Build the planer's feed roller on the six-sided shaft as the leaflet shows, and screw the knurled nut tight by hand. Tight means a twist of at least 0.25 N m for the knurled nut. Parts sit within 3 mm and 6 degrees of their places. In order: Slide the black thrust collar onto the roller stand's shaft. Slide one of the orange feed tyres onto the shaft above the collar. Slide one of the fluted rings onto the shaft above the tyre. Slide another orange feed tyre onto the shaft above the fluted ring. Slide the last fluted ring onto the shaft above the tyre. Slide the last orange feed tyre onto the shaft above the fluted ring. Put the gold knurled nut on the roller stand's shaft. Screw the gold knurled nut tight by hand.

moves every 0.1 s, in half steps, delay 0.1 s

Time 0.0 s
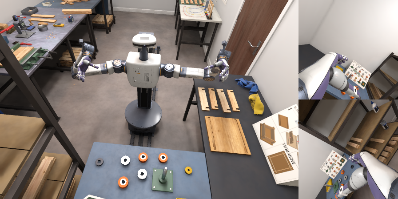C547 R409663451567513427427527437096t515488623i521606624m504606625r487607622l472604602e354719521 L595644436415518450454519586096t515512623i521394624m504394625r487393622l472396602e632713521

hold
R500498500 L500498500
R500492500e500492500 L500492500e500492500
R500482500e500482500 L500482500e501482502
R500472500e499472503 L500472500e502470504
R500464500e499464503 L500464500e501462502
R500456500e500456500 L500456500e500456500
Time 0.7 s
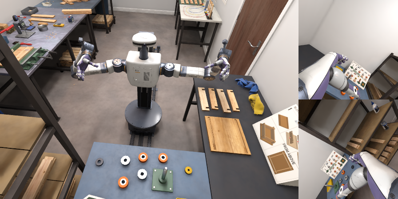C547 R409659451567513427427527437096t515488623i521606624m504606625r487607622l472604602e354716521 L595640436415518450453519586096t515512623i521394624m504394625r487393622l472396602e632710521

R500448500e502450495 L500448500e498452492
R500442500e502446490 L500440500e495452480
R500444500e503446492 L500442500e497452484
R500446500e500448496 L500446500e498452490
R500452500e500452500 L500454500e499454498
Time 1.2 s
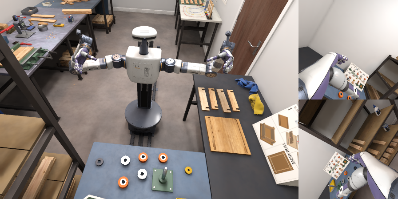C547 R409645451567513427427527437096t515488623i521606624m504606625r487607622l472604602e354701520 L595626436415518450454519586096t515512623i521394624m504394625r487393622l472396602e631696518

R500456500e500456500 L500456500e501456502
R500456500e500456500 L500456500e501456502
R500454500e500454500 L500452500e500454500
R500450500e500452500 L500450500e499452498
R500454500e499452503 L500454500e502452504
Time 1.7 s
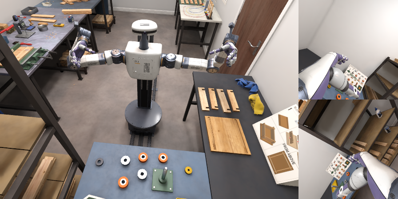C547 R409635451567513427427527437096t515488623i521606624m504606625r487607622l472604602e354692519 L595616436415518450454519586096t515512623i521394624m504394625r487393622l472396602e631687518

R500454500e500454500 L500454500e501452502
R500452500e500452500 L500452500e501452502
R500450500e500450500 L500450500e500450500
R500452500e500450500 L500450500e500452500
R500450500e500450500 L500450500e499452498
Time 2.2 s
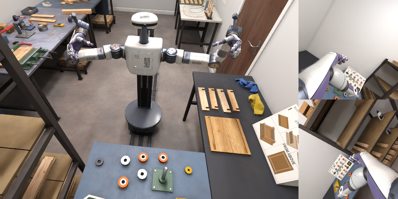C547 R409623451567513427427527437096t515488623i521606624m504606625r487607622l472604602e354680520 L595604436415518450454519586096t515512623i521394624m504394625r487393622l472396602e631675518

R500454500e499454503 L500454500e500452504
R500456500e501456502 L500456500e502454504
R500456500e499456503 L500456500e502454504
R500452500e500452500 L498452501e500452500
R500450500e500450500 L499452498e501450502
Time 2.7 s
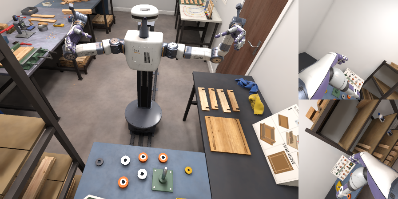C547 R409611451567513427427527437096t515488623i521606624m504606625r487607622l472604602e354668520 L595592436415518450454519586096t515512623i521394624m504394625r487393622l472396602e631664518

R500448500e500450500 L500448500e500450500
R500450500e500450500 L500450500e501450502
R500452500e500450500 L500450500e500450500
R500452500e499452503 L500452500e502450504
R500456500e497454508 L500456500e502450514
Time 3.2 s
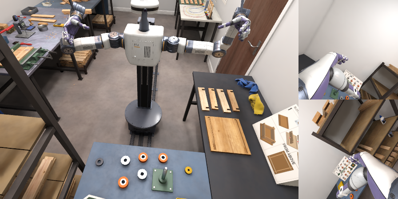C547 R409599451567513427427527437096t515488623i521606624m504606625r487607622l472604602e354656520 L595580436415518450454519586096t515512623i521394624m504394625r487393622l472396602e631651518

R500466500e497460512 L500464500e506452526
R501474502e498470510 L501476502e505464520
R501484502e500482504 L501486502e502482508
Le499496498
L501498497
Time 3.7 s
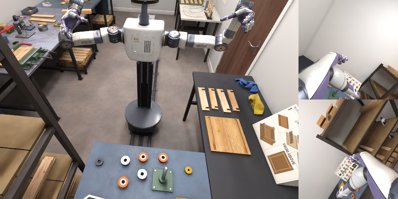C547 R409591451567513427427527437096t515488623i521606624m504606625r487607622l472604602e354647522 L595572437415518450454519586096t515512623i521394624m504394625r487393622l472396602e632642522

hold
hold
hold
hold
Rm500497500
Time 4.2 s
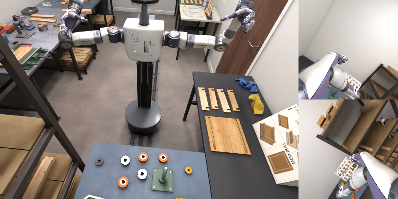C547 R409591451567513427427527437096t515488623i521606624m504606625r487607622l472604602e354647521 L595572436415518450454519586096t515512623i521394624m504394625r487393622l472396602e632642521

Ri498500500m500480498r500487501l500497502
Ri496500500m501453483r500460494l502476507
Ri495500500m502444459r502439468l506444494
Rm502461454r503449451l507439465
Ri498500500m501484467r502476453l504462454
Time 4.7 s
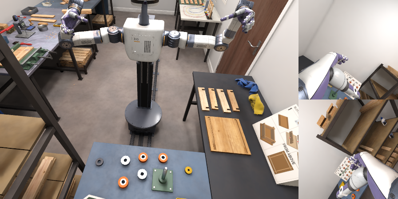C547 R409591451567513427427527437075t515488623i517605624m505551597r488552604l476561605e354647521 L595572436415518450454519586096t515512623i521394624m504394625r487393622l472396602e632642521

Rr501495474l501490464
Rl500501488
Rl501500498
Rr500500499l501500498
Rl501500498 Li501500500r500513502l500503502
Li502500500m501500500r501546492l502524507
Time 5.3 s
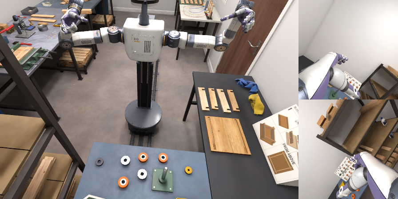C547 R409591451567513427427527437072t515488623i516605624m506543575r490540567l479538562e354647521 L595572436415518450454519586096t515512623i521394624m504394625r487393622l472396602e632642521

Rl500501499 Lm502500500r502561468l506556494
Li502500500r502550450l507561465
Lr501520456l504538454
Lr501504475l501510464
Ll500499488
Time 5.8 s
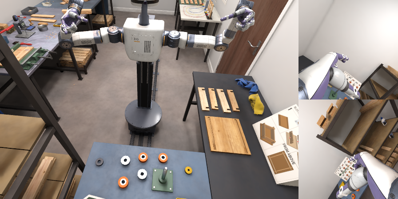C547 R409591451567513427427527437072t515488623i516605624m506543575r490540566l479539560e354647521 L595572436415518450453519586096t515512623i524395624m506394625r490460576l479462575e632642521

Ll501500498
R502500499 Lr500500498l501500498
R507502497500496496500 Ll501500498
R518504492500492491500 Lr500500499
R529508487501488484500e503508492 Ll500499499
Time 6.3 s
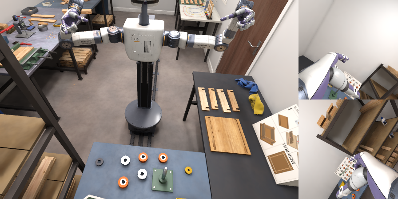C547 R410591451568512428428528437072t515488623i516605624m506543575r490540566l479539560e354647521 L595572436415518450453519586096t515512623i524395624m506394625r490460566l479462561e632642521

R543510482502484477500e503508492
R552512480505478469500e504512489
R564514481508472461500e506518484
R571516482511470453500e507524481
R577518482515466447500e509526481
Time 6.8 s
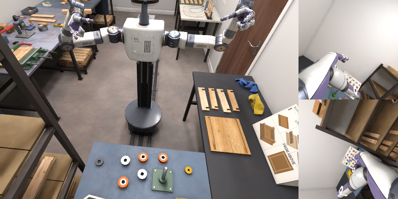C547 R421593447580498440446544428072t515488623i516605624m506543575r490540566l479539560e355650518 L595572436415518450454519586096t515512623i524395624m506394625r490460566l479461560e632642521

R579516485520464438500e510530480
R581516489526460428500e512538479
R577514495532460421500e514542478 Le501498502
R573512495540458415500e517546479
R561508494547456407500e521548479
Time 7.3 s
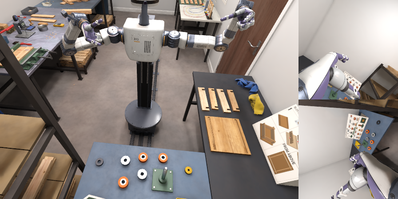C547 R441595445583461461503573431072t515488623i516606624m506543575r490540566l479539560e358658513 L595572436415518450454519586096t515512623i524395624m506394625r490460566l479461560e632642521

R549508492557454401500e521556484
R535510486565454397500e524560485
R520512477570456395500e525562488
R505518469575456390500e529566491
R490530460578456389500
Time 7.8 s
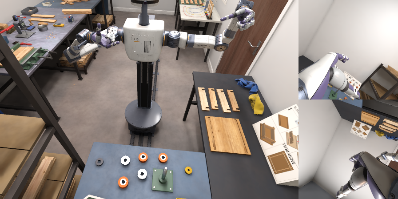C547 R451596442545423455581557484072t515488623i516606624m506543575r490540566l479539560e363671509 L595572436415518450454519586096t515512623i524395624m506394625r490460566l479461560e632641522

R479546450582458387500
R470564439584460386500
R465584435585464383500e536570512
R462608432586468381500e539570517
R464628437582474382500e537566523
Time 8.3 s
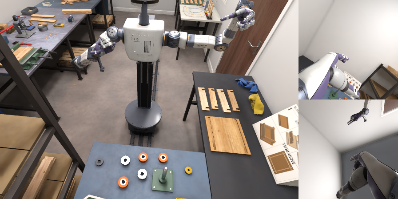C547 R444610427501451413588459525072t515488623i516606624m506543575r490540566l479539560e371688509 L595572436415518450454519586096t515512623i524395624m506394625r490460566l479461560e632641522

R468646444580480383500e539564526
R473660457577488387500e538560529
R481672469576496392500e539554531
R490678487573502400500e538552535
R496678502569508406500e537546536
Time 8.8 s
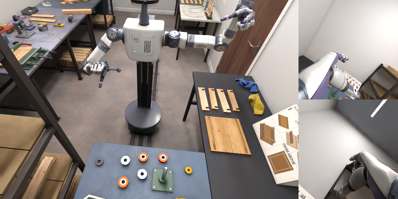C547 R437649414502520402508402480072t515488623i515606624m506543575r490540566l479539560e380703516 L595572436415518450454519586096t515512623i524395624m506394625r490460566l479461560e632641522

R504672518564514415500e536542534
R510666531561518423500e535538532
R515654542559522433500e532534531
R518638549554522442500e530528530
R518620553548522451500e528524527
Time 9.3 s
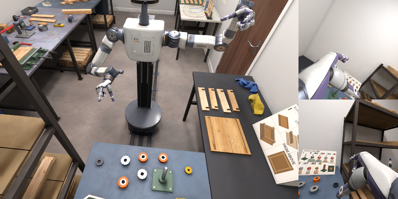C547 R439693420523561424443445439072t515488623i515606624m506543575r490540566l479539560e389714526 L595572436415518450454519586096t515512623i524395624m506394625r490460566l479461560e632642521

R519606555543522460500e523520527
R517586551538518469500e521516521
R515568546532516474500e517512518
R512552536524514480500e513510514
R508536527516510488500e509506509
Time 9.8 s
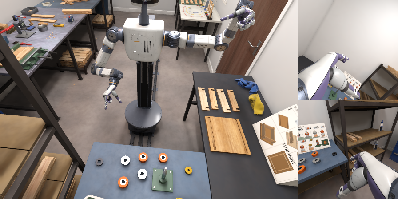C547 R443718433535574443421490439072t515488623i515606624m506543575r490540566l479539560e395719532 L595572436415518450454519586096t515512623i524395624m506394625r490460566l479461560e632641522

R505520515510506493500
R503508507505502497500
hold
hold
hold
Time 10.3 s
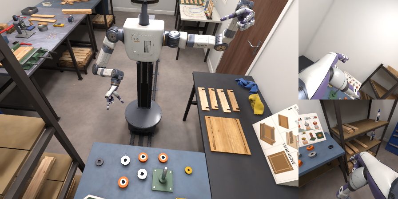C547 R445723437537577447418500443072t515488623i515606624m506543575r490540566l479539560e396720534 L595572436415518450454519586096t515512623i524395624m506394625r490460566l479461560e632641522

B502500500
B510500500
R499500498 B521500500
B532500500
B541500499
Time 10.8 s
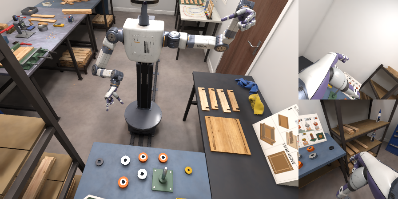C547 R444722432537576447418500443072t515488623i515606624m506543575r490540566l479539560e396720530 L595571432415518450453520586096t515512623i524395624m506394625r490460566l479461560e631641518

B550500499
B557501500
B563501500
B567500499
B568500499
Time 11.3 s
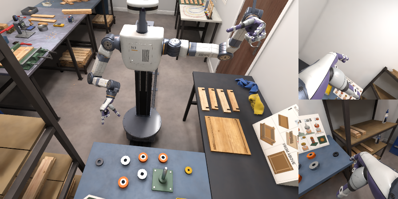C547 R442723403537577447418500443072t515488623i515606624m506543575r490540566l479539560e394720503 L592572402415518450454519586096t515512623i524395624m506394625r490460566l479461560e629641491

B569500500
B567500500
B563501499
B557501499
B551500500
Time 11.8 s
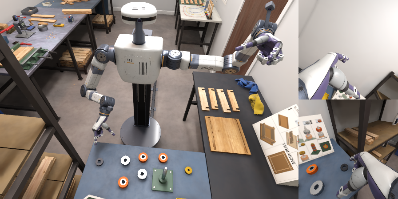C547 R438723367537577447418500443072t515488623i515606624m506543575r490540566l479539560e391720467 L589572365415518451454519587096t515512623i524395624m506394625r490460566l479461560e626641455

B544500500
B534500500
B523500500
B512501500
hold
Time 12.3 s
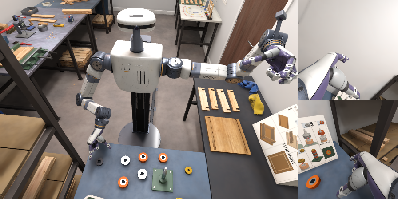C547 R437723348537577448418500443072t515488623i515606624m506543575r490540566l479539560e389720446 L587572346415519451454519587096t515512623i524395624m506394625r490460566l479461560e624641433

hold
hold
hold
hold
hold
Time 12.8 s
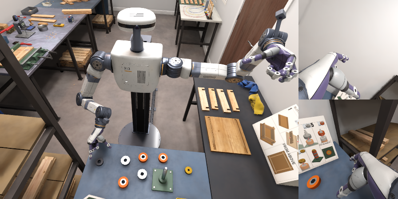C547 R437723349537577447418500443072t515488623i515606624m506543575r490540566l479539560e389720446 L587572347415518451454519587096t515512623i524395624m506394625r490460566l479461560e624641433

hold
hold
hold
hold
hold
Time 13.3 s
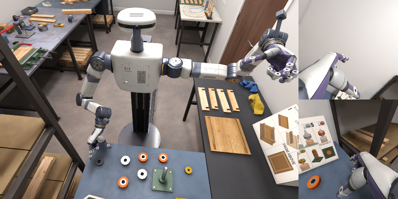C547 R437723349537577447418500443072t515488623i515606624m506543575r490540566l479539560e389720446 L587572347415518451454519587096t515512623i524395624m506394625r490460566l479461560e624641433

R494508505t500504501i500496501m500500499
R485516509501500502500t500516504i500485504m501500497r500501498l500500498
R469532519504500503500t500509501i500492501m501500500r500501500l501500500
R457546527t500511500i500489500r500500501
R449554533505500502500i500494499r500500501l500500501
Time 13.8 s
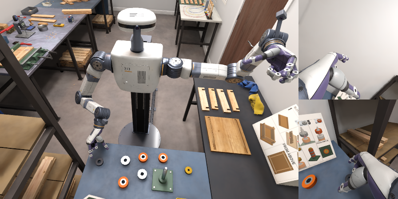C547 R433727351536578448418500443054t515499626i516594627m507543573r490541565l479539559e386719449 L587572347415518451454519587096t515512623i524395624m506394625r490460566l479461560e624641433

R451552532504498503500t500507499i500491499e455470554
R461540525504498503500t500502500i500497500
R474528516t501518499i501482499m500500498r500500498l500500498
R488514508t500504500i500497500m499500500r500499500l501500500
Rt499502500i499500500
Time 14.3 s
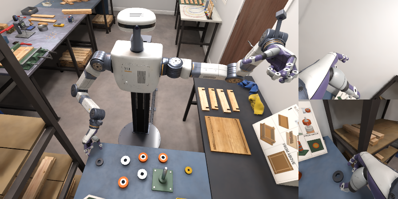C547 R424737357535580451418500442033t516513625i516578626m507543574r490540565l478539559e377713461 L587572347415518451454519587096t515512623i524395624m506394625r490460566l479461560e624641433

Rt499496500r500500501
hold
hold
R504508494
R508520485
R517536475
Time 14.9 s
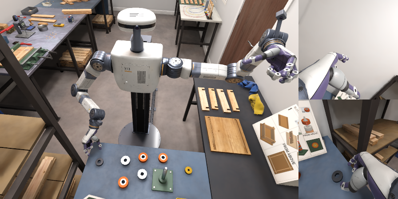C547 R424738357535580451418500442037t515511624i515583626m506543574r490540566l479539560e377713461 L587572347415518451454519587096t515512623i524395624m506394625r490460566l479461560e624641433

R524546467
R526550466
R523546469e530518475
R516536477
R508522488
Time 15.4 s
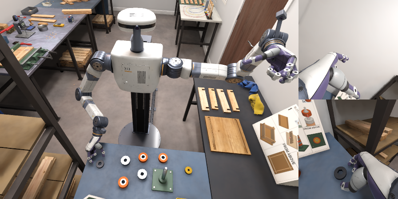C547 R429749350535580451418500442037t515511624i515583626m506543574r490540566l479539560e385718456 L587572347415518451454519587096t515512623i524395624m506394625r490460566l479461560e624641433

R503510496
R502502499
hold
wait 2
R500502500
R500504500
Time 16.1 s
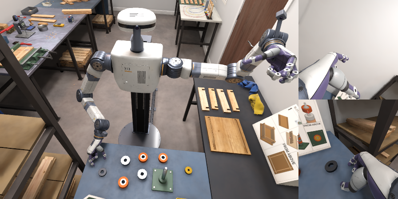C547 R430752348535580451418500442037t515511624i515583626m506543574r490540566l479539560e387719455 L587572347415518451454519587096t515512623i524395624m506394625r490460566l479461560e624641433

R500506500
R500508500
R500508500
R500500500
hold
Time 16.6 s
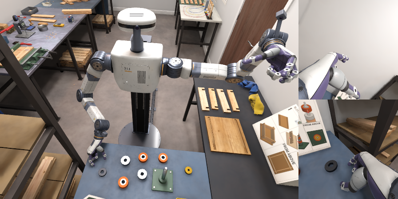C547 R430752348535579450418500442037t515511624i515583626m506543574r490540566l479539560e387719455 L587572347415518451454519587096t515512623i524395624m506394625r490460566l479461560e624641433

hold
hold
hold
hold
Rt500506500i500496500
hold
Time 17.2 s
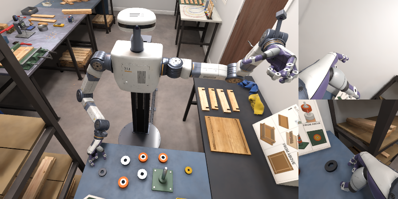C547 R430752348535580451418500442037t515511624i515583626m506543574r490540566l479539560e387719455 L587572347415518451454519587096t515512623i524395624m506394625r490460566l479461560e624641433

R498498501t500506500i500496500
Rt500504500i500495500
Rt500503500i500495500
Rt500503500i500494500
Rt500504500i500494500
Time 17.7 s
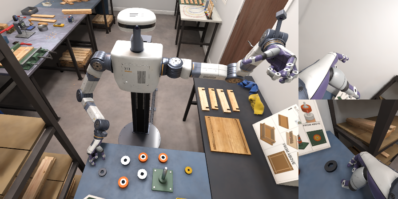C547 R430752348535580451418500442026t515518624i515576626m506543574r490540566l479539560e387719455 L587572347415518451454519587096t515512623i524395624m506394625r490460566l479461560e624641433

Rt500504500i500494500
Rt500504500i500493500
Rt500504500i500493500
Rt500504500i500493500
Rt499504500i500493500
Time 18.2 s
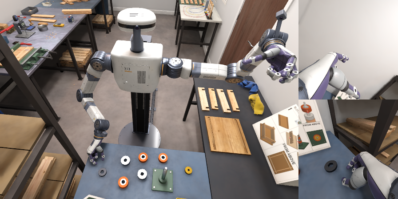C547 R430752348535580451418500442016t515524625i515567626m506543574r490540566l479539560e387719455 L587572347415518451454519587096t515512623i524395624m506394625r490460566l479461560e624641433

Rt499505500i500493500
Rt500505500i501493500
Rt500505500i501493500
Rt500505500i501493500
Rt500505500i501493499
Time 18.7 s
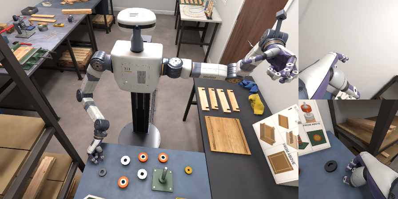C547 R430752348535580451418500442004t515531625i516556626m506543574r490540566l479539560e387719455 L587572347415518451454519587096t515512623i524395624m506394625r490460566l479461560e624641433

Ri500496499
R502498499t500491500i498516500
R503496496t500492500i498517500
R504490494t500492500
R505486491t500490500i500513500
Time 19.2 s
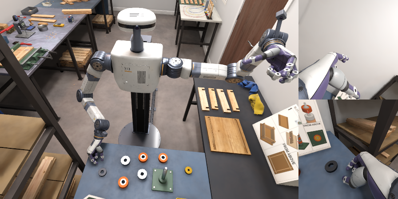C547 R430751348535580451418500442012t515527625i515565626m506543575r490540566l479539560e387719455 L587572347415518451454519587096t515512623i524395624m506394625r490460566l479461560e624641433

R509482482t500492500i500508500
R513482472t500491500i500510500
R519486460t500493500
R523492450t500492500i499508500
R524504451499500498500i500505500
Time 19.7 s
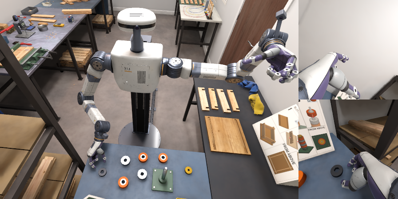C547 R433748341535580451418500442031t515515625i515578626m506543574r490540566l479539560e390721450 L587572347415518451454519587096t515512623i524395624m506394625r490460566l479461560e624641433

R522514457e525506464
R515520471e519504474
R511516482e513502485
R506512493e508502494
R503504496e504502498
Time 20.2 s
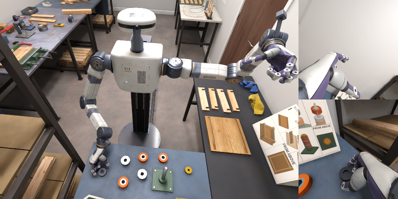C547 R438751333536579450418501442037t515511625i515583626m506543574r490540566l479539560e396722442 L587572347415518451454519587096t515512623i524395624m506394625r490460566l479461560e624641433

Re500502500
hold
hold
R500502500
R500504500
R500506500
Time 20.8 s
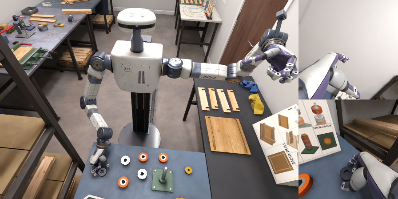C547 R438751333536579450418500442037t515511625i515583626m506543574r490540566l479539560e396723441 L587572347415518451454519587096t515512623i524395624m506394625r490460566l479461560e624641432

R500508500
R500508500
R500500500
hold
hold
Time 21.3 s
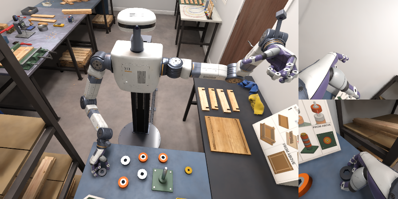C547 R438752333536579450418500442037t515511625i515583626m506543574r490540566l479539560e396723442 L587572347415518451454519587096t515512623i524395624m506394625r490460566l479461560e624641432

hold
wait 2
Rt500502500
Rt500506500i500496500
hold
Ri500496500
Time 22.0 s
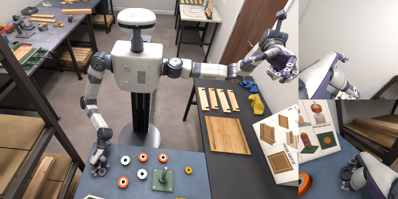C547 R438752333536579450418500442033t515514625i515581626m506543574r490540566l479539560e396723442 L587572347415518451454519587096t515512623i524395624m506394625r490460566l479461560e624641432

Rt500504500i500495500
Ri500495500
Rt500504500i500494500
Rt500503499i500496499
Rt501511498i501489498m501500498r500500498l500500498
Rt501518496i502483496m501500497r500500497
R500498500t501519496i502482496m500500497l500500497
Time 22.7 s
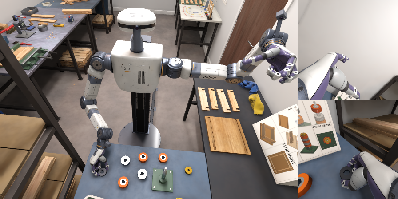C547 R438752333536579450418500442026t516518624i515575625m506543573r490540565l479539559e396723442 L587572347415518451454519587096t515512623i524395624m506394625r490460566l479461560e624641432

Rt501520496i502481496m500500497r500500497
Rt501519496m500500497r500500497l501500497
Rm500500497r500500497
Rm500500497r500500497l501501498
Rm500500497r500500497l500500498
hold
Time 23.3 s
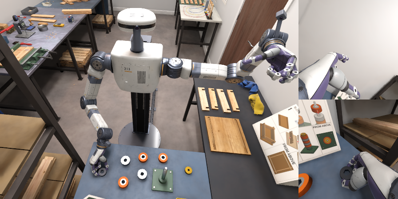C547 R438752333536579450418500442025t515519624i516575625m506543567r490540559l479540554e396723442 L587572347415518451454519587096t515512623i524395624m506394625r490460566l479461560e624641432

Rm500500497r500501498l500500498
R500498500 L500504500
R500490500 L501516502502500499500
R504478500m500501498r499501499l500501499 L503534505503498496500t500499500i500501500m500501500
R520460500498494501500 L503562512506498493500
R540448497500486500500 L504588518509498491500i500502501
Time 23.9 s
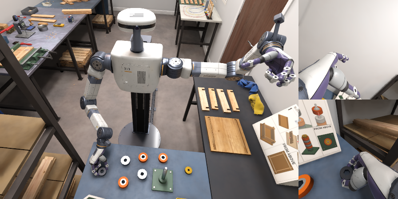C547 R438749333536579450419500442026t515519624i516575625m506544563r490541557l479541552e396723441 L587577347416520450454519587096t515512623i524395624m506394625r490460566l479461560e625641438

R567440493500478500500t502519496m500501500r500501499l500501499 L507604519511496490500t500499501i500501501m500502500
R587438488500472500500e516492449 L507612519512496488500t500498501i500502501m500503500
R601438484500466500500e521490440 L507616515512496488500
R602438483500466500500e523488436 L507616515512498488500t500499500m500501500
R602438486500466500500e530486436 L505614515513498490500t500490502i500505501m500505500r500500499l500500499
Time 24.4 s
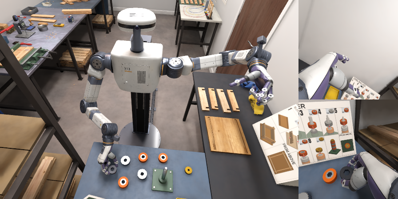C547 R457735331545579459433500426026t515519624i516575625m506545563r490542556l478542551e400721432 L589603352420532450452515587096t515509624i524398625m506397625r490460566l479461560e623637465

R604436487500466500500e535482433 L504614518514496487500t500497500i500502500m500503500r500500501
R602438488500464500500e539480431 L505614520514496487500t500489502i500503501m500506500r500500499
R604438487500464500500e537472428 L506614517512496488500t500502499i500500499m501500500r500500501
R602438486500466500500e526456418 L506614517512496488500i500501499l501500500
R601436484500466500500e527450417 L505612515512496488500t500503499i500500499m501500500
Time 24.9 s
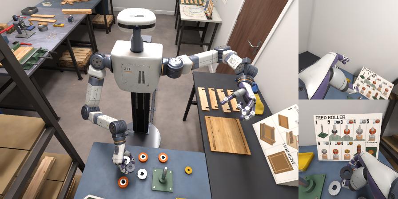C547 R484720328555579474458500409026t515519624i516575625m506545563r490542556l478542551e408717415 L590632356425545452451511587085t515502625i524402627m506402625r490460566l478461559e619639478

R601438484502466499500e540452424 L506614517514498487500t500501500i500497498m500501500
R602440486502466499500e553456433 L505614515512498488500t500498500i500496498m500502500
R604440487500466500500e560454439 L506614517512496488500t500499500i500496498
R603446485500466500500e561452445 L506614517512496488500t500498500i500496498m500502500
R599462485499466498500e559454455 L504614518514496487500i501496498
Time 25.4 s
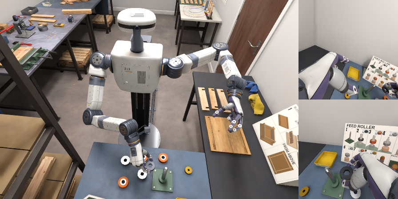C547 R509705325560580492486500401026t515519624i516575625m506545563r490542556l478542551e419705397 L592661360431557455450507586085t515503624i523405627m507403625r490460566l479461559e616638485

R586482486499470498500e541454461 L503612516512496488500t500493501i500494499m500503500r500500499
R564500490500478500500e520458467 L503612516512496488500t500478501i500502501m499510500r500500497l500500498
R539506493500486500500e503464472 L503608516513496490500t500498500i500503498m500502500r500500499l500500501
R516506497e496480486 L504592514511498490500t500493500i500501500m500505500r500500499l500500499
R504502498 L505574511507498492500t500510499i501501498m500497500r500500502l500500501e509460458
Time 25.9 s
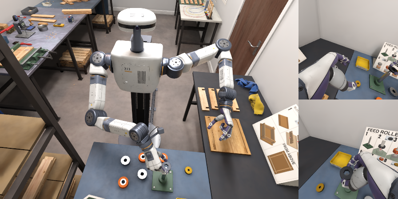C547 R527702323560580504506501400026t515519624i516575625m506545563r490542556l478542551e428694387 L593689364438568460448503585069t515492626i523407627m506409625r490460565l479461559e616632483

L502562510506498493500t500507499r500500501e509478467
L501568513507498492500t500506499i500500499m500498500e509532491
L503582512509498491500t500501500i500497500m500501500e509584515
L507582510509496491500t500494500i500500501m500504500r500500499l500500499e506596517
L504566509507496492500t500497500i500502500m500501500r499500500l500501500e502572508
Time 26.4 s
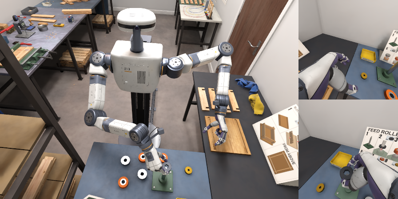C547 R527702323561579504506500400026t515519624i516575625m506545563r490542556l478542551e428693386 L594710367444574464446500584075t515497625i524405626m506409625r490460566l479461559e619640479

L503540505t500491500i500506500m500504500r500500499l500500499e500538504
L499520503503500496500t500504500i500502499m500498500r500500501l500500501e501516502
hold
hold
hold
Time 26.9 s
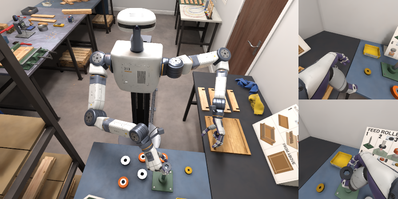C547 R527702323561579504506500400026t515519624i516575625m506545563r490542556l478542551e428693386 L594715368446577465445500584074t515497625i524409625m506409625r490460566l478461560e619645480

R500502500t503519496i501481496r500501500
R500504500500498500500
R498512501501496502500
R498520501
R500530500501498502500
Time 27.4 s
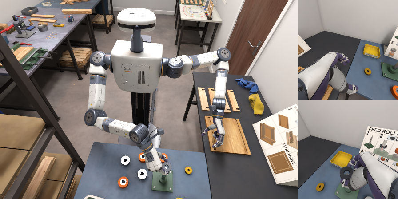C547 R526704323560580505508501400026t517519624i514575625m506545563r490543556l478542551e428693386 L594715368446577465445500584075t515498625i524408625m506408625r490460566l478461560e619645480

R500536500
R500538500
R498540501
R500548500t500519496
R498564501501500502500
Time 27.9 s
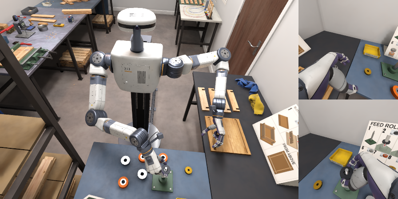C547 R526713323560580506508501400026t517519624i514575625m506545563r490543556l478542551e428696389 L594715368446577465445500584075t515498625i524408625m506408625r490460566l478461560e619645480

R501576502e499522518
R500582500e499522518
R498584501
R498580501
R500568500
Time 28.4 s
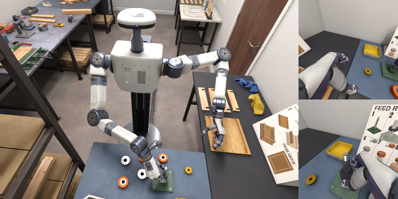C547 R526732323559580506508501400026t516519624i514575625m506545563r490543556l478542551e428702393 L594715368446577465445500584075t515498625i524408625m506408625r490460566l478461560e619645480

R500554500t500514497i502485497
R500534500t500505499i501495499
R500516500t500499500i500501500
Rt500497500i500503500
Rt501496500i500505500
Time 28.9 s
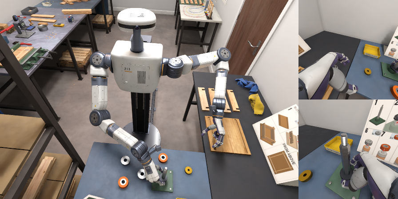C547 R526742323559580506508501400029t515517624i514576625m506545563r490543556l478542551e430705396 L594715368446577465445500584075t515498625i524408625m506408625r490460566l478461560e619645480

Rt500486500i500514500m500499505r500499502l500498504
Rt500488500i501511500m500500506r500498506l500499503
Rt500492500m500500506r500499504l501498506
Rt500498500i501501500m500500506
Rr500500502l501499501
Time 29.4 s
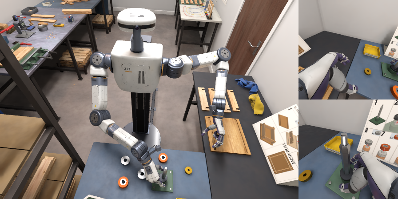C547 R526742323559580506508501400047t515505624i515589625m506545569r490541561l478540556e430705396 L594715368446577465445500584075t515498625i524408625m506408625r490460566l478461560e619645480

Rt500497500i502504500m499500512l501499500
Rt500491500i505510500m499506530r500500502l500499500
Rt500486499i506512500m499533547r500500502l500500502
Rt500487499i506512499m501555541r500500502l500500502
Rt500492499i502505500m502551523r500500502l500501503
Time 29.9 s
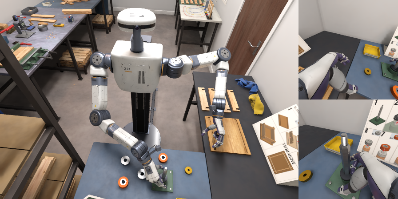C547 R526742323559580505508501400070t515493624i521601625m506555609r490541563l479539558e430705396 L594715368446577465445500584075t515498625i524408625m506408625r490460566l478461560e619645480

Ri502503499m500541510
Rm499529501r500499501
Rm500510499r500499501 L501500497
R492496502t500502501i501501500m500499500 L492498502
R481492502t500508502i501499500m500490500r500500499l500500498 L478500499
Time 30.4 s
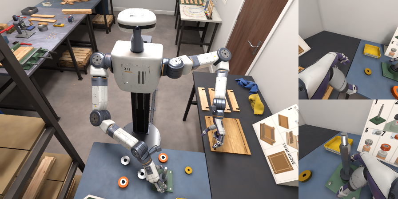C547 R527743323559580506508501400096t515488623i523601626m506609625r490540566l478539560e430705396 L594715368446577465445500584075t515498625i524408625m506408625r490460566l478461560e619645480

R464488499t500504501i501498499m500494500r500500501l501500500 L455508494500504500500t500499500i500502500m500501500
R445478495500502500500t500506501i500497500m500495500r500500501 L426514488500506500500t500494501i500504501m500504500r500500498l501500499
R429462495500508500500i500496500m500495500r500500501l500500501e433496503 L399518483500508500500t500499500i500502500m500501500r500500499l501500500
R421442501499514498500i500495500m500495500 L385518481500508500500t500493500i500504500m500504500r500500499l501500499
R426432506499516498500t500507500m500495500 L390516483500508500500t500502500i500499500m500500499r500500501l500500501
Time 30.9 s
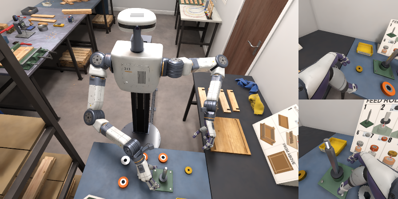C547 R515736322559580503504501400087t515495625i524597626m506597625r490540566l479539560e421705397 L578718365445576467449500586070t515495625i524411626m506411625r490460565l479461559e618657479

R435436506499516498500i500496500m500495500 L405516485501506497500t500502499i500498500m500499500e520516425
R445442506499516498500t500499500i500500501m500498500r500500499l501500499 L419514487501506497500e536452388
R443442506499518498500t499496498i500498500m500498500r499500500l501500500 L417516488502508499500e541410346
R431434508501520497500t500499499i500500499 L400518485501508502500e522410305
R418426509501524497500t500509500i500496500m500495500r500500499l500500499 L384518479501508502500t500499500i500501500m500501500e492432279
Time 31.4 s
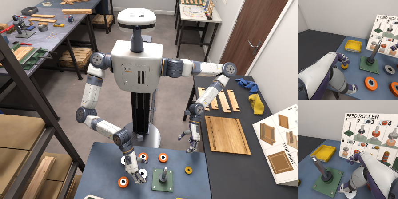C547 R499721324560579493489500401079t515498625i524592626m506593625r490540566l479539560e408705399 L555722362444578471454500589072t515497624i524410625m506410625r490460566l479461560e624656457

R412424510499524498500t500501500i500500499m500499500r501500500l500499500e470494507 L382518473498508501500e466468289
R412426510500524500500t500503500i500497500m500498500l500500499e451486509 L385520465500510500500e447506320
R415426511499524498500t500499499i500501500m500502500r500500501l500500501e448476507 L390520454500510500500e439532354
R413424512499524498500 L396518442500508500500e435544378
R413428512499524498500 L403520435500508500500e436554406
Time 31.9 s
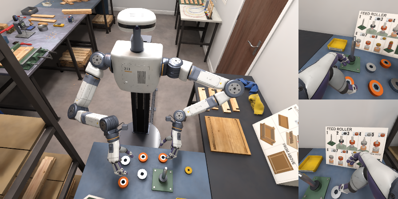C547 R477702326559578480469500405073t515503625i524591625m506591625r490540566l479539560e396702402 L527727353442577475461500592070t515496624i524411625m506411625r490460566l479461560e617650409

R413424512499524498500 L403520428500508500500e432552415
R415424511499524498500 L405520427500508500500
R418424509499524498500 L405518427500508500500
R423428509499524498500 L407518428500508500500
R434438509500520500500 L407518428500508500500e412512430
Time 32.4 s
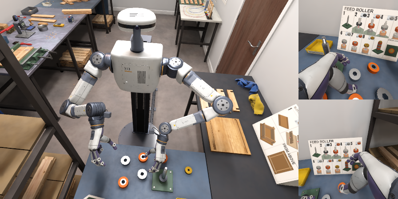C547 R456683328555577467449500414075t515502624i524592626m506592625r490540566l479539560e386696403 L503732336440577480468500595070t515496624i524411625m506411625r490460566l479461560e599661387

R452454505500514500500 L412518433499508498500e411508438
R470474503500508500500 L424514441499508498500e423508452
R487488501 L445512457e444506469
L468506473500502500500
hold
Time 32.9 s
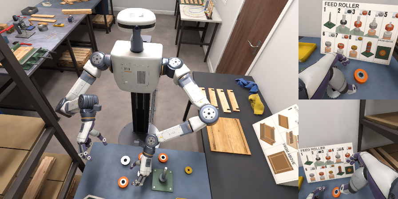C547 R447675329552577462442499419075t515502624i524592626m506592625r490540566l479539560e382691402 L484736322439578484474500596070t515496624i524411625m506411625r490460566l479461560e580664373

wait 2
L500500500
hold
L495508498
L488516497
L475532494
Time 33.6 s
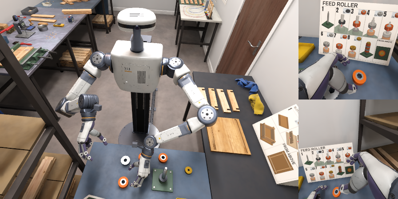C547 R447675329552577462442499419075t515502624i524592626m506592625r490540566l479539560e382691402 L483737321439578483474500596070t515496624i524411625m506411625r490460566l479461560e578664372

L465544492
L460550490e454534491
L463548491t500494500i500505500m500505500e455532492
L470538492e463526495
L478528495t500494500i500505500m500505500e473520499
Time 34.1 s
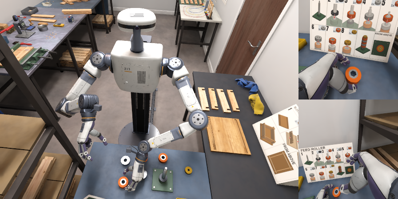C547 R447675329552577462442499419075t515502624i524592626m506592625r490540566l479539560e382691402 L474747319439578484474500597065t515493624i524413625m506413625r490460566l479461560e568672370

L488516497t500495500i500505500m500505500e482512499
L491510500t500495500i500505500m500505500
Lt500496500i500505500m500505500
Lt500501500i500501500m500505500
Lt501486499i499506500m500506499r500500499l500500499
Lt502469494i499515498m500514496r500500497l500500497
Lt504454485i498523495m499521493l501500497
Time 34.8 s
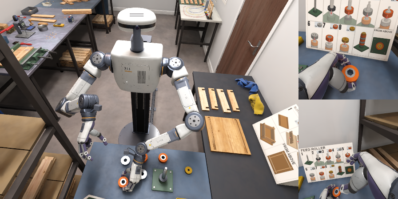C547 R447675329552577462442499419075t515502624i524592626m506592625r490540566l479539560e382691402 L472750318439578483474500596053t515488624i524420626m506421626r490460566l479461560e564675370

Lr500500497
Lt504455484i498524494m499524492r500500497l501499497
L502496499
L502490499r500500497
L504474500t504455484i497524495r500500497l500500498
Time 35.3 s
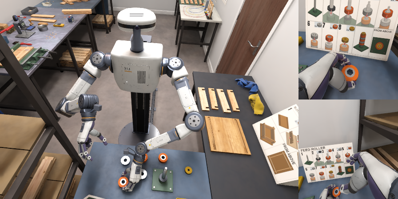C547 R447675329552577462442499419075t515502624i524592626m506592625r490540566l479539560e382691402 L472750318439578484474500596049t515485624i524421625m505421625r490460561l479460555e564675370

L513454500498502501500
L529436502500504500500r500499497l500500498e543448498
L547422502500506500500e559438503
L559412503500506500500e569428510
L566410505500506500500r500499499l500499499e575428520
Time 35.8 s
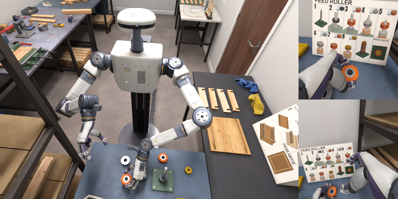C547 R447675329552577462442499419075t515502624i524592626m506592625r490540566l479539560e382691402 L478737319439578485476500597049t515485624i523421625m505421625r490459557l479460552e572666370

L569410506500508500500e574426527
L569410506500508500500e576424535
L571408505500508500500r499499499l500499499e571420540
R500500500 L568410504501508502500e566422547
L571412505500508500500
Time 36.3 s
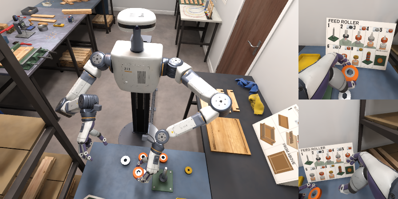C547 R447675329552577462442499419075t515502624i524592626m506592625r490540566l479539560e382691402 L495714320438578488482501598049t515485624i523421625m505421625r490458556l478458551e590648377

L571420507502508499500
L577436504500508500500
L581462504500508500500
L584486505500506500500
L582500506500506500500e548508561
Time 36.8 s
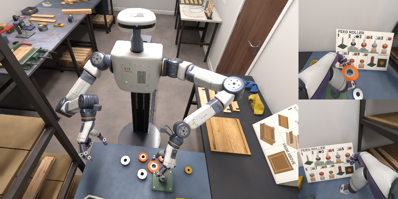C547 R447675329552577462442499419075t515502624i524592626m506592625r490540566l479539560e382692402 L514699322437578492488500599049t515485624i523421625m505421625r490458556l478458551e605634392

L573508506500506500500e541520554
L554508503e530516541
L534504502500502500500t503455484m501523493r500499500e515508524
hold
hold
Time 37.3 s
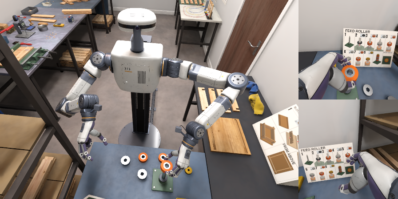C547 R447675329552577462442499419075t515502624i524592626m506592625r490540566l479539560e382691402 L528701323437577494492500600049t515485624i524421625m506421625r490458556l478458551e613637403

hold
hold
L501502502502500499500
L498504501503500496500e498502496
L498510501505500496500e497506495
L498518501505500496500e497512493
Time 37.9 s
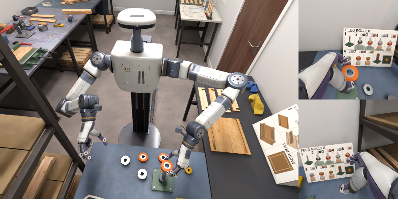C547 R447675329552577462442499419075t515502624i524592626m506592625r490540566l479539560e382692402 L528701323438578495492499600049t514485624i524421625m506421625r490457556l478458551e613637403

L498528501503500496500
L500534500501500497500
L500536500
L500536500
L500544500
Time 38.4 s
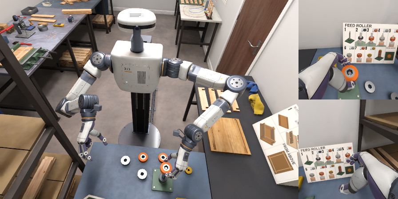C547 R447675329552577462442499419075t515502624i524592626m506592625r490540566l479539560e382692402 L528708323440580497492497600049t514485624i524421625m506421625r490457556l478458551e612640401

L500554500
L500568500
L500576500
L501580502t506455484
L501578502e489546490
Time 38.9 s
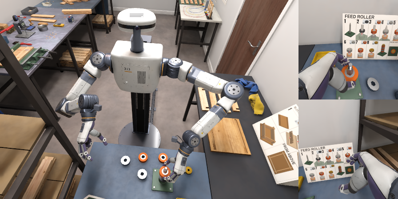C547 R447675329552577462442499419075t515502624i524592626m506592625r490540566l479539560e382692402 L528722323440580497492497600049t514485624i524421625m506421625r490457556l478458551e611649399

L501564502
L500550500t504465490i498518496m500518495
L500530500t501488498i499506499m500506499
L498514501t499501500i500499500m500499500
L498504501t500503500i500497500m500497500
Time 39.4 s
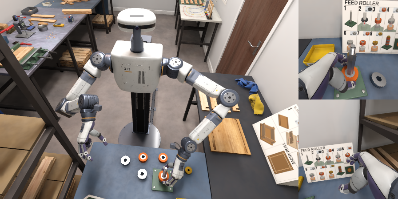C547 R447675329552577462442499419075t515502624i524592626m506592625r490540566l479539560e382692402 L528737323440580497492497600050t515486624i524421625m506421625r490457556l478458551e608658397

Lt500504500i500495500m500495500
Lt501516499i499483500m500483500r500502504l500502504
Lm500483500r500501504l500501503
Lt500509500i500492500m500492500r500502507l501502506
Li500501500m500501500l501500503
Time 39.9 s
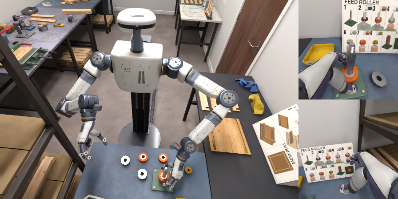C547 R447675329552577462442499419075t515502624i524592626m506592625r490540566l479539560e382692402 L527738323440580497492498600080t515500624i524405626m507405626r490459559l478459554e608659397

R503506501 L507498501t500498501r500500504l500500503
R510516502 L518494501r500500502l500500502
R523536502500498500500 L537486503t500497501i500499500r500500503l501501503
R539558504500494500500 L556472507500498500500t500491501i500503501m500503500r500500501l501501501
R552580507500492500500i500499500m500499500e515536522 L568454517500496500500t500497500i500501500m500502500r500500501l501501501
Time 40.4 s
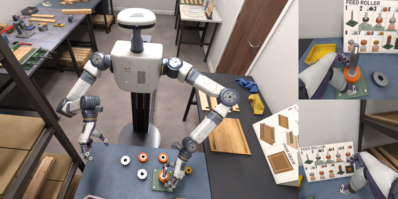C547 R449678329552577462442499418075t515502624i524592626m506592625r490540566l479539560e383693403 L531736323440580497491498600080t515500625i524406626m506406626r490460565l478460558e610657399

R558590511500492500500e518538525 L564432528499494503500t501484500i499509500m500509499r500500498l500500499
R558594511500492500500t500501500 L558418539499494503500t500502500i500498500m500502500r500500501l500500501
R560596510500492500500 L558412548499492503500t501489499i500505500m500507499r500500499l500500499e546466598
R560596510500492500500i500499500m500499500 L558412554499492503500t500509499i500497499m500496500r500500501l500500501e544490618
R561596512501492502500 L558414559497490504500i500499499
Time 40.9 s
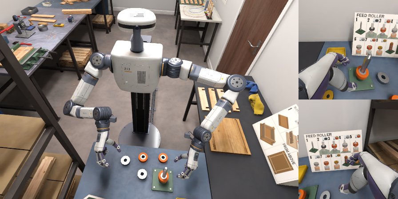C547 R462700331554577466448499415073t515503624i524591626m506591625r490540566l479539560e388703409 L546720330439579493486499599066t515491625i524409626m506412625r490460566l479461559e620646415

R561596512501492502500t500501500i500499500 L556416560497492504500
R560596510500492500500 L555418556497492504500
R559596508500492500500i500499500m500499500e532528521 L547428549499494503500
R554588508500492500500 L533448533501496502500
R546576505500492500500 L520468519501498502500
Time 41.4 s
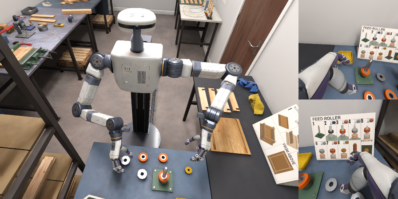C547 R477724334556577471454500411071t515504624i524590626m506590625r490540566l479539560e396712415 L560699344438577486478500598075t515498624i523408625m506408625r490460566l478461560e625649446

R535558504 L510486507
R521534501500498500500
hold
hold
hold
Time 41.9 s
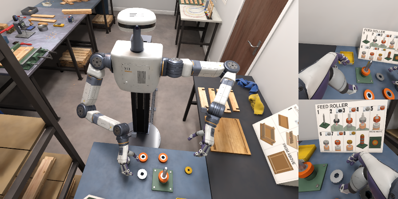C547 R485736335557577473458500409071t515504624i524589626m506589625r490540566l479539560e401716418 L563695347437577486478500597075t515498624i523408625m506408625r490460566l478461560e625650451

hold
R505508497
R515518493
R525534488
R533542485e531506490
R537548485
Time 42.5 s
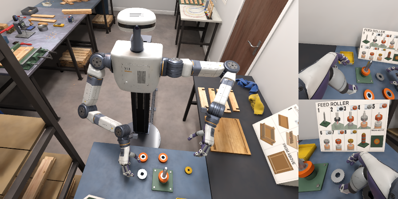C547 R488739334557577473458500409071t515504624i524589626m506589625r490540566l479539560e404717418 L562695347437577486478500597075t515498624i523408625m506408625r490460566l478461560e625650451

R534544484t500506500i500496500m500495500
R527538487
R520528491t500506500i500496500m500495500
R511516495t500505500i500496500m500495500
R505508497t499505500i500495500m500495500
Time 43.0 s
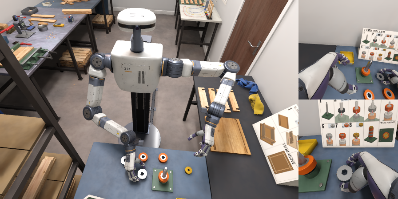C547 R495749330557577473458500409061t516509624i524586626m506585625r490540566l479539560e412718416 L563695347437577486478500597075t515498624i523408625m506408625r490460566l478461560e625651451

R502504499t499504500i500495500m500495500
Rt500499500i500495500m500495500
Rt500500501i500500499m501500500
Rt501517498i499493499m500493498r500500498l500500498
Rt502536492i499485498m500486496r500500497l501500497
Rt504546484i498478496m499479493
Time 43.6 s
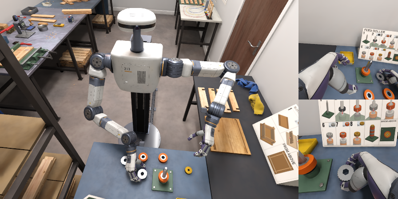C547 R496751330557577473458500409053t515512625i524580625m507579625r490540566l479539560e413719416 L562695347437577486478500597075t515498624i523408625m506408625r490460566l478461560e625651451

Rt504544485r500500497l501501497
R499494498t504545485i498475495m499476493r500500497
R499486498r500500497l500500498 L500500500
R504466498500498500500r500500497l500500498
R512440497e500486476
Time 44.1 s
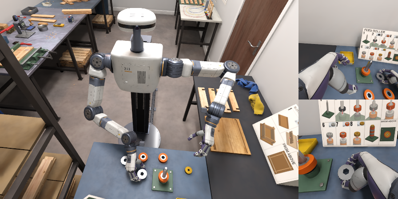C547 R496750330557578473458500409050t514515625i523579625m506579625r490540561l479540555e413718416 L563695347437577486478500597075t515498624i523408625m506408625r490460566l478461560e625651451

R520414495500496500500t506546484i498477495r500501497l500501498e505480464
R528398494500494500500e515474456
R536388492500494500500r500501498l500501498e523470450
R538384491500492500500e528466445
R540384492500492500500t507545484r499501499l500501498e534462445
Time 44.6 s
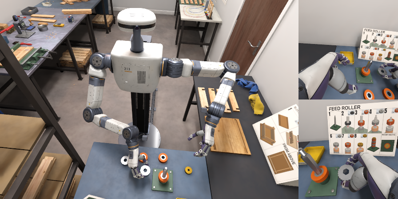C547 R501730329558578475461500408050t514515625i523579625m506579625r490541558l479541553e415714408 L563695347437577486478500597075t515498624i523408625m506408625r490460566l478461560e625651451

R538384491500492500500e536458446
R544390491500492500500e544454447
R548410489500494500500i498476495r500501499e546456452
R559436486500494500500e544454453
R569468483500494500500e538448454
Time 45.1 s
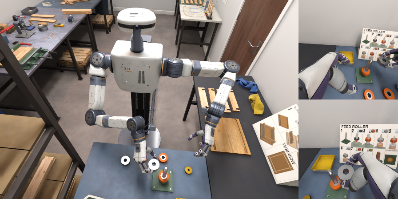C547 R512704326559578479467500406050t515515625i523579625m506579625r490542557l478542551e425703395 L562695347437577486478500597075t515498624i523408625m506408625r490460566l478461560e625650451

R566492485500494500500e524446458
R550502490e513454467
R528504494499498498500e505470478
R512502497
hold
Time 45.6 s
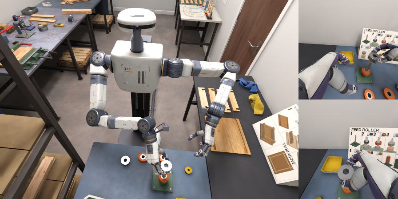C547 R526701323560578481470500405050t515515625i523579625m506579625r490542556l478542551e431692386 L563695347437577486478500597075t515498624i523408625m506408625r490460566l478461560e625651451

hold
hold
R498500501e494494496
R498502501e490488493
R496508502e487490495
R497518504499500498500e486496498
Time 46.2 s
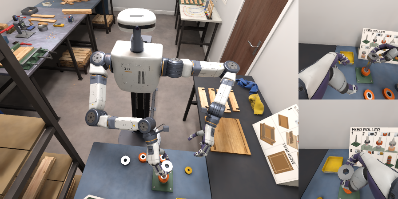C547 R526701323560577481471500404050t515515625i523579625m506579625r490542556l478542551e430691385 L563695347437577486478500597075t515498624i523408625m506408625r490460566l478461560e625651451

R499528503e488506503
R500534500e493512508
R498538501
R498538501
R498546501
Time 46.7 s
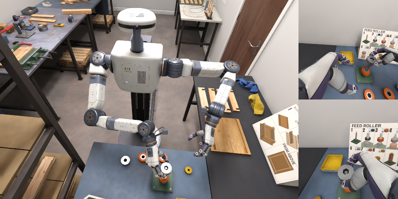C547 R526710323561577481471500404050t515515625i523579625m506579625r490542556l478542551e428693386 L563695347437577486478500597075t515498624i523408625m506408625r490460566l478461560e625651451

R498558501
R499572503e498526519
R498574501e498524519
R498566501e500520515
R501552502t503535490i499482497m499482495
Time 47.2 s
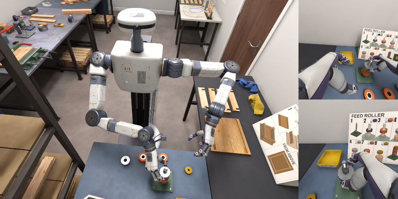C547 R526724323561577481471500404050t515515625i523579625m506579625r490542556l478542551e428698390 L563695347437577486478500597075t515498624i523408625m506408625r490460566l478461560e625651451

R500530500t501513499i500494500m500494499
R501514502t500499500i500501500m500501500
R498504501t500497500i500503500m500503500
Rt501496500i500505500m500505500
Rt501484499i500517500m500517500r500500503l500498504
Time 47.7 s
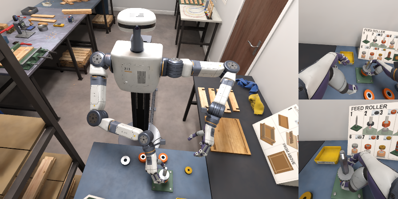C547 R526731323561577481471500404054t515512625i523581626m506581625r490542556l478542551e428701392 L563695347437577486478500597075t515498624i523408625m506408625r490460566l478461560e625651451

Rt500485499i500515500m500515500r500499504l500499503
R500500500t500491499i500507499m500508499r500500505l501498506
Rt500499500r500500504l500500503
R495498503m500498500r500500504l500500503 L494504501
R483494506i500499500r500500502l500500502 L481514502500502500500
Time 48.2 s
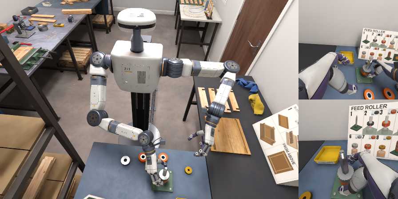C547 R526732323561577481471500404082t515498624i523595625m506595625r490542561l478540556e428701392 L563695347437577486478500597075t515498624i523408625m506408625r490460566l478461560e625651451

R463490511t500501500r500500502 L460530505499506498500i500501500
R440486519 L437546507499512498500
R419490529502498499500t500502500i500499500m500499500r500499501l501500501e415504515 L416562510501514497500t500499500m500501500
R403498538503498501500r500499501e399502525 L408570512501516497500
R395506544501498502500i500498500m500498500e393502535 L402574512501516497500t500497500i500502500
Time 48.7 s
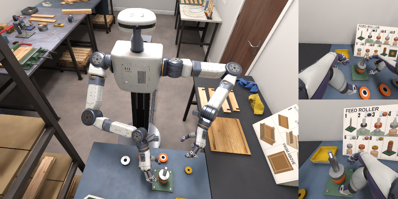C547 R515729327561577481471500404079t516500624i523594625m506594625r490542564l478540558e417702394 L552704348437577490484500599074t515498624i523409625m506408625r490460566l478461560e625649443

R392510548501498502500t499501500r500499501l500499501e393502545 L402574512501516497500t500499500i500501500m500501500
R393512550501498502500t499504500i500498500e392496552 L400574513501516497500t500498500i500502500m500502500
R393514550501496502500t500502500m500499500e396490557 L402572512499516498500t499500500i501500500m500501500
R395514549t500504500i500498500m500498500e398482561 L405570513499516498500
R392516548501498502500t500501500i500499500 L408568512499516498500
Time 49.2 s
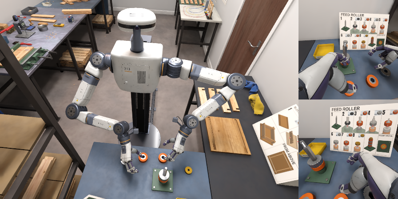C547 R489731339560578482472500404074t515503624i523591625m506592625r490540566l479539560e391702405 L527722352438579499498500600070t515496624i524411625m506410625r490460566l478461560e620649416

R394514547502498504500i500499500m500498500 L421558510499514498500
R398514547 L442544507499510498500i499500500
R413510540501498502500e427460561 L467526504
R437508530 L486510502
R462504518
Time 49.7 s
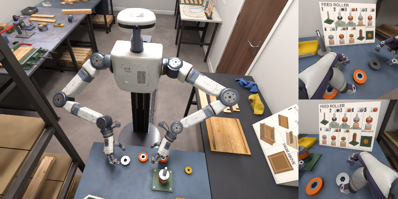C547 R463735350559579484474500404071t515504624i523590625m506590625r490540566l478539560e368695422 L510735354440580505509500600071t515496624i524410625m506410625r490460566l478461560e610659400

hold
hold
hold
hold
L494508501
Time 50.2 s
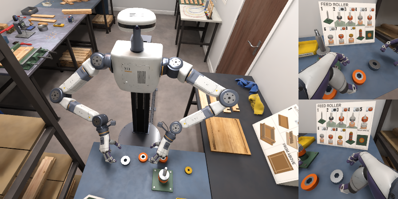C547 R458735352559579484474500403071t515504624i523590625m506590625r490540566l478539560e364692426 L509735354440580505508500600071t515496624i523410625m506410625r490460566l478461560e610659399

L486520502
L474536501
L466546503
L463550502
L464548503t500495500i500505500m500505500
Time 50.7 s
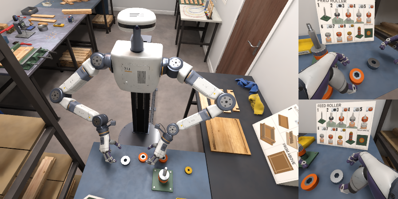C547 R458735352559579484474500403071t515504624i523590625m506590625r490540566l478539560e364692426 L505741354440580505508500600071t515496624i523410625m506410625r490460566l478461560e606665396

L470538503
L479528503i500505500m500505500
L487516501t500496500i500505500m500505500
L494510501t500496500i500505500m500505500
Lt500496500i500505500m500505500
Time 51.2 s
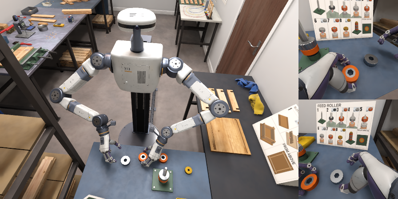C547 R458735352559579484474500403071t515504624i523590625m506590625r490540566l478539560e364692426 L499750355440580505508500600060t515491624i523416625m506416625r490460566l478461560e601673393

Lt500496500i500505500m500505500
Lt501500500i501500500m500501500
Lt501483498i500508499m500508498r500500499l501500499
Lt503466493i499516498m499515496r500500497l501500497
Lt504455485i498522495m499522493
Lt504456486r500500497l501500497
L500496500t504455485i497525495m500524493r500500497l501500497
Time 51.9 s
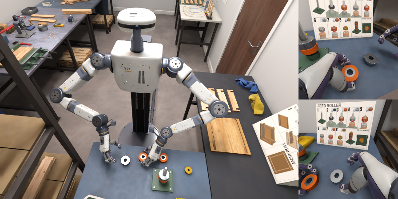C547 R458735352559579484474500403071t515504624i523590625m506590625r490540566l478539560e364692426 L498751355440580505508500600050t515486624i524421625m506421625r490460563l479461557e600674393

L500488500
L503470496i497525494r500500497l500500498
L510446489500496500500i498524494r500499497l500500498
L519426480500490500500e520448500
L529410471500484500500e523436502
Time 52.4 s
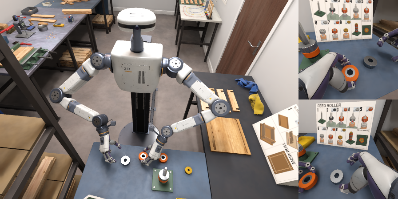C547 R458735352559579484474500403071t515504624i523590625m506590625r490540566l478539560e364692426 L499745354440580505507500600050t515486625i524422625m506422625r490460559l479461554e602670393

L536402463500482500500t505454484r500499498l500499499
L539398460500480500500
L539398460500478500500
L538398458500478500500r499499499l500499499e522442519
L540398457500478500500e520442519
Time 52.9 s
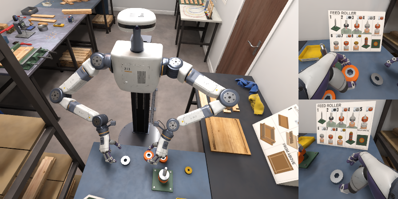C547 R458735352559579484474500403071t515504624i523590625m506590625r490540566l478539560e364692426 L508722345440580495491500600050t515486625i524422625m507422625r490458557l479460552e609655396

L540400457500478500500e515446517
L540412457500480500500
L542430454500480500500
L549462449500478500500
L550496446500480500500
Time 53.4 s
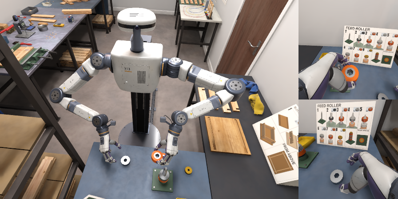C547 R458735352559579484474500403071t515504624i523590625m506590625r490540566l478539560e364692426 L518699334442580484473500596050t515486625i524422625m507422625r490458556l478459551e612644401

L545514450500482500500
L534518464500488500500
L519512480499492498500
L507506492
R498500501
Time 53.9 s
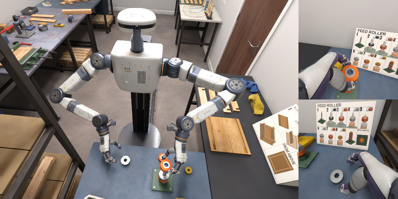C547 R458735352559579484474500403071t515504624i523590625m506590625r490540566l478539560e364692426 L528701324444580477461500592050t515486625i524422625m507422625r490458556l478459551e613645402

hold
L500500500
R502502499
R506508499 L500502500
R514518498 L502504499502500499500
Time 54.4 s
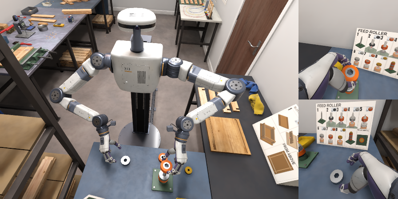C547 R458736352559579484474500403071t515504624i523590625m506590625r490540566l478539560e364692426 L528701323445580476461500592050t515486625i524422625m507422625r490458556l478459551e613645401

R524534495 L502512499504500498500
R533546491 L502522499505500497500
R537550489 L500532500t506454484i497524494r500499499l500499499
R535548490t500506500i500494500m500495500 L500538500
R528540494e527522487 L500540500e494510492
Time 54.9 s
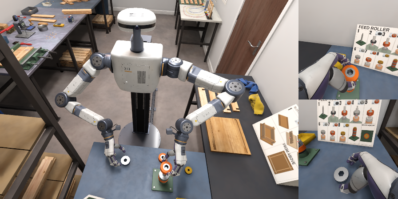C547 R465745350559579484474500403071t515504624i523590625m506589625r490540566l478539560e371699424 L528706323446581479461498592050t515486625i524422625m507422625r490457556l478458551e612646400

R520528495i500494500m500495500e519514489 L500542500
R512516497500500500500t500505500i500494500m500495500e513508494 L500552500
R508508498t500505500m500495500 L500566500
R502504499i501495500m500495500 L500564500
R500502500t500499500i501500500m500495500 L500554500t504464490i497518496m499517495
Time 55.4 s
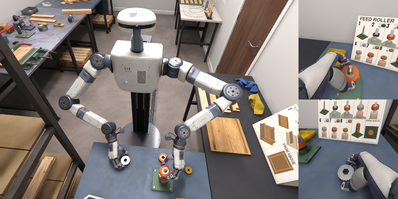C547 R469750349559579484474500403054t515512624i523581625m506581625r490540566l478539560e375703422 L528719323446581479461498592050t516486625i524422625m506422625r490457556l478458550e610650398

Rt500507500i500497500m500496499 L500536500500500500500t501487498i499506499m500506499
Rt502526496i499488499m500489497r500500498l501501498 L500520500t500501500i500499500m500499500
Rt503542488i498480496m500482494r500500497 Lt500503500i501497500m501497500
Rt504545485i498478495m499479493l501500497 Lt500504500i500495500m500495500
Rt504545484i498475494m499477493r500500497l501500497 Lt500515499i500483500m500483500r500502504l501502504
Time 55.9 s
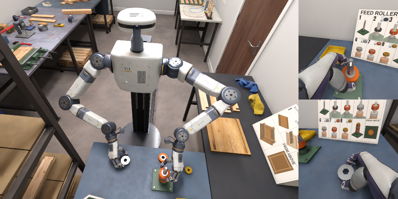C547 R469751350559579484474500403049t515515624i524579625m506579625r490540564l479539558e376703423 L528726323446581478461498592056t516490625i524420625m506420625r490457556l478458550e609654397

Rr500500497 Li500485500m500483500r500501504l501503504
Rr500500497l500500498 Lt500508500i500492500m500491500r500502507l500501504
Rr500500497l500500498 Lr500500504l500501502
R500498500 L504498503t500498500m500502500r500500504l500500502
R500490500r500501497l500501498 L513496505r500500502
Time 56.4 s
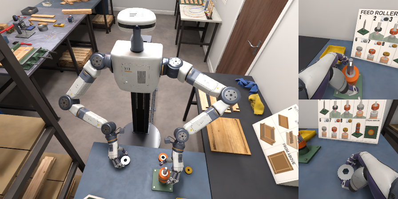C547 R469750350559579484474500403049t515515624i524579625m506579625r490540559l479539554e376703423 L528726323446581479461498592082t516502624i524406626m506405625r490459562l478460555e609654397

R505476497500498500500 L527492512t500497500m500501500r500501503l501500504
R515456491 L544490524500502500500t499499500r500500502l501500502
R532440483500494500500t506545484r499501499l500501499 L548494542500508500500t500496501m500501500r500501502l501500503
R551428476500490500500 L545506559498514501500t500492501i499503500m500504500r500500499l501500500
R565422470498488501500e534480431 L534522573499520503500t500496500i499500500m500502500r500501500l500500501
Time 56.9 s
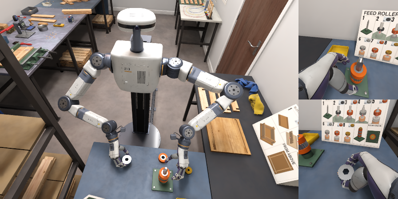C547 R473742348559580486477500403049t514515624i524579625m506579625r490541557l478541552e376701419 L536724329446582480464498593077t515498625i524406626m506406625r490460566l479461559e614653405

R572420464498488501500t507545484i497475494r500501499l500501499e544478424 L522536585499526503500t500486500i499506501m500507500r500500498l500500499
R575422463500488500500e550474424 L514542591499528503500t499500500i500501500m500502500r500500501l500500501
R575424463500486500500e555472428 L509540591496528502500t500489499i500508500m500508499r500500499l500500499
R574424465499486498500e557468432 L508534574496524502500t500507499i501501499m500499500r500500501l500500501
R574424464500488500500e557464434 L506524555499518503500
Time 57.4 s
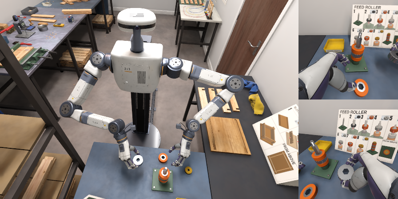C547 R491724339560580493488500401049t515515624i524579625m505578625r490542556l478542551e387696402 L540733350441580491484500599059t515487625i523413626m506414625r490460565l479461559e621653421

R575422463500488500500e561460436 L504516531501512502500
R575424463500488500500e563456440 L501506513i500499500
R575426463499486498500
R575430463499486498500
R573444466500488500500
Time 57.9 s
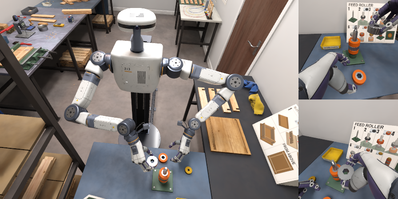C547 R510706330561579500499500400049t515515624i524579625m505578625r490542556l478542551e403686386 L541736356440580495491500600070t515495624i524411625m506411625r490460566l479461560e623653425

R569466468500488500500
R562484471500490500500
R543498478499494498500e541488488
R525502488499496498500e523492494
R508504494e510498498
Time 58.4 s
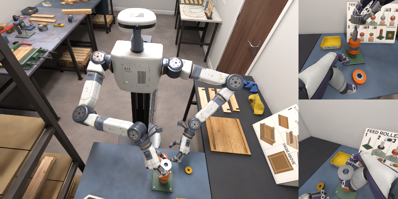C547 R525700324560580505507501400049t515515624i524579625m505578625r490542556l478542551e418679379 L541736356440580495491500600070t515495624i524411625m506411625r490460566l479461560e622653425

Re502500499
hold
L501500502
hold
L494508501
R498500501 L487516500
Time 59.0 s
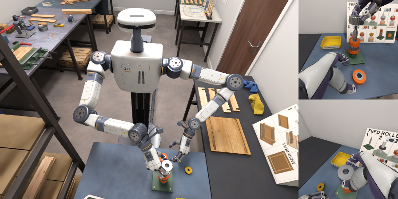C547 R526701323561579505508500400049t515515624i524579625m505578625r490542556l478542551e419679379 L541736356440580495491500600070t515495624i524411625m506411625r490460566l479461560e622653425

R498506501501498502500 L475532498
R499514498 L466544498
R499524498499498503500 L462550498e478536453
R500532500 L463548497t500494500i500505500m500505500e476534454
R498534501 L471538498t500493500
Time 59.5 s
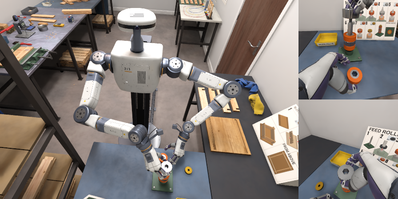C547 R526705323559580506509500400049t515515624i524579625m505578625r490542556l478542551e420680379 L534745355440580495492500600069t515495624i524411625m506411625r490460566l479461560e619659418

R498534501 L478530499i500505500m500505500
R499536503 L487518500t500495500i500505500m500505500
R499542503 L494510501t500495500i500505500m500505500
R500542500 Li500505500m500505500
R500540500t504537489i498479496m501482495r500501500 L498500501t500500501i500501500m500501500
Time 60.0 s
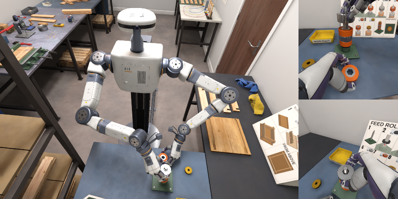C547 R525714323559580506509500400049t515515624i524579625m505578625r490542556l478542551e420684382 L530751355440580495491500600054t515487624i524419625m506418625r490460566l479461560e616664412

R501526502t501515498i499492499m501493499 L498500501t501485498i499507499m500507498r500500499l500500499
R501514502500500500500t500499500i500501500m500501500r500499500 Lt502467493i498515498m500515496r500500497l500500497
Rt500497500i500503500m499503500r500499500 Lt504455485i498522496m499522494l501500497
Rt501496500i500505500m499505500 Li498522496m499521494r500500497
Rt501484499i500515500m500515500r500499502l500499501 Lt504455484i498525495m499524493r500500497l501499498
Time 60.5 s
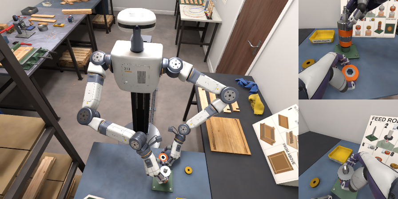C547 R526719323559580506509500400054t515512625i524582625m505581625r490542556l478542551e421687383 L530751355440580495491500600050t515484624i524420625m506420625r490460563l479461557e616664412

Ri500516500m501517500r500499506l501498505 Ll501499498
Rt500490500i500508500m501509500r500499505l500498504 Lr500500497l500500498
Rt499498500m501501500l501498506 Lr500500497l500500498
R497500499t499501500i500497500r500500502
R488498499t500502500r500500502l501500504e488492497 L500492500r500499497l500499498
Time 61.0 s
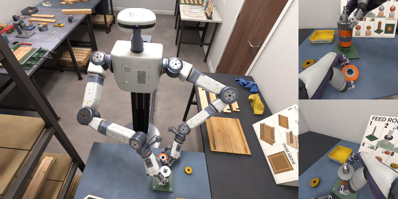C547 R526719323559580506509500400082t515498624i524595626m506595626r490541561l478539557e421687383 L530750355440580495491500600049t515484624i524421625m505420625r490460559l479460554e616664412

R477494498r500500502l500500502 L499482498500498500500
R456486496500502500500r500500502 L499456494500492500500
R437478498500504500500m500499500r500500502 L499434487500486500500r500499499l500499499
R423472500500514500500r500500502 L498408477498478501500
R418468505499522498500t500501500m500501500 L495396469500470500500
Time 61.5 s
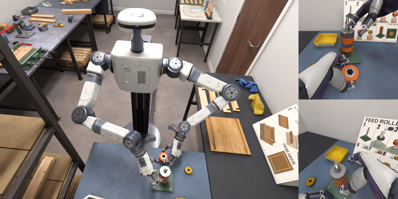C547 R516716322559581504507500400079t515500624i524594625m506594626r490540565l478539559e413686383 L530741353440580491485500599049t514484624i524421625m505420625r490459557l478459552e617660413

R420468508499530498500m500499500e439504522 L494388463500464500500r499498499e499466489
R421468510498534496500t500502500m500500499e444504522 L496388462500462500500e494468478
R422466512498536496500t500501500i500499500m500499500 L495388460500462500500
R422466512501538497500i499500500 L494388459500462500500
R422466512501538497500i500499500m500499500 L492400455500462500500
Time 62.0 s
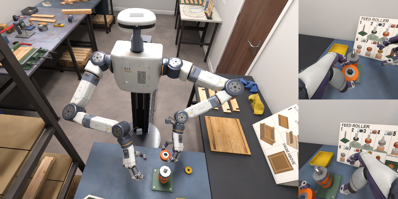C547 R496708324560579487480499402077t515501624i524593625m506593625r490540566l478539559e399687389 L529714344446580473455500590049t514484624i524421625m505420625r490457556l478458551e617653411

R422466512499538498500 L493416448500460500500
R422466512499536498500e468496517 L492450435500462500500e455486426
R424466511499538498500i500499500m500499500e467492515 L490478427500464500500e447492423
R425468510499536498500e473492513 L492500435500472500500e453500438
R432472510499534498500e478494510 L494506454500480500500e465504459
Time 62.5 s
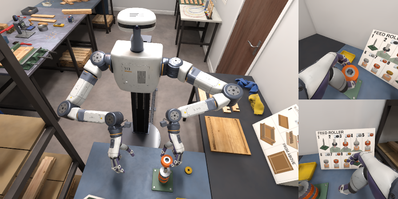C547 R477699326555577468450500414076t515501624i524592625m506592625r490540566l478539559e390688394 L528700329457580458430500571049t514484624i524421625m505421625r490457556l478458551e609649396

R449478508499526498500 L498504477
R468482506499518498500 L500500491
R484492503
R494498501
hold
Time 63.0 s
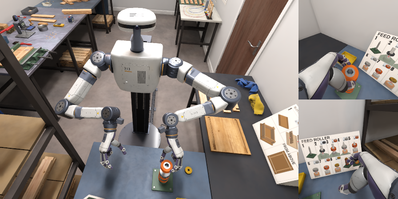C547 R467695327550576459436500423076t515501624i524592625m506592625r490540566l478539559e386687396 L528701324460580456426500567049t514484624i524421625m505421625r490457556l478458551e604649390

hold
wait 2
L500502500502498499500
L500512500
L500520500504500498500
L500530500
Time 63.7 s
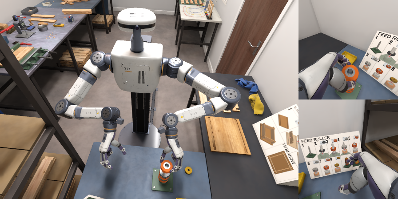C547 R466695327550576459436500423076t515501624i524592625m506592625r490540566l478539559e386687396 L527702324460580456425499566049t514484624i524421625m505421625r490457556l478458551e604650390

L500536500
L500538500t506455483i497525494m501522493
L500530500
L500526500
L498522501t503465490i498519497m500517496
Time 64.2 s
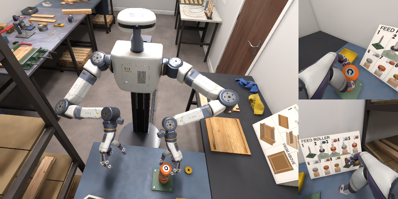C547 R467695327550576459436500423076t515501624i524592625m506592625r490540566l478539559e386687396 L528710324461581457425499567049t515484624i523421625m506420625r490457556l478458551e603653389

L498516501t500488498i499507499m500506499e496500495
L500510500t500501500i500499500m500499500
Lt500503500i500497500m500497500
Lt500504500i500495500m500495500
Lt501517499i500483500m500483500r500502504l501502503
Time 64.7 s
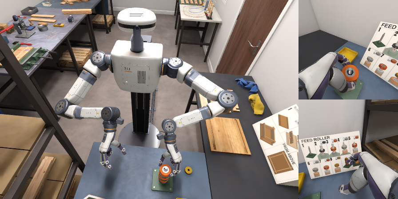C547 R467695327550576459436500423076t515501624i524592625m506592625r490540566l478539559e386687396 L527713324460581457425499567054t515487624i524419625m506418625r490457556l478458551e602654389

Lt500516500i500485500m500484500r500501503l500501503
Lt500510500i500493500m500492500r500502507l501502505
Lt500501500m500501500r500500504l500501503
L504498505i500503500r500500504l500500503
L510496513t500498500r500500502l500500502
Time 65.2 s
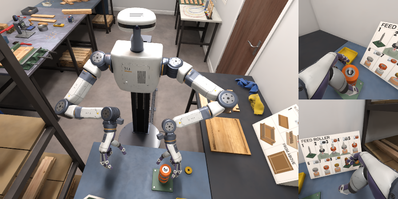C547 R466695327550576459436500423076t515501624i524592625m506592625r490540566l478539559e386687396 L527713324460581457425499567083t515502624i524405626m506404625r490459562l478461556e602654389

L524492524502500499500t500496501i500499500m500501500r500501503l501500503
L538490535504500498500t500489501i500503500m500505500r500501501l501500500
L551496538506502493500t500495501i500501500m500502500r500501502l501500501
L557508533511506486500t501484500i500508501m500508500r500500499l500500499
L558524521518510481500t500503500i500499500m500501500r500500501l500501501
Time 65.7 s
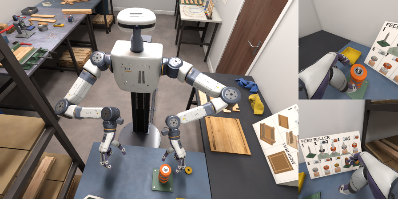C547 R466695327550576459436500423076t515501624i524592625m506592625r490540566l478539559e386687396 L534712330462583459426499567071t515494625i524408626m506409626r490460565l479460558e609653396

L559534512520512477500t500489499i500506500m500508499r500500499l500500499
L561540507523514474500t499506499i500500499m500501500r500500501l500500501
L562542504522514472500i500501499e508488512
L560542505522514472500t500505499i500503499m501500500
L560544505522512472500t500496500i500501500m500503500
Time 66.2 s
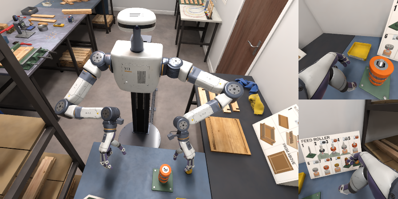C547 R466695327550576459436500423076t515501624i524592625m506592625r490540566l478539559e386687396 L550720334476594477433501574063t515491625i524412626m506414625r490460566l478461559e613651403

L558542506523512474500t500497500i500504500
L554542506521512475500t501489499i500506500m500506499r500500499l501500499
L545534506519510478500t501481497i499512499m500509498r500500497l501500497
L533526505512506483500t500497500i500502500m500503500r501500500l501500500
L519514502507504490500t499508501m500497501r500500501l500500501
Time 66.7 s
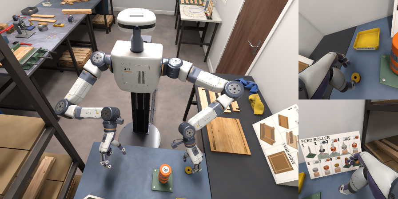C547 R467695327550576459436500423076t515501624i524592625m506592625r490540566l478539559e386687396 L564731337496600497441500581046t516481624i523420625m506421624r490460565l479461558e614650404

L507506501
Lt500507500
Li500499500
hold
L500502500
L500510500
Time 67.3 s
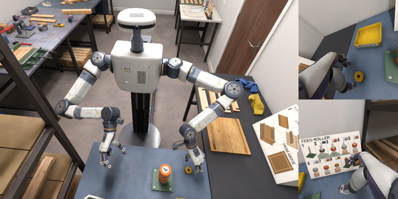C547 R466695327550576459436500423076t515501624i524592625m506592625r490540566l478539559e386687396 L567733337500600500443500582056t515489624i523418625m506418625r490460566l479461559e614651404

L500522500
L500542500
L500556500e486512480
L500564500502500499500e483518477
L499558498t500494500i500505500m500505500e484522481
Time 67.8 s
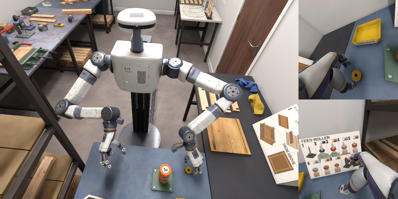C547 R466695327550576459436500423076t515501624i524592625m506592625r490540566l478539559e386687396 L567740337500600500443500582056t515489624i523418625m506418625r490460566l479461559e612653401

L500548500e487524486
L501534502i500505500m500505500e491514491
L500520500t500496500i500505500m500505500
L500512500t500496500i500505500m500505500
Li500505500m500505500
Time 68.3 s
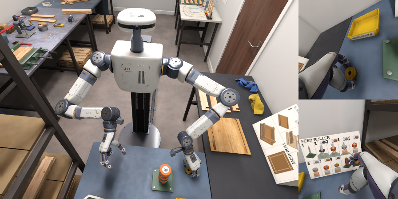C547 R467695327550576459436500423076t515501624i524592625m506592625r490540566l478539559e386687396 L567751337500600500443500582045t515483624i523424625m506424625r490460566l479461559e609657398

Lt500496500i500501500m500502500
Lt500494499i500503499m500504499
Lt502476494i499511497m500511496r500500498l500500498
Lt504462487i498520495m499519493r500500497
Lt505458483i498522494m499521492l501500497
Lt505458483i497523494m499522492r500500497
L500496500t505458482r500500497l501499498
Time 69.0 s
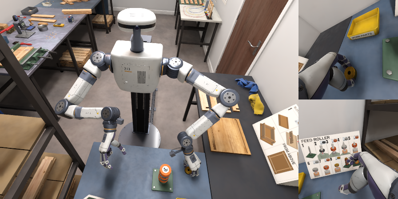C547 R466695327550576459436500423076t515501624i524592625m506592625r490540566l478539559e386687396 L567751337500600500442500582035t515478624i524428625m505428625r490460563l479461557e609657398

L500488500l501499498
L496472497t504458482m501522491r500500497l500500498
L489452494500502500500i498523493l500500498
L476430491500504500500
L462416489500506500500r500499498l500499498
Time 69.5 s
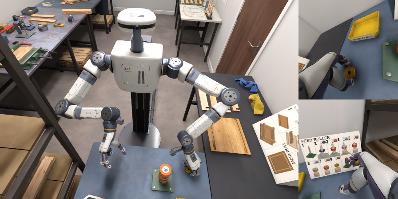C547 R467695327550576459436500423076t515501624i524592625m506592625r490540566l478539559e386687396 L566747337500600500443500582035t516478624i524428625m506428625r490460559l479460554e610656399

L453406484500508500500e494466487
L447404481500508500500e488464479
L444402480500510500500r500499499l500499499e485464476
L443404482500510500500e484466474
L445404481500508500500e479466474
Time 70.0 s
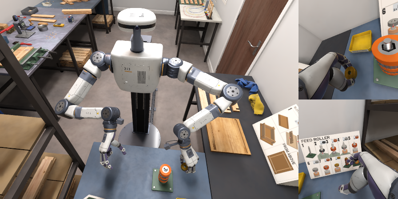C547 R466695327550576459436500423076t515501624i524592625m506592625r490540566l478539559e386687396 L555724333500600500448500586035t515478624i525429625m507428625r490459557l478459552e609648396

L445404481500508500500t505458482r499499499e476462472
L442412480500508500500
L439430478500510500500
L432456477500510500500
R500500500 L429482476500508500500
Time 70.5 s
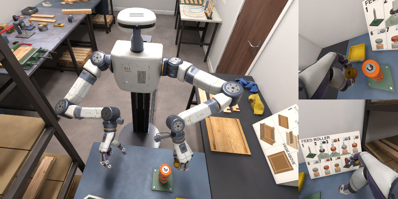C547 R467695327550576459436500423076t515501624i524592625m506592625r490540566l478539559e386687396 L541703328500600500455500589035t515478624i526429625m507428625r490458556l478458551e602640388

L436500477500506500500
L453508484500504500500
L472504491500504500500
hold
hold
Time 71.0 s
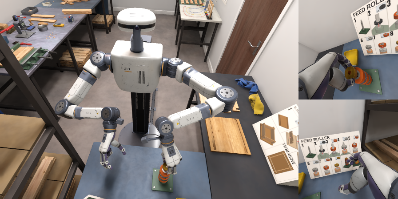C547 R466695327550576459436500423076t515501624i524592625m506592625r490540566l478539559e386687396 L527702323501600500459500591035t515478624i526429625m507428625r490458556l478458551e593640379

hold
L500500500
Lt506458481i495523492r500499499
L500500500e497494499
L502502499e497494499
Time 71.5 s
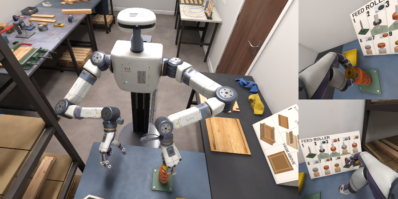C547 R467695327550576459436500423076t515501624i524592625m506592625r490540566l478539559e386687396 L527702323500600500460500592035t515478624i525429625m507428625r490458556l478458551e592640379

L502504499
L500508500
L500512500
L500514500
L500514500
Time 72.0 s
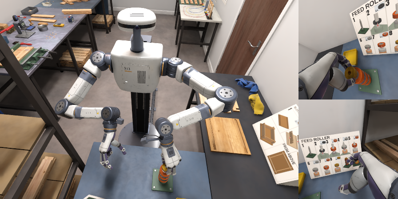C547 R467695327550576459436500423076t515501624i524592625m506592625r490540566l478539559e386687396 L527703323500600500460500592035t517478624i524428625m507428625r490457556l478458551e592640379

L501514502
L500512500
L500508500
L500504500
hold
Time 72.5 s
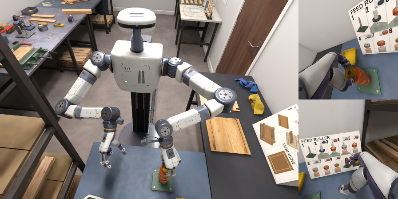C547 R467695327550576459436500423076t515501624i524592625m506592625r490540566l478539559e386687396 L527707323500600500460500592035t517478624i524428625m507429625r490457556l478458551e592641379

hold
L500502500500542500500
L500502500502586499500t503458482i497523493m499521492e555496547
L500502500500612500500
L501502502501612502500e551486553
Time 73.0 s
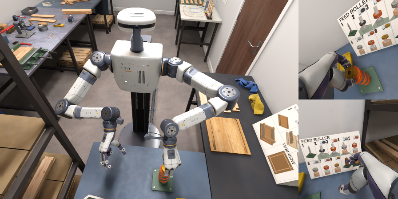C547 R467695327550576459436500423076t515501624i524592625m506592625r490540566l478539559e386687396 L527707323501600500495500600035t517478624i524428625m506429625r490457556l478458551e597641383

L501502502501600502500
L500502500501588502500
L501502502500580500500
L500502500500576500500
L500502500500574500500
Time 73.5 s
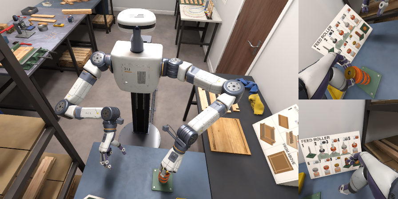C547 R466695327550576459436500423076t515501624i524592625m506592625r490540566l478539559e386687395 L527707323501600500567499574035t517478624i523428625m506429625r490457556l478458551e605639392

Re501500502 L500500500501574502500e492542488
L500502500500584500500e482562480
L500502500500596500500
L500502500500606500500
L500502500502610499500t501462486i498521494m500519493
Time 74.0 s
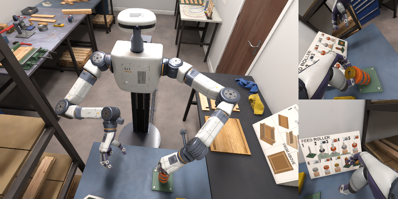C547 R467695327549576459436500423076t515501624i524592625m506592625r490540566l478539559e386687396 L527707323500600500599500512035t517478624i523428625m506429625r490457556l478458551e602649388

L500500500502584499500t500481496i499510498m500509498
L500500500500542500500t500501500i500499500m500499500
L501500502499512498500t501502500i499497500m500497500
L503500501t500503499i499495500m500495500
Lt500512500i500487500m500487500r500501502l500501501
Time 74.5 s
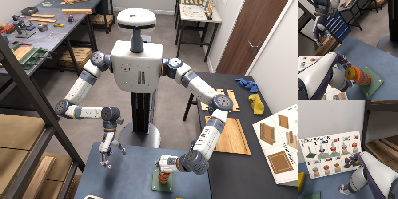C547 R467695327550576459436500423076t515501624i524592625m506592625r490540566l478539559e386687396 L527707323500600500594500465040t516481624i524426625m505426625r490457556l478458551e592653379

Lt499513500m501485500r500502506l500500503
Lt499508500i500493500m501492500r500501505l500501504
L496500502i500499500m501499500r500501503l501503504
L481506507t499499500m500503500r500500502l501502505
L464514508501498502500r500500502e490500493
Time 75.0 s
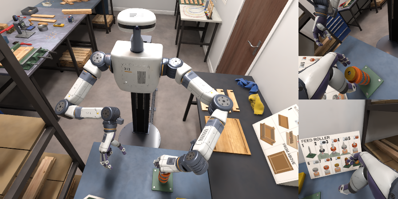C547 R467695327550576459436500423076t515501624i524592625m506592625r490540566l478539559e386687396 L527707323501600500594500465063t516492624i524415625m507414626r490459561l478461556e592653379

L455512492501488502500r500500502
L453504475500476500500t500498500r500500502l500500502
L447502476498470501500t499492501r500500502
L439502493498470501500t500488501r500500502
L450500521500470500500t503487501
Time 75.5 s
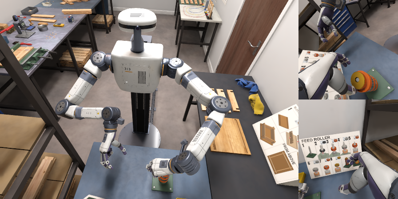C547 R467695327549577459436500423076t515501624i524592625m506592625r490540566l478539559e386687396 L517709320500600500598500480069t510499624i524415626m506416626r490459564l478461560e588652376

L471498542500468500500t507487501r500501501
L509498544501466502500t508492500
L539500531499466503500t508499500e559486546
L554500503501468502500t504503500
L555504481500468500500t501508500
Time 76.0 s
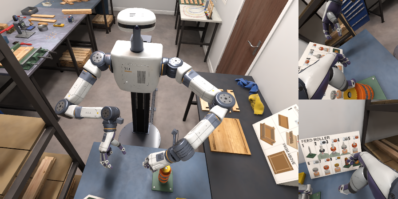C547 R467695328550576459436500423076t515501624i524592625m506592625r490540566l478539559e386687396 L515708327500600500600500506049t518479624i524415626m506416626r490460566l478461560e595651381

L544504457500468500500t497511501
L528504443498468501500t492513501
L505502434498468501500t490512501
L481502436498470501500t486503500
L456502457500470500500t487493500e469484472
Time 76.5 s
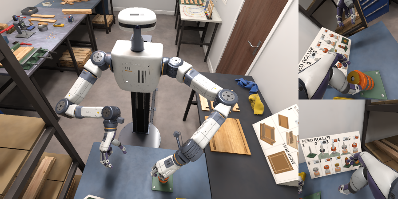C547 R467695328549576459436500423076t515501624i524592625m506592625r490540566l478539559e386687396 L522708318500600500594500533074t524505624i524415626m506416626r490460566l478461560e598650384

L441500483498470501500t487485500
L449498519500470500500t497485500
L476498542500468500500t505488501
L513500547498466501500t510494501
L541502536498466501500t511502501
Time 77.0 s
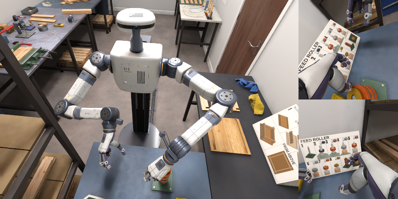C547 R466695327550576459436500423076t515501624i524592625m506592625r490540566l478539559e386687396 L512708318500600500583500555051t505482623i524415626m506416626r490460566l478461560e595645381

L559504512500466500500t510509501
L564506490502468499500t504517502
L556506465500468500500t496520501e513492514
L545506446500468500500t491519501
L522506434499468498500t486512500
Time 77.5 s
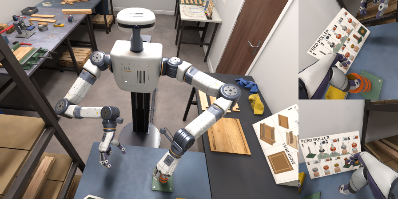C547 R466695328550576459436500423076t515501624i524592625m506592625r490540566l478539559e386687396 L523708319499600500565500576064t531495623i524415626m506416626r490460566l478461560e602643388

L495504436499470498500t485499501
L466504454497470499500t485489501
L448502478498470501500t489481501
L452502516498468501500t503481501
L474500543498466501500t512486501
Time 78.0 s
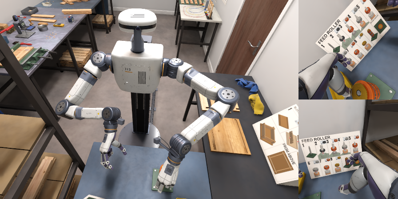C547 R467695327549577459436500423076t515501624i524592625m506592625r490540566l478539559e386687395 L521708309500600501544499590064t496494622i524415626m506416626r490460566l478461560e596642382

L506500555498466501500t517496502
L535504548498466501500t512508502
L558506526500466500500t509517503
L570508503502466499500t501523503e524498522
L566508476502466499500t493523502
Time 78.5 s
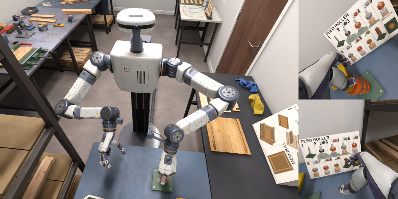C547 R466695327550576459436500423076t515501624i524592625m506592625r490540566l478539559e386687396 L523707318499600500518501598048t529478623i524415626m506416626r490460566l478461560e598643384

L555508457501468497500t488517501
L529508444499470498500t486502500
L504506443498468496500t484491501
L483506453496468497500t483481502
L471506471496466497500t483471502
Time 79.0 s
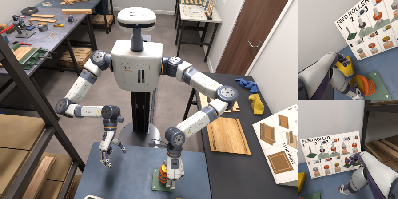C547 R467694329550576458436499423076t515501624i524592625m506592625r490540566l478539559e386687396 L528708312499600502492498600088t526518621i524415626m506416626r490460566l478461560e596643382

L481514502499466498500t483468500
L496518529496468497500t486470497e487498491
Re499496498 L522516543496470497500t489478496
L537514547496470497500
L533510547498480496500t488495500
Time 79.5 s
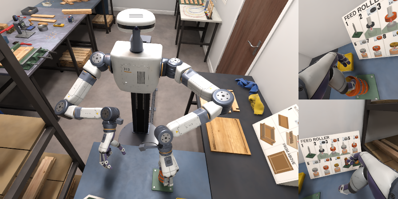C547 R466695327550576459436500423076t515501624i524592625m506592625r490540566l478539559e386686395 L524707317498600500463499593049t520479621i524415626m506416626r490460566l478461560e590642377

L519508546t483501501
L512508530t483502501
L507508510t490503501
Lt503507502
Lt510508502
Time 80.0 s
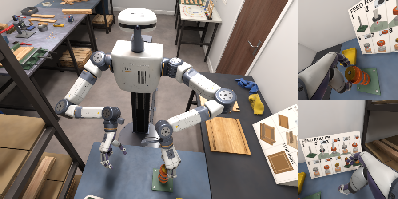C547 R467695327549577459436500423076t515501624i524592625m506592625r490540566l478539559e386687396 L527708323499600500460500591053t503483623i524415626m506416626r490460566l478461560e592642379

Lt511506502
Lt507504501
hold
L502500499
hold
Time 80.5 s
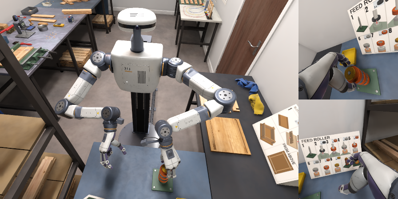C547 R467695327550576459436500423076t515501624i524592625m506592625r490540566l478539559e386687396 L527708323500600500460500592061t515491625i524415626m506416626r490460566l478461560e592642379

hold
hold
hold
L508504485
L516506473
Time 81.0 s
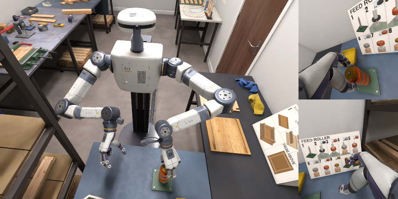C547 R467695327550576459436500423076t515501624i524592625m506592625r490540566l478539559e386687396 L527708323500600500460500592061t515491625i524415626m506416626r490460566l478461560e592642379

L532506474
L544502482
L547502474t499494500
L537502456t499489500
L507502444t501487500
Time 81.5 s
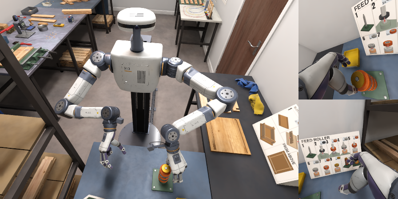C547 R467695328550576459436500423076t515501624i524592625m506592625r490540566l478539559e386687396 L535708317500600500460500592070t512500624i524415626m506416626r490460566l478461560e595643382

L478500444t505486500
L452498467t508490500
L441500497t509497501e461494472
L451500527t506502501e471494480
L469500547t504506501
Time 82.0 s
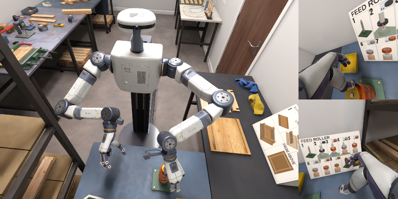C547 R466695327550576459436500423076t515501624i524592625m506592625r490540566l478539559e386687395 L528709309500600500460500592050t516480624i524415626m506416626r490460566l478461560e589643377

L497500554t501510501
L517502551t496513501
L516500548t492512500
L504498542t491509500
L497496526t490503499
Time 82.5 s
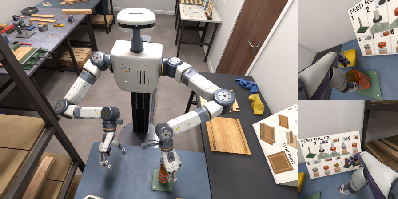C547 R466695327550576459436500423076t515501624i524592625m506592625r490540566l478539559e386687396 L527708321500600500460500592062t519492625i524415626m506416626r490460566l478461560e592643378

L496498511t496499500
Lt498497500
Lt501497500
Lt501498500
Lt501495500i500505500m500505500
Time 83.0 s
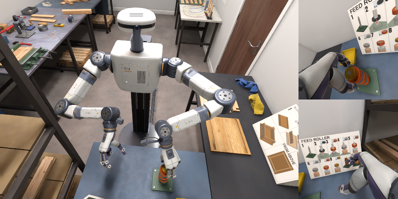C547 R466695327550576459436500423076t515501624i524592625m506592625r490540566l478539559e386687396 L527708323500600500460500592062t515492624i524415626m506416626r490460566l478461560e592643379

L500502500t500495500
Lt500495500i500505500m500505500
Lt500496500i500505500m500505500
Lt500496500i500505500m500505500
Lt500496500i500505500m500505500
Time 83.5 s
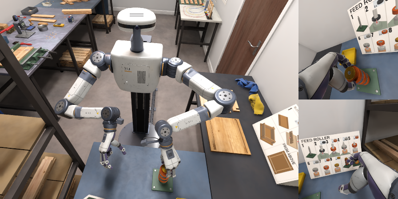C547 R466695327550576459436500423076t515501624i524592625m506592625r490540566l478539559e386686396 L527708323500600500460500592048t515486624i524422626m506423626r490460566l478461560e592643379

Lt500496500i500505500m500505500
Lt500496500i500505500m500505500
L500500500500518500500t500496500i500506500m500501500
L498500501500550500500t500496500i500500499e532492527
L498500501500576500500t501485497i499508498m500509497r500500499l501500499
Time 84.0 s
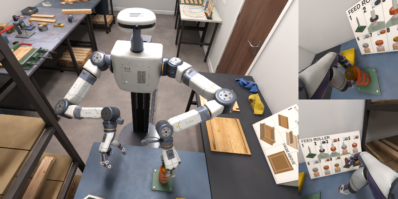C547 R466695327550576459436500423076t515501624i524592625m506592625r490540566l478539559e386686396 L527708323500600500467500594039t515482625i524428626m506427626r490460566l478461560e593643380

L501500502500586500500t502470491i498515496m500516494r500500497l501500497
L503500501500590500500t504458483i498523493m499523490
L502500499500592500500t503459483i498523493r500500497l501500497
L500500500501588502500t502458483i497524493m499524491r500500497l501499497e524486528
L500500500499582503500
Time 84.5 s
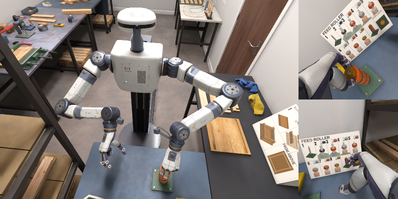C547 R467695327550576459436500423076t515501624i524592625m506592625r490540566l478539559e386686396 L527708323501600501539499592035t517478624i524429625m505428625r490460562l479461556e604642390

L502498499499576503500r500500497l500500498e506488508
L502500499498574501500r500499497l500500498
L500500500500574500500
L500500500500564500500t496458482m501521491r500499498l500499498
L498500501501550502500
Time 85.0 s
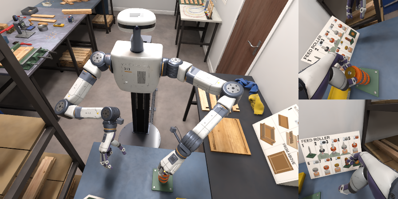C547 R467695327550576459436500423076t515501624i524592625m506592625r490540566l478539559e386687395 L527708323501600500586499551034t523478624i523428625m504431625r490459558l479460553e605641391

L500500500500494500500t492458482i498524492r500499498
hold
Lt491458482r500499499l500499499
hold
hold
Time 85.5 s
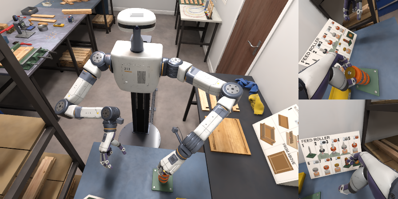C547 R466695327550576459436500423076t515501624i524592625m506592625r490540566l478539559e386687395 L527708323500600500586500550035t520479624i524429625m504430625r490458556l478459551e604642390

L500500500500524500500t493457482i497523493r499499499
L500500500500544500500
L500500500500540500500
Lt492458481r500499500
hold
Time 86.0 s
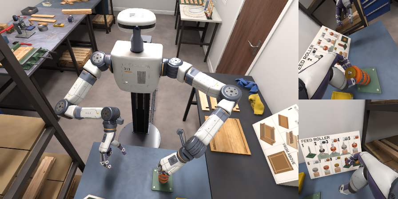C547 R467695327550576459436500423076t515501624i524592625m506592625r490540566l478539559e386687395 L527708323500600500595499532034t520478624i523428625m504431625r490457556l478458551e603645389

hold
Lt491458481i498524492
hold
L498500501
Lt491458481
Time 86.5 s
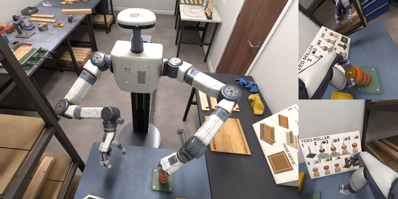C547 R467695327550576459436500423076t515501624i524592625m506592625r490540566l478539559e386687395 L527708323500600500595500532034t518478624i524428625m504430625r490457556l478458551e603645389

hold
L498500501
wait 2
L498498501t496478494i499512497m501511496
Lt501500500i500500501m500501500
L498496501t500502500i500498500m500498500
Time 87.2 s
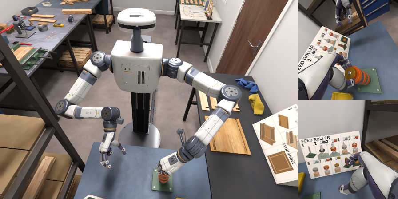C547 R467695327550576459436500423076t515501624i524592625m506592625r490540566l478539559e386687395 L527708323500600500595500532035t516479624i524429625m504430625r490457556l478458551e603645388

Lt499503500i500496500m500496500
Lt498509499i500490499m500489499r500501502l500501501
Lt498513500i500487500m502484500r500503503l500501504
Lt499509500i500492500m502489500r500501505l500501503
Lt500503500m502496500r500501503l501501505
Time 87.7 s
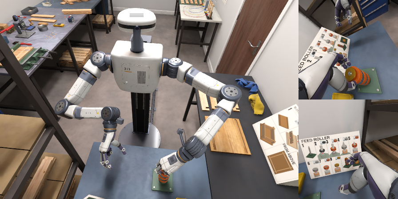C547 R467695327550576459436500423076t515501624i524592625m506592625r490540566l478539559e386687395 L527708323501600500595499531055t516489624i524419625m504419625r490458558l478459552e603645388

Lt500499500r500499504
L502502499r500501505l500500503
Lt500499500r500501505l500500502
hold
hold
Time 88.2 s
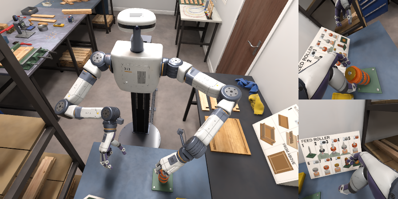C547 R467695327550576459436500423076t515501624i524592625m506592625r490540566l478539559e386687395 L527708323501600500595499530062t515492624i524416625m506415625r490460565l478460558e602645388

L500486500t500502500i500497500m500497500l501500501
L501472502t500506500i500494500m500494500
L501454511505496502500i500494500m500494500l501501501e510480511
L504448522511490506500t500505500i500496500m500496500e515478517
L505448540518482509500m500498500e525478530
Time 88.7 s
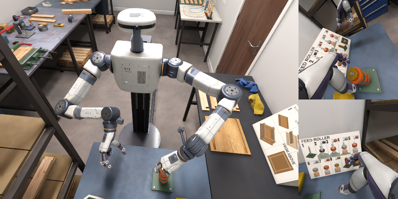C547 R467695327550576459436500423076t515501624i524592625m506592625r490540566l478539559e386687396 L527703324500600501595499531071t515496624i524411625m506410625r490460566l479461559e603643389

L509460553523478511500e531488538
L509466562526474514500e534490544
L512470563526474514500
L512470563526474514500
L510474559524476513500
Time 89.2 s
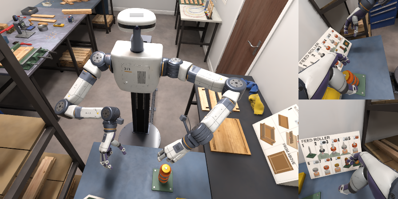C547 R467695327550576459436500423076t515501624i524592625m506592625r490540566l478539559e386687395 L528693337488598518587501549075t515498624i524409626m506408625r490460566l479461560e610640398

L508480545520480510500
L505486531514486507500
L502492514
L500498504
hold
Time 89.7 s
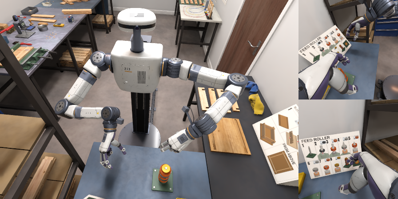C547 R467695327550576459436500423076t515501624i524592625m506592625r490540566l478539559e386687396 L530688347477593529579500562075t515498624i524409626m506408625r490460566l479461560e616640407

hold
L500500500501500502500
hold
hold
hold
hold
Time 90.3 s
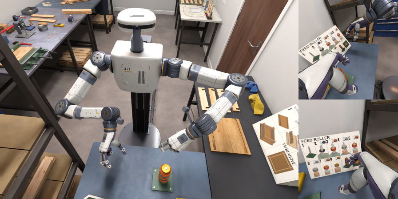C547 R467695327550576459436500423076t515501624i524592625m506592625r490540566l478539559e386687396 L530688347477593530579500561075t515498624i524409626m506408625r490460566l479461560e616641407

hold
hold
hold
hold
hold
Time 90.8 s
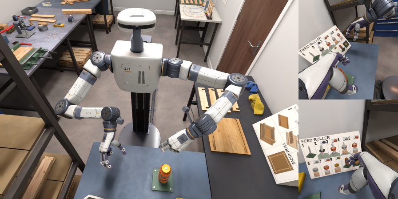C547 R467695327550576459436500423076t515501624i524592625m506592625r490540566l478539559e386687395 L530688347477593530579500561075t515498624i524409626m506408625r490460566l479461560e616641407

hold
hold
hold
hold
hold
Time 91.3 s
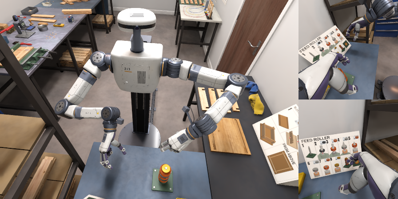C547 R467695327550576459436500423076t515501624i524592625m506592625r490540566l478539559e386687395 L530688347477593530579500561075t515498624i524409626m506408625r490460566l479461560e616641407

done
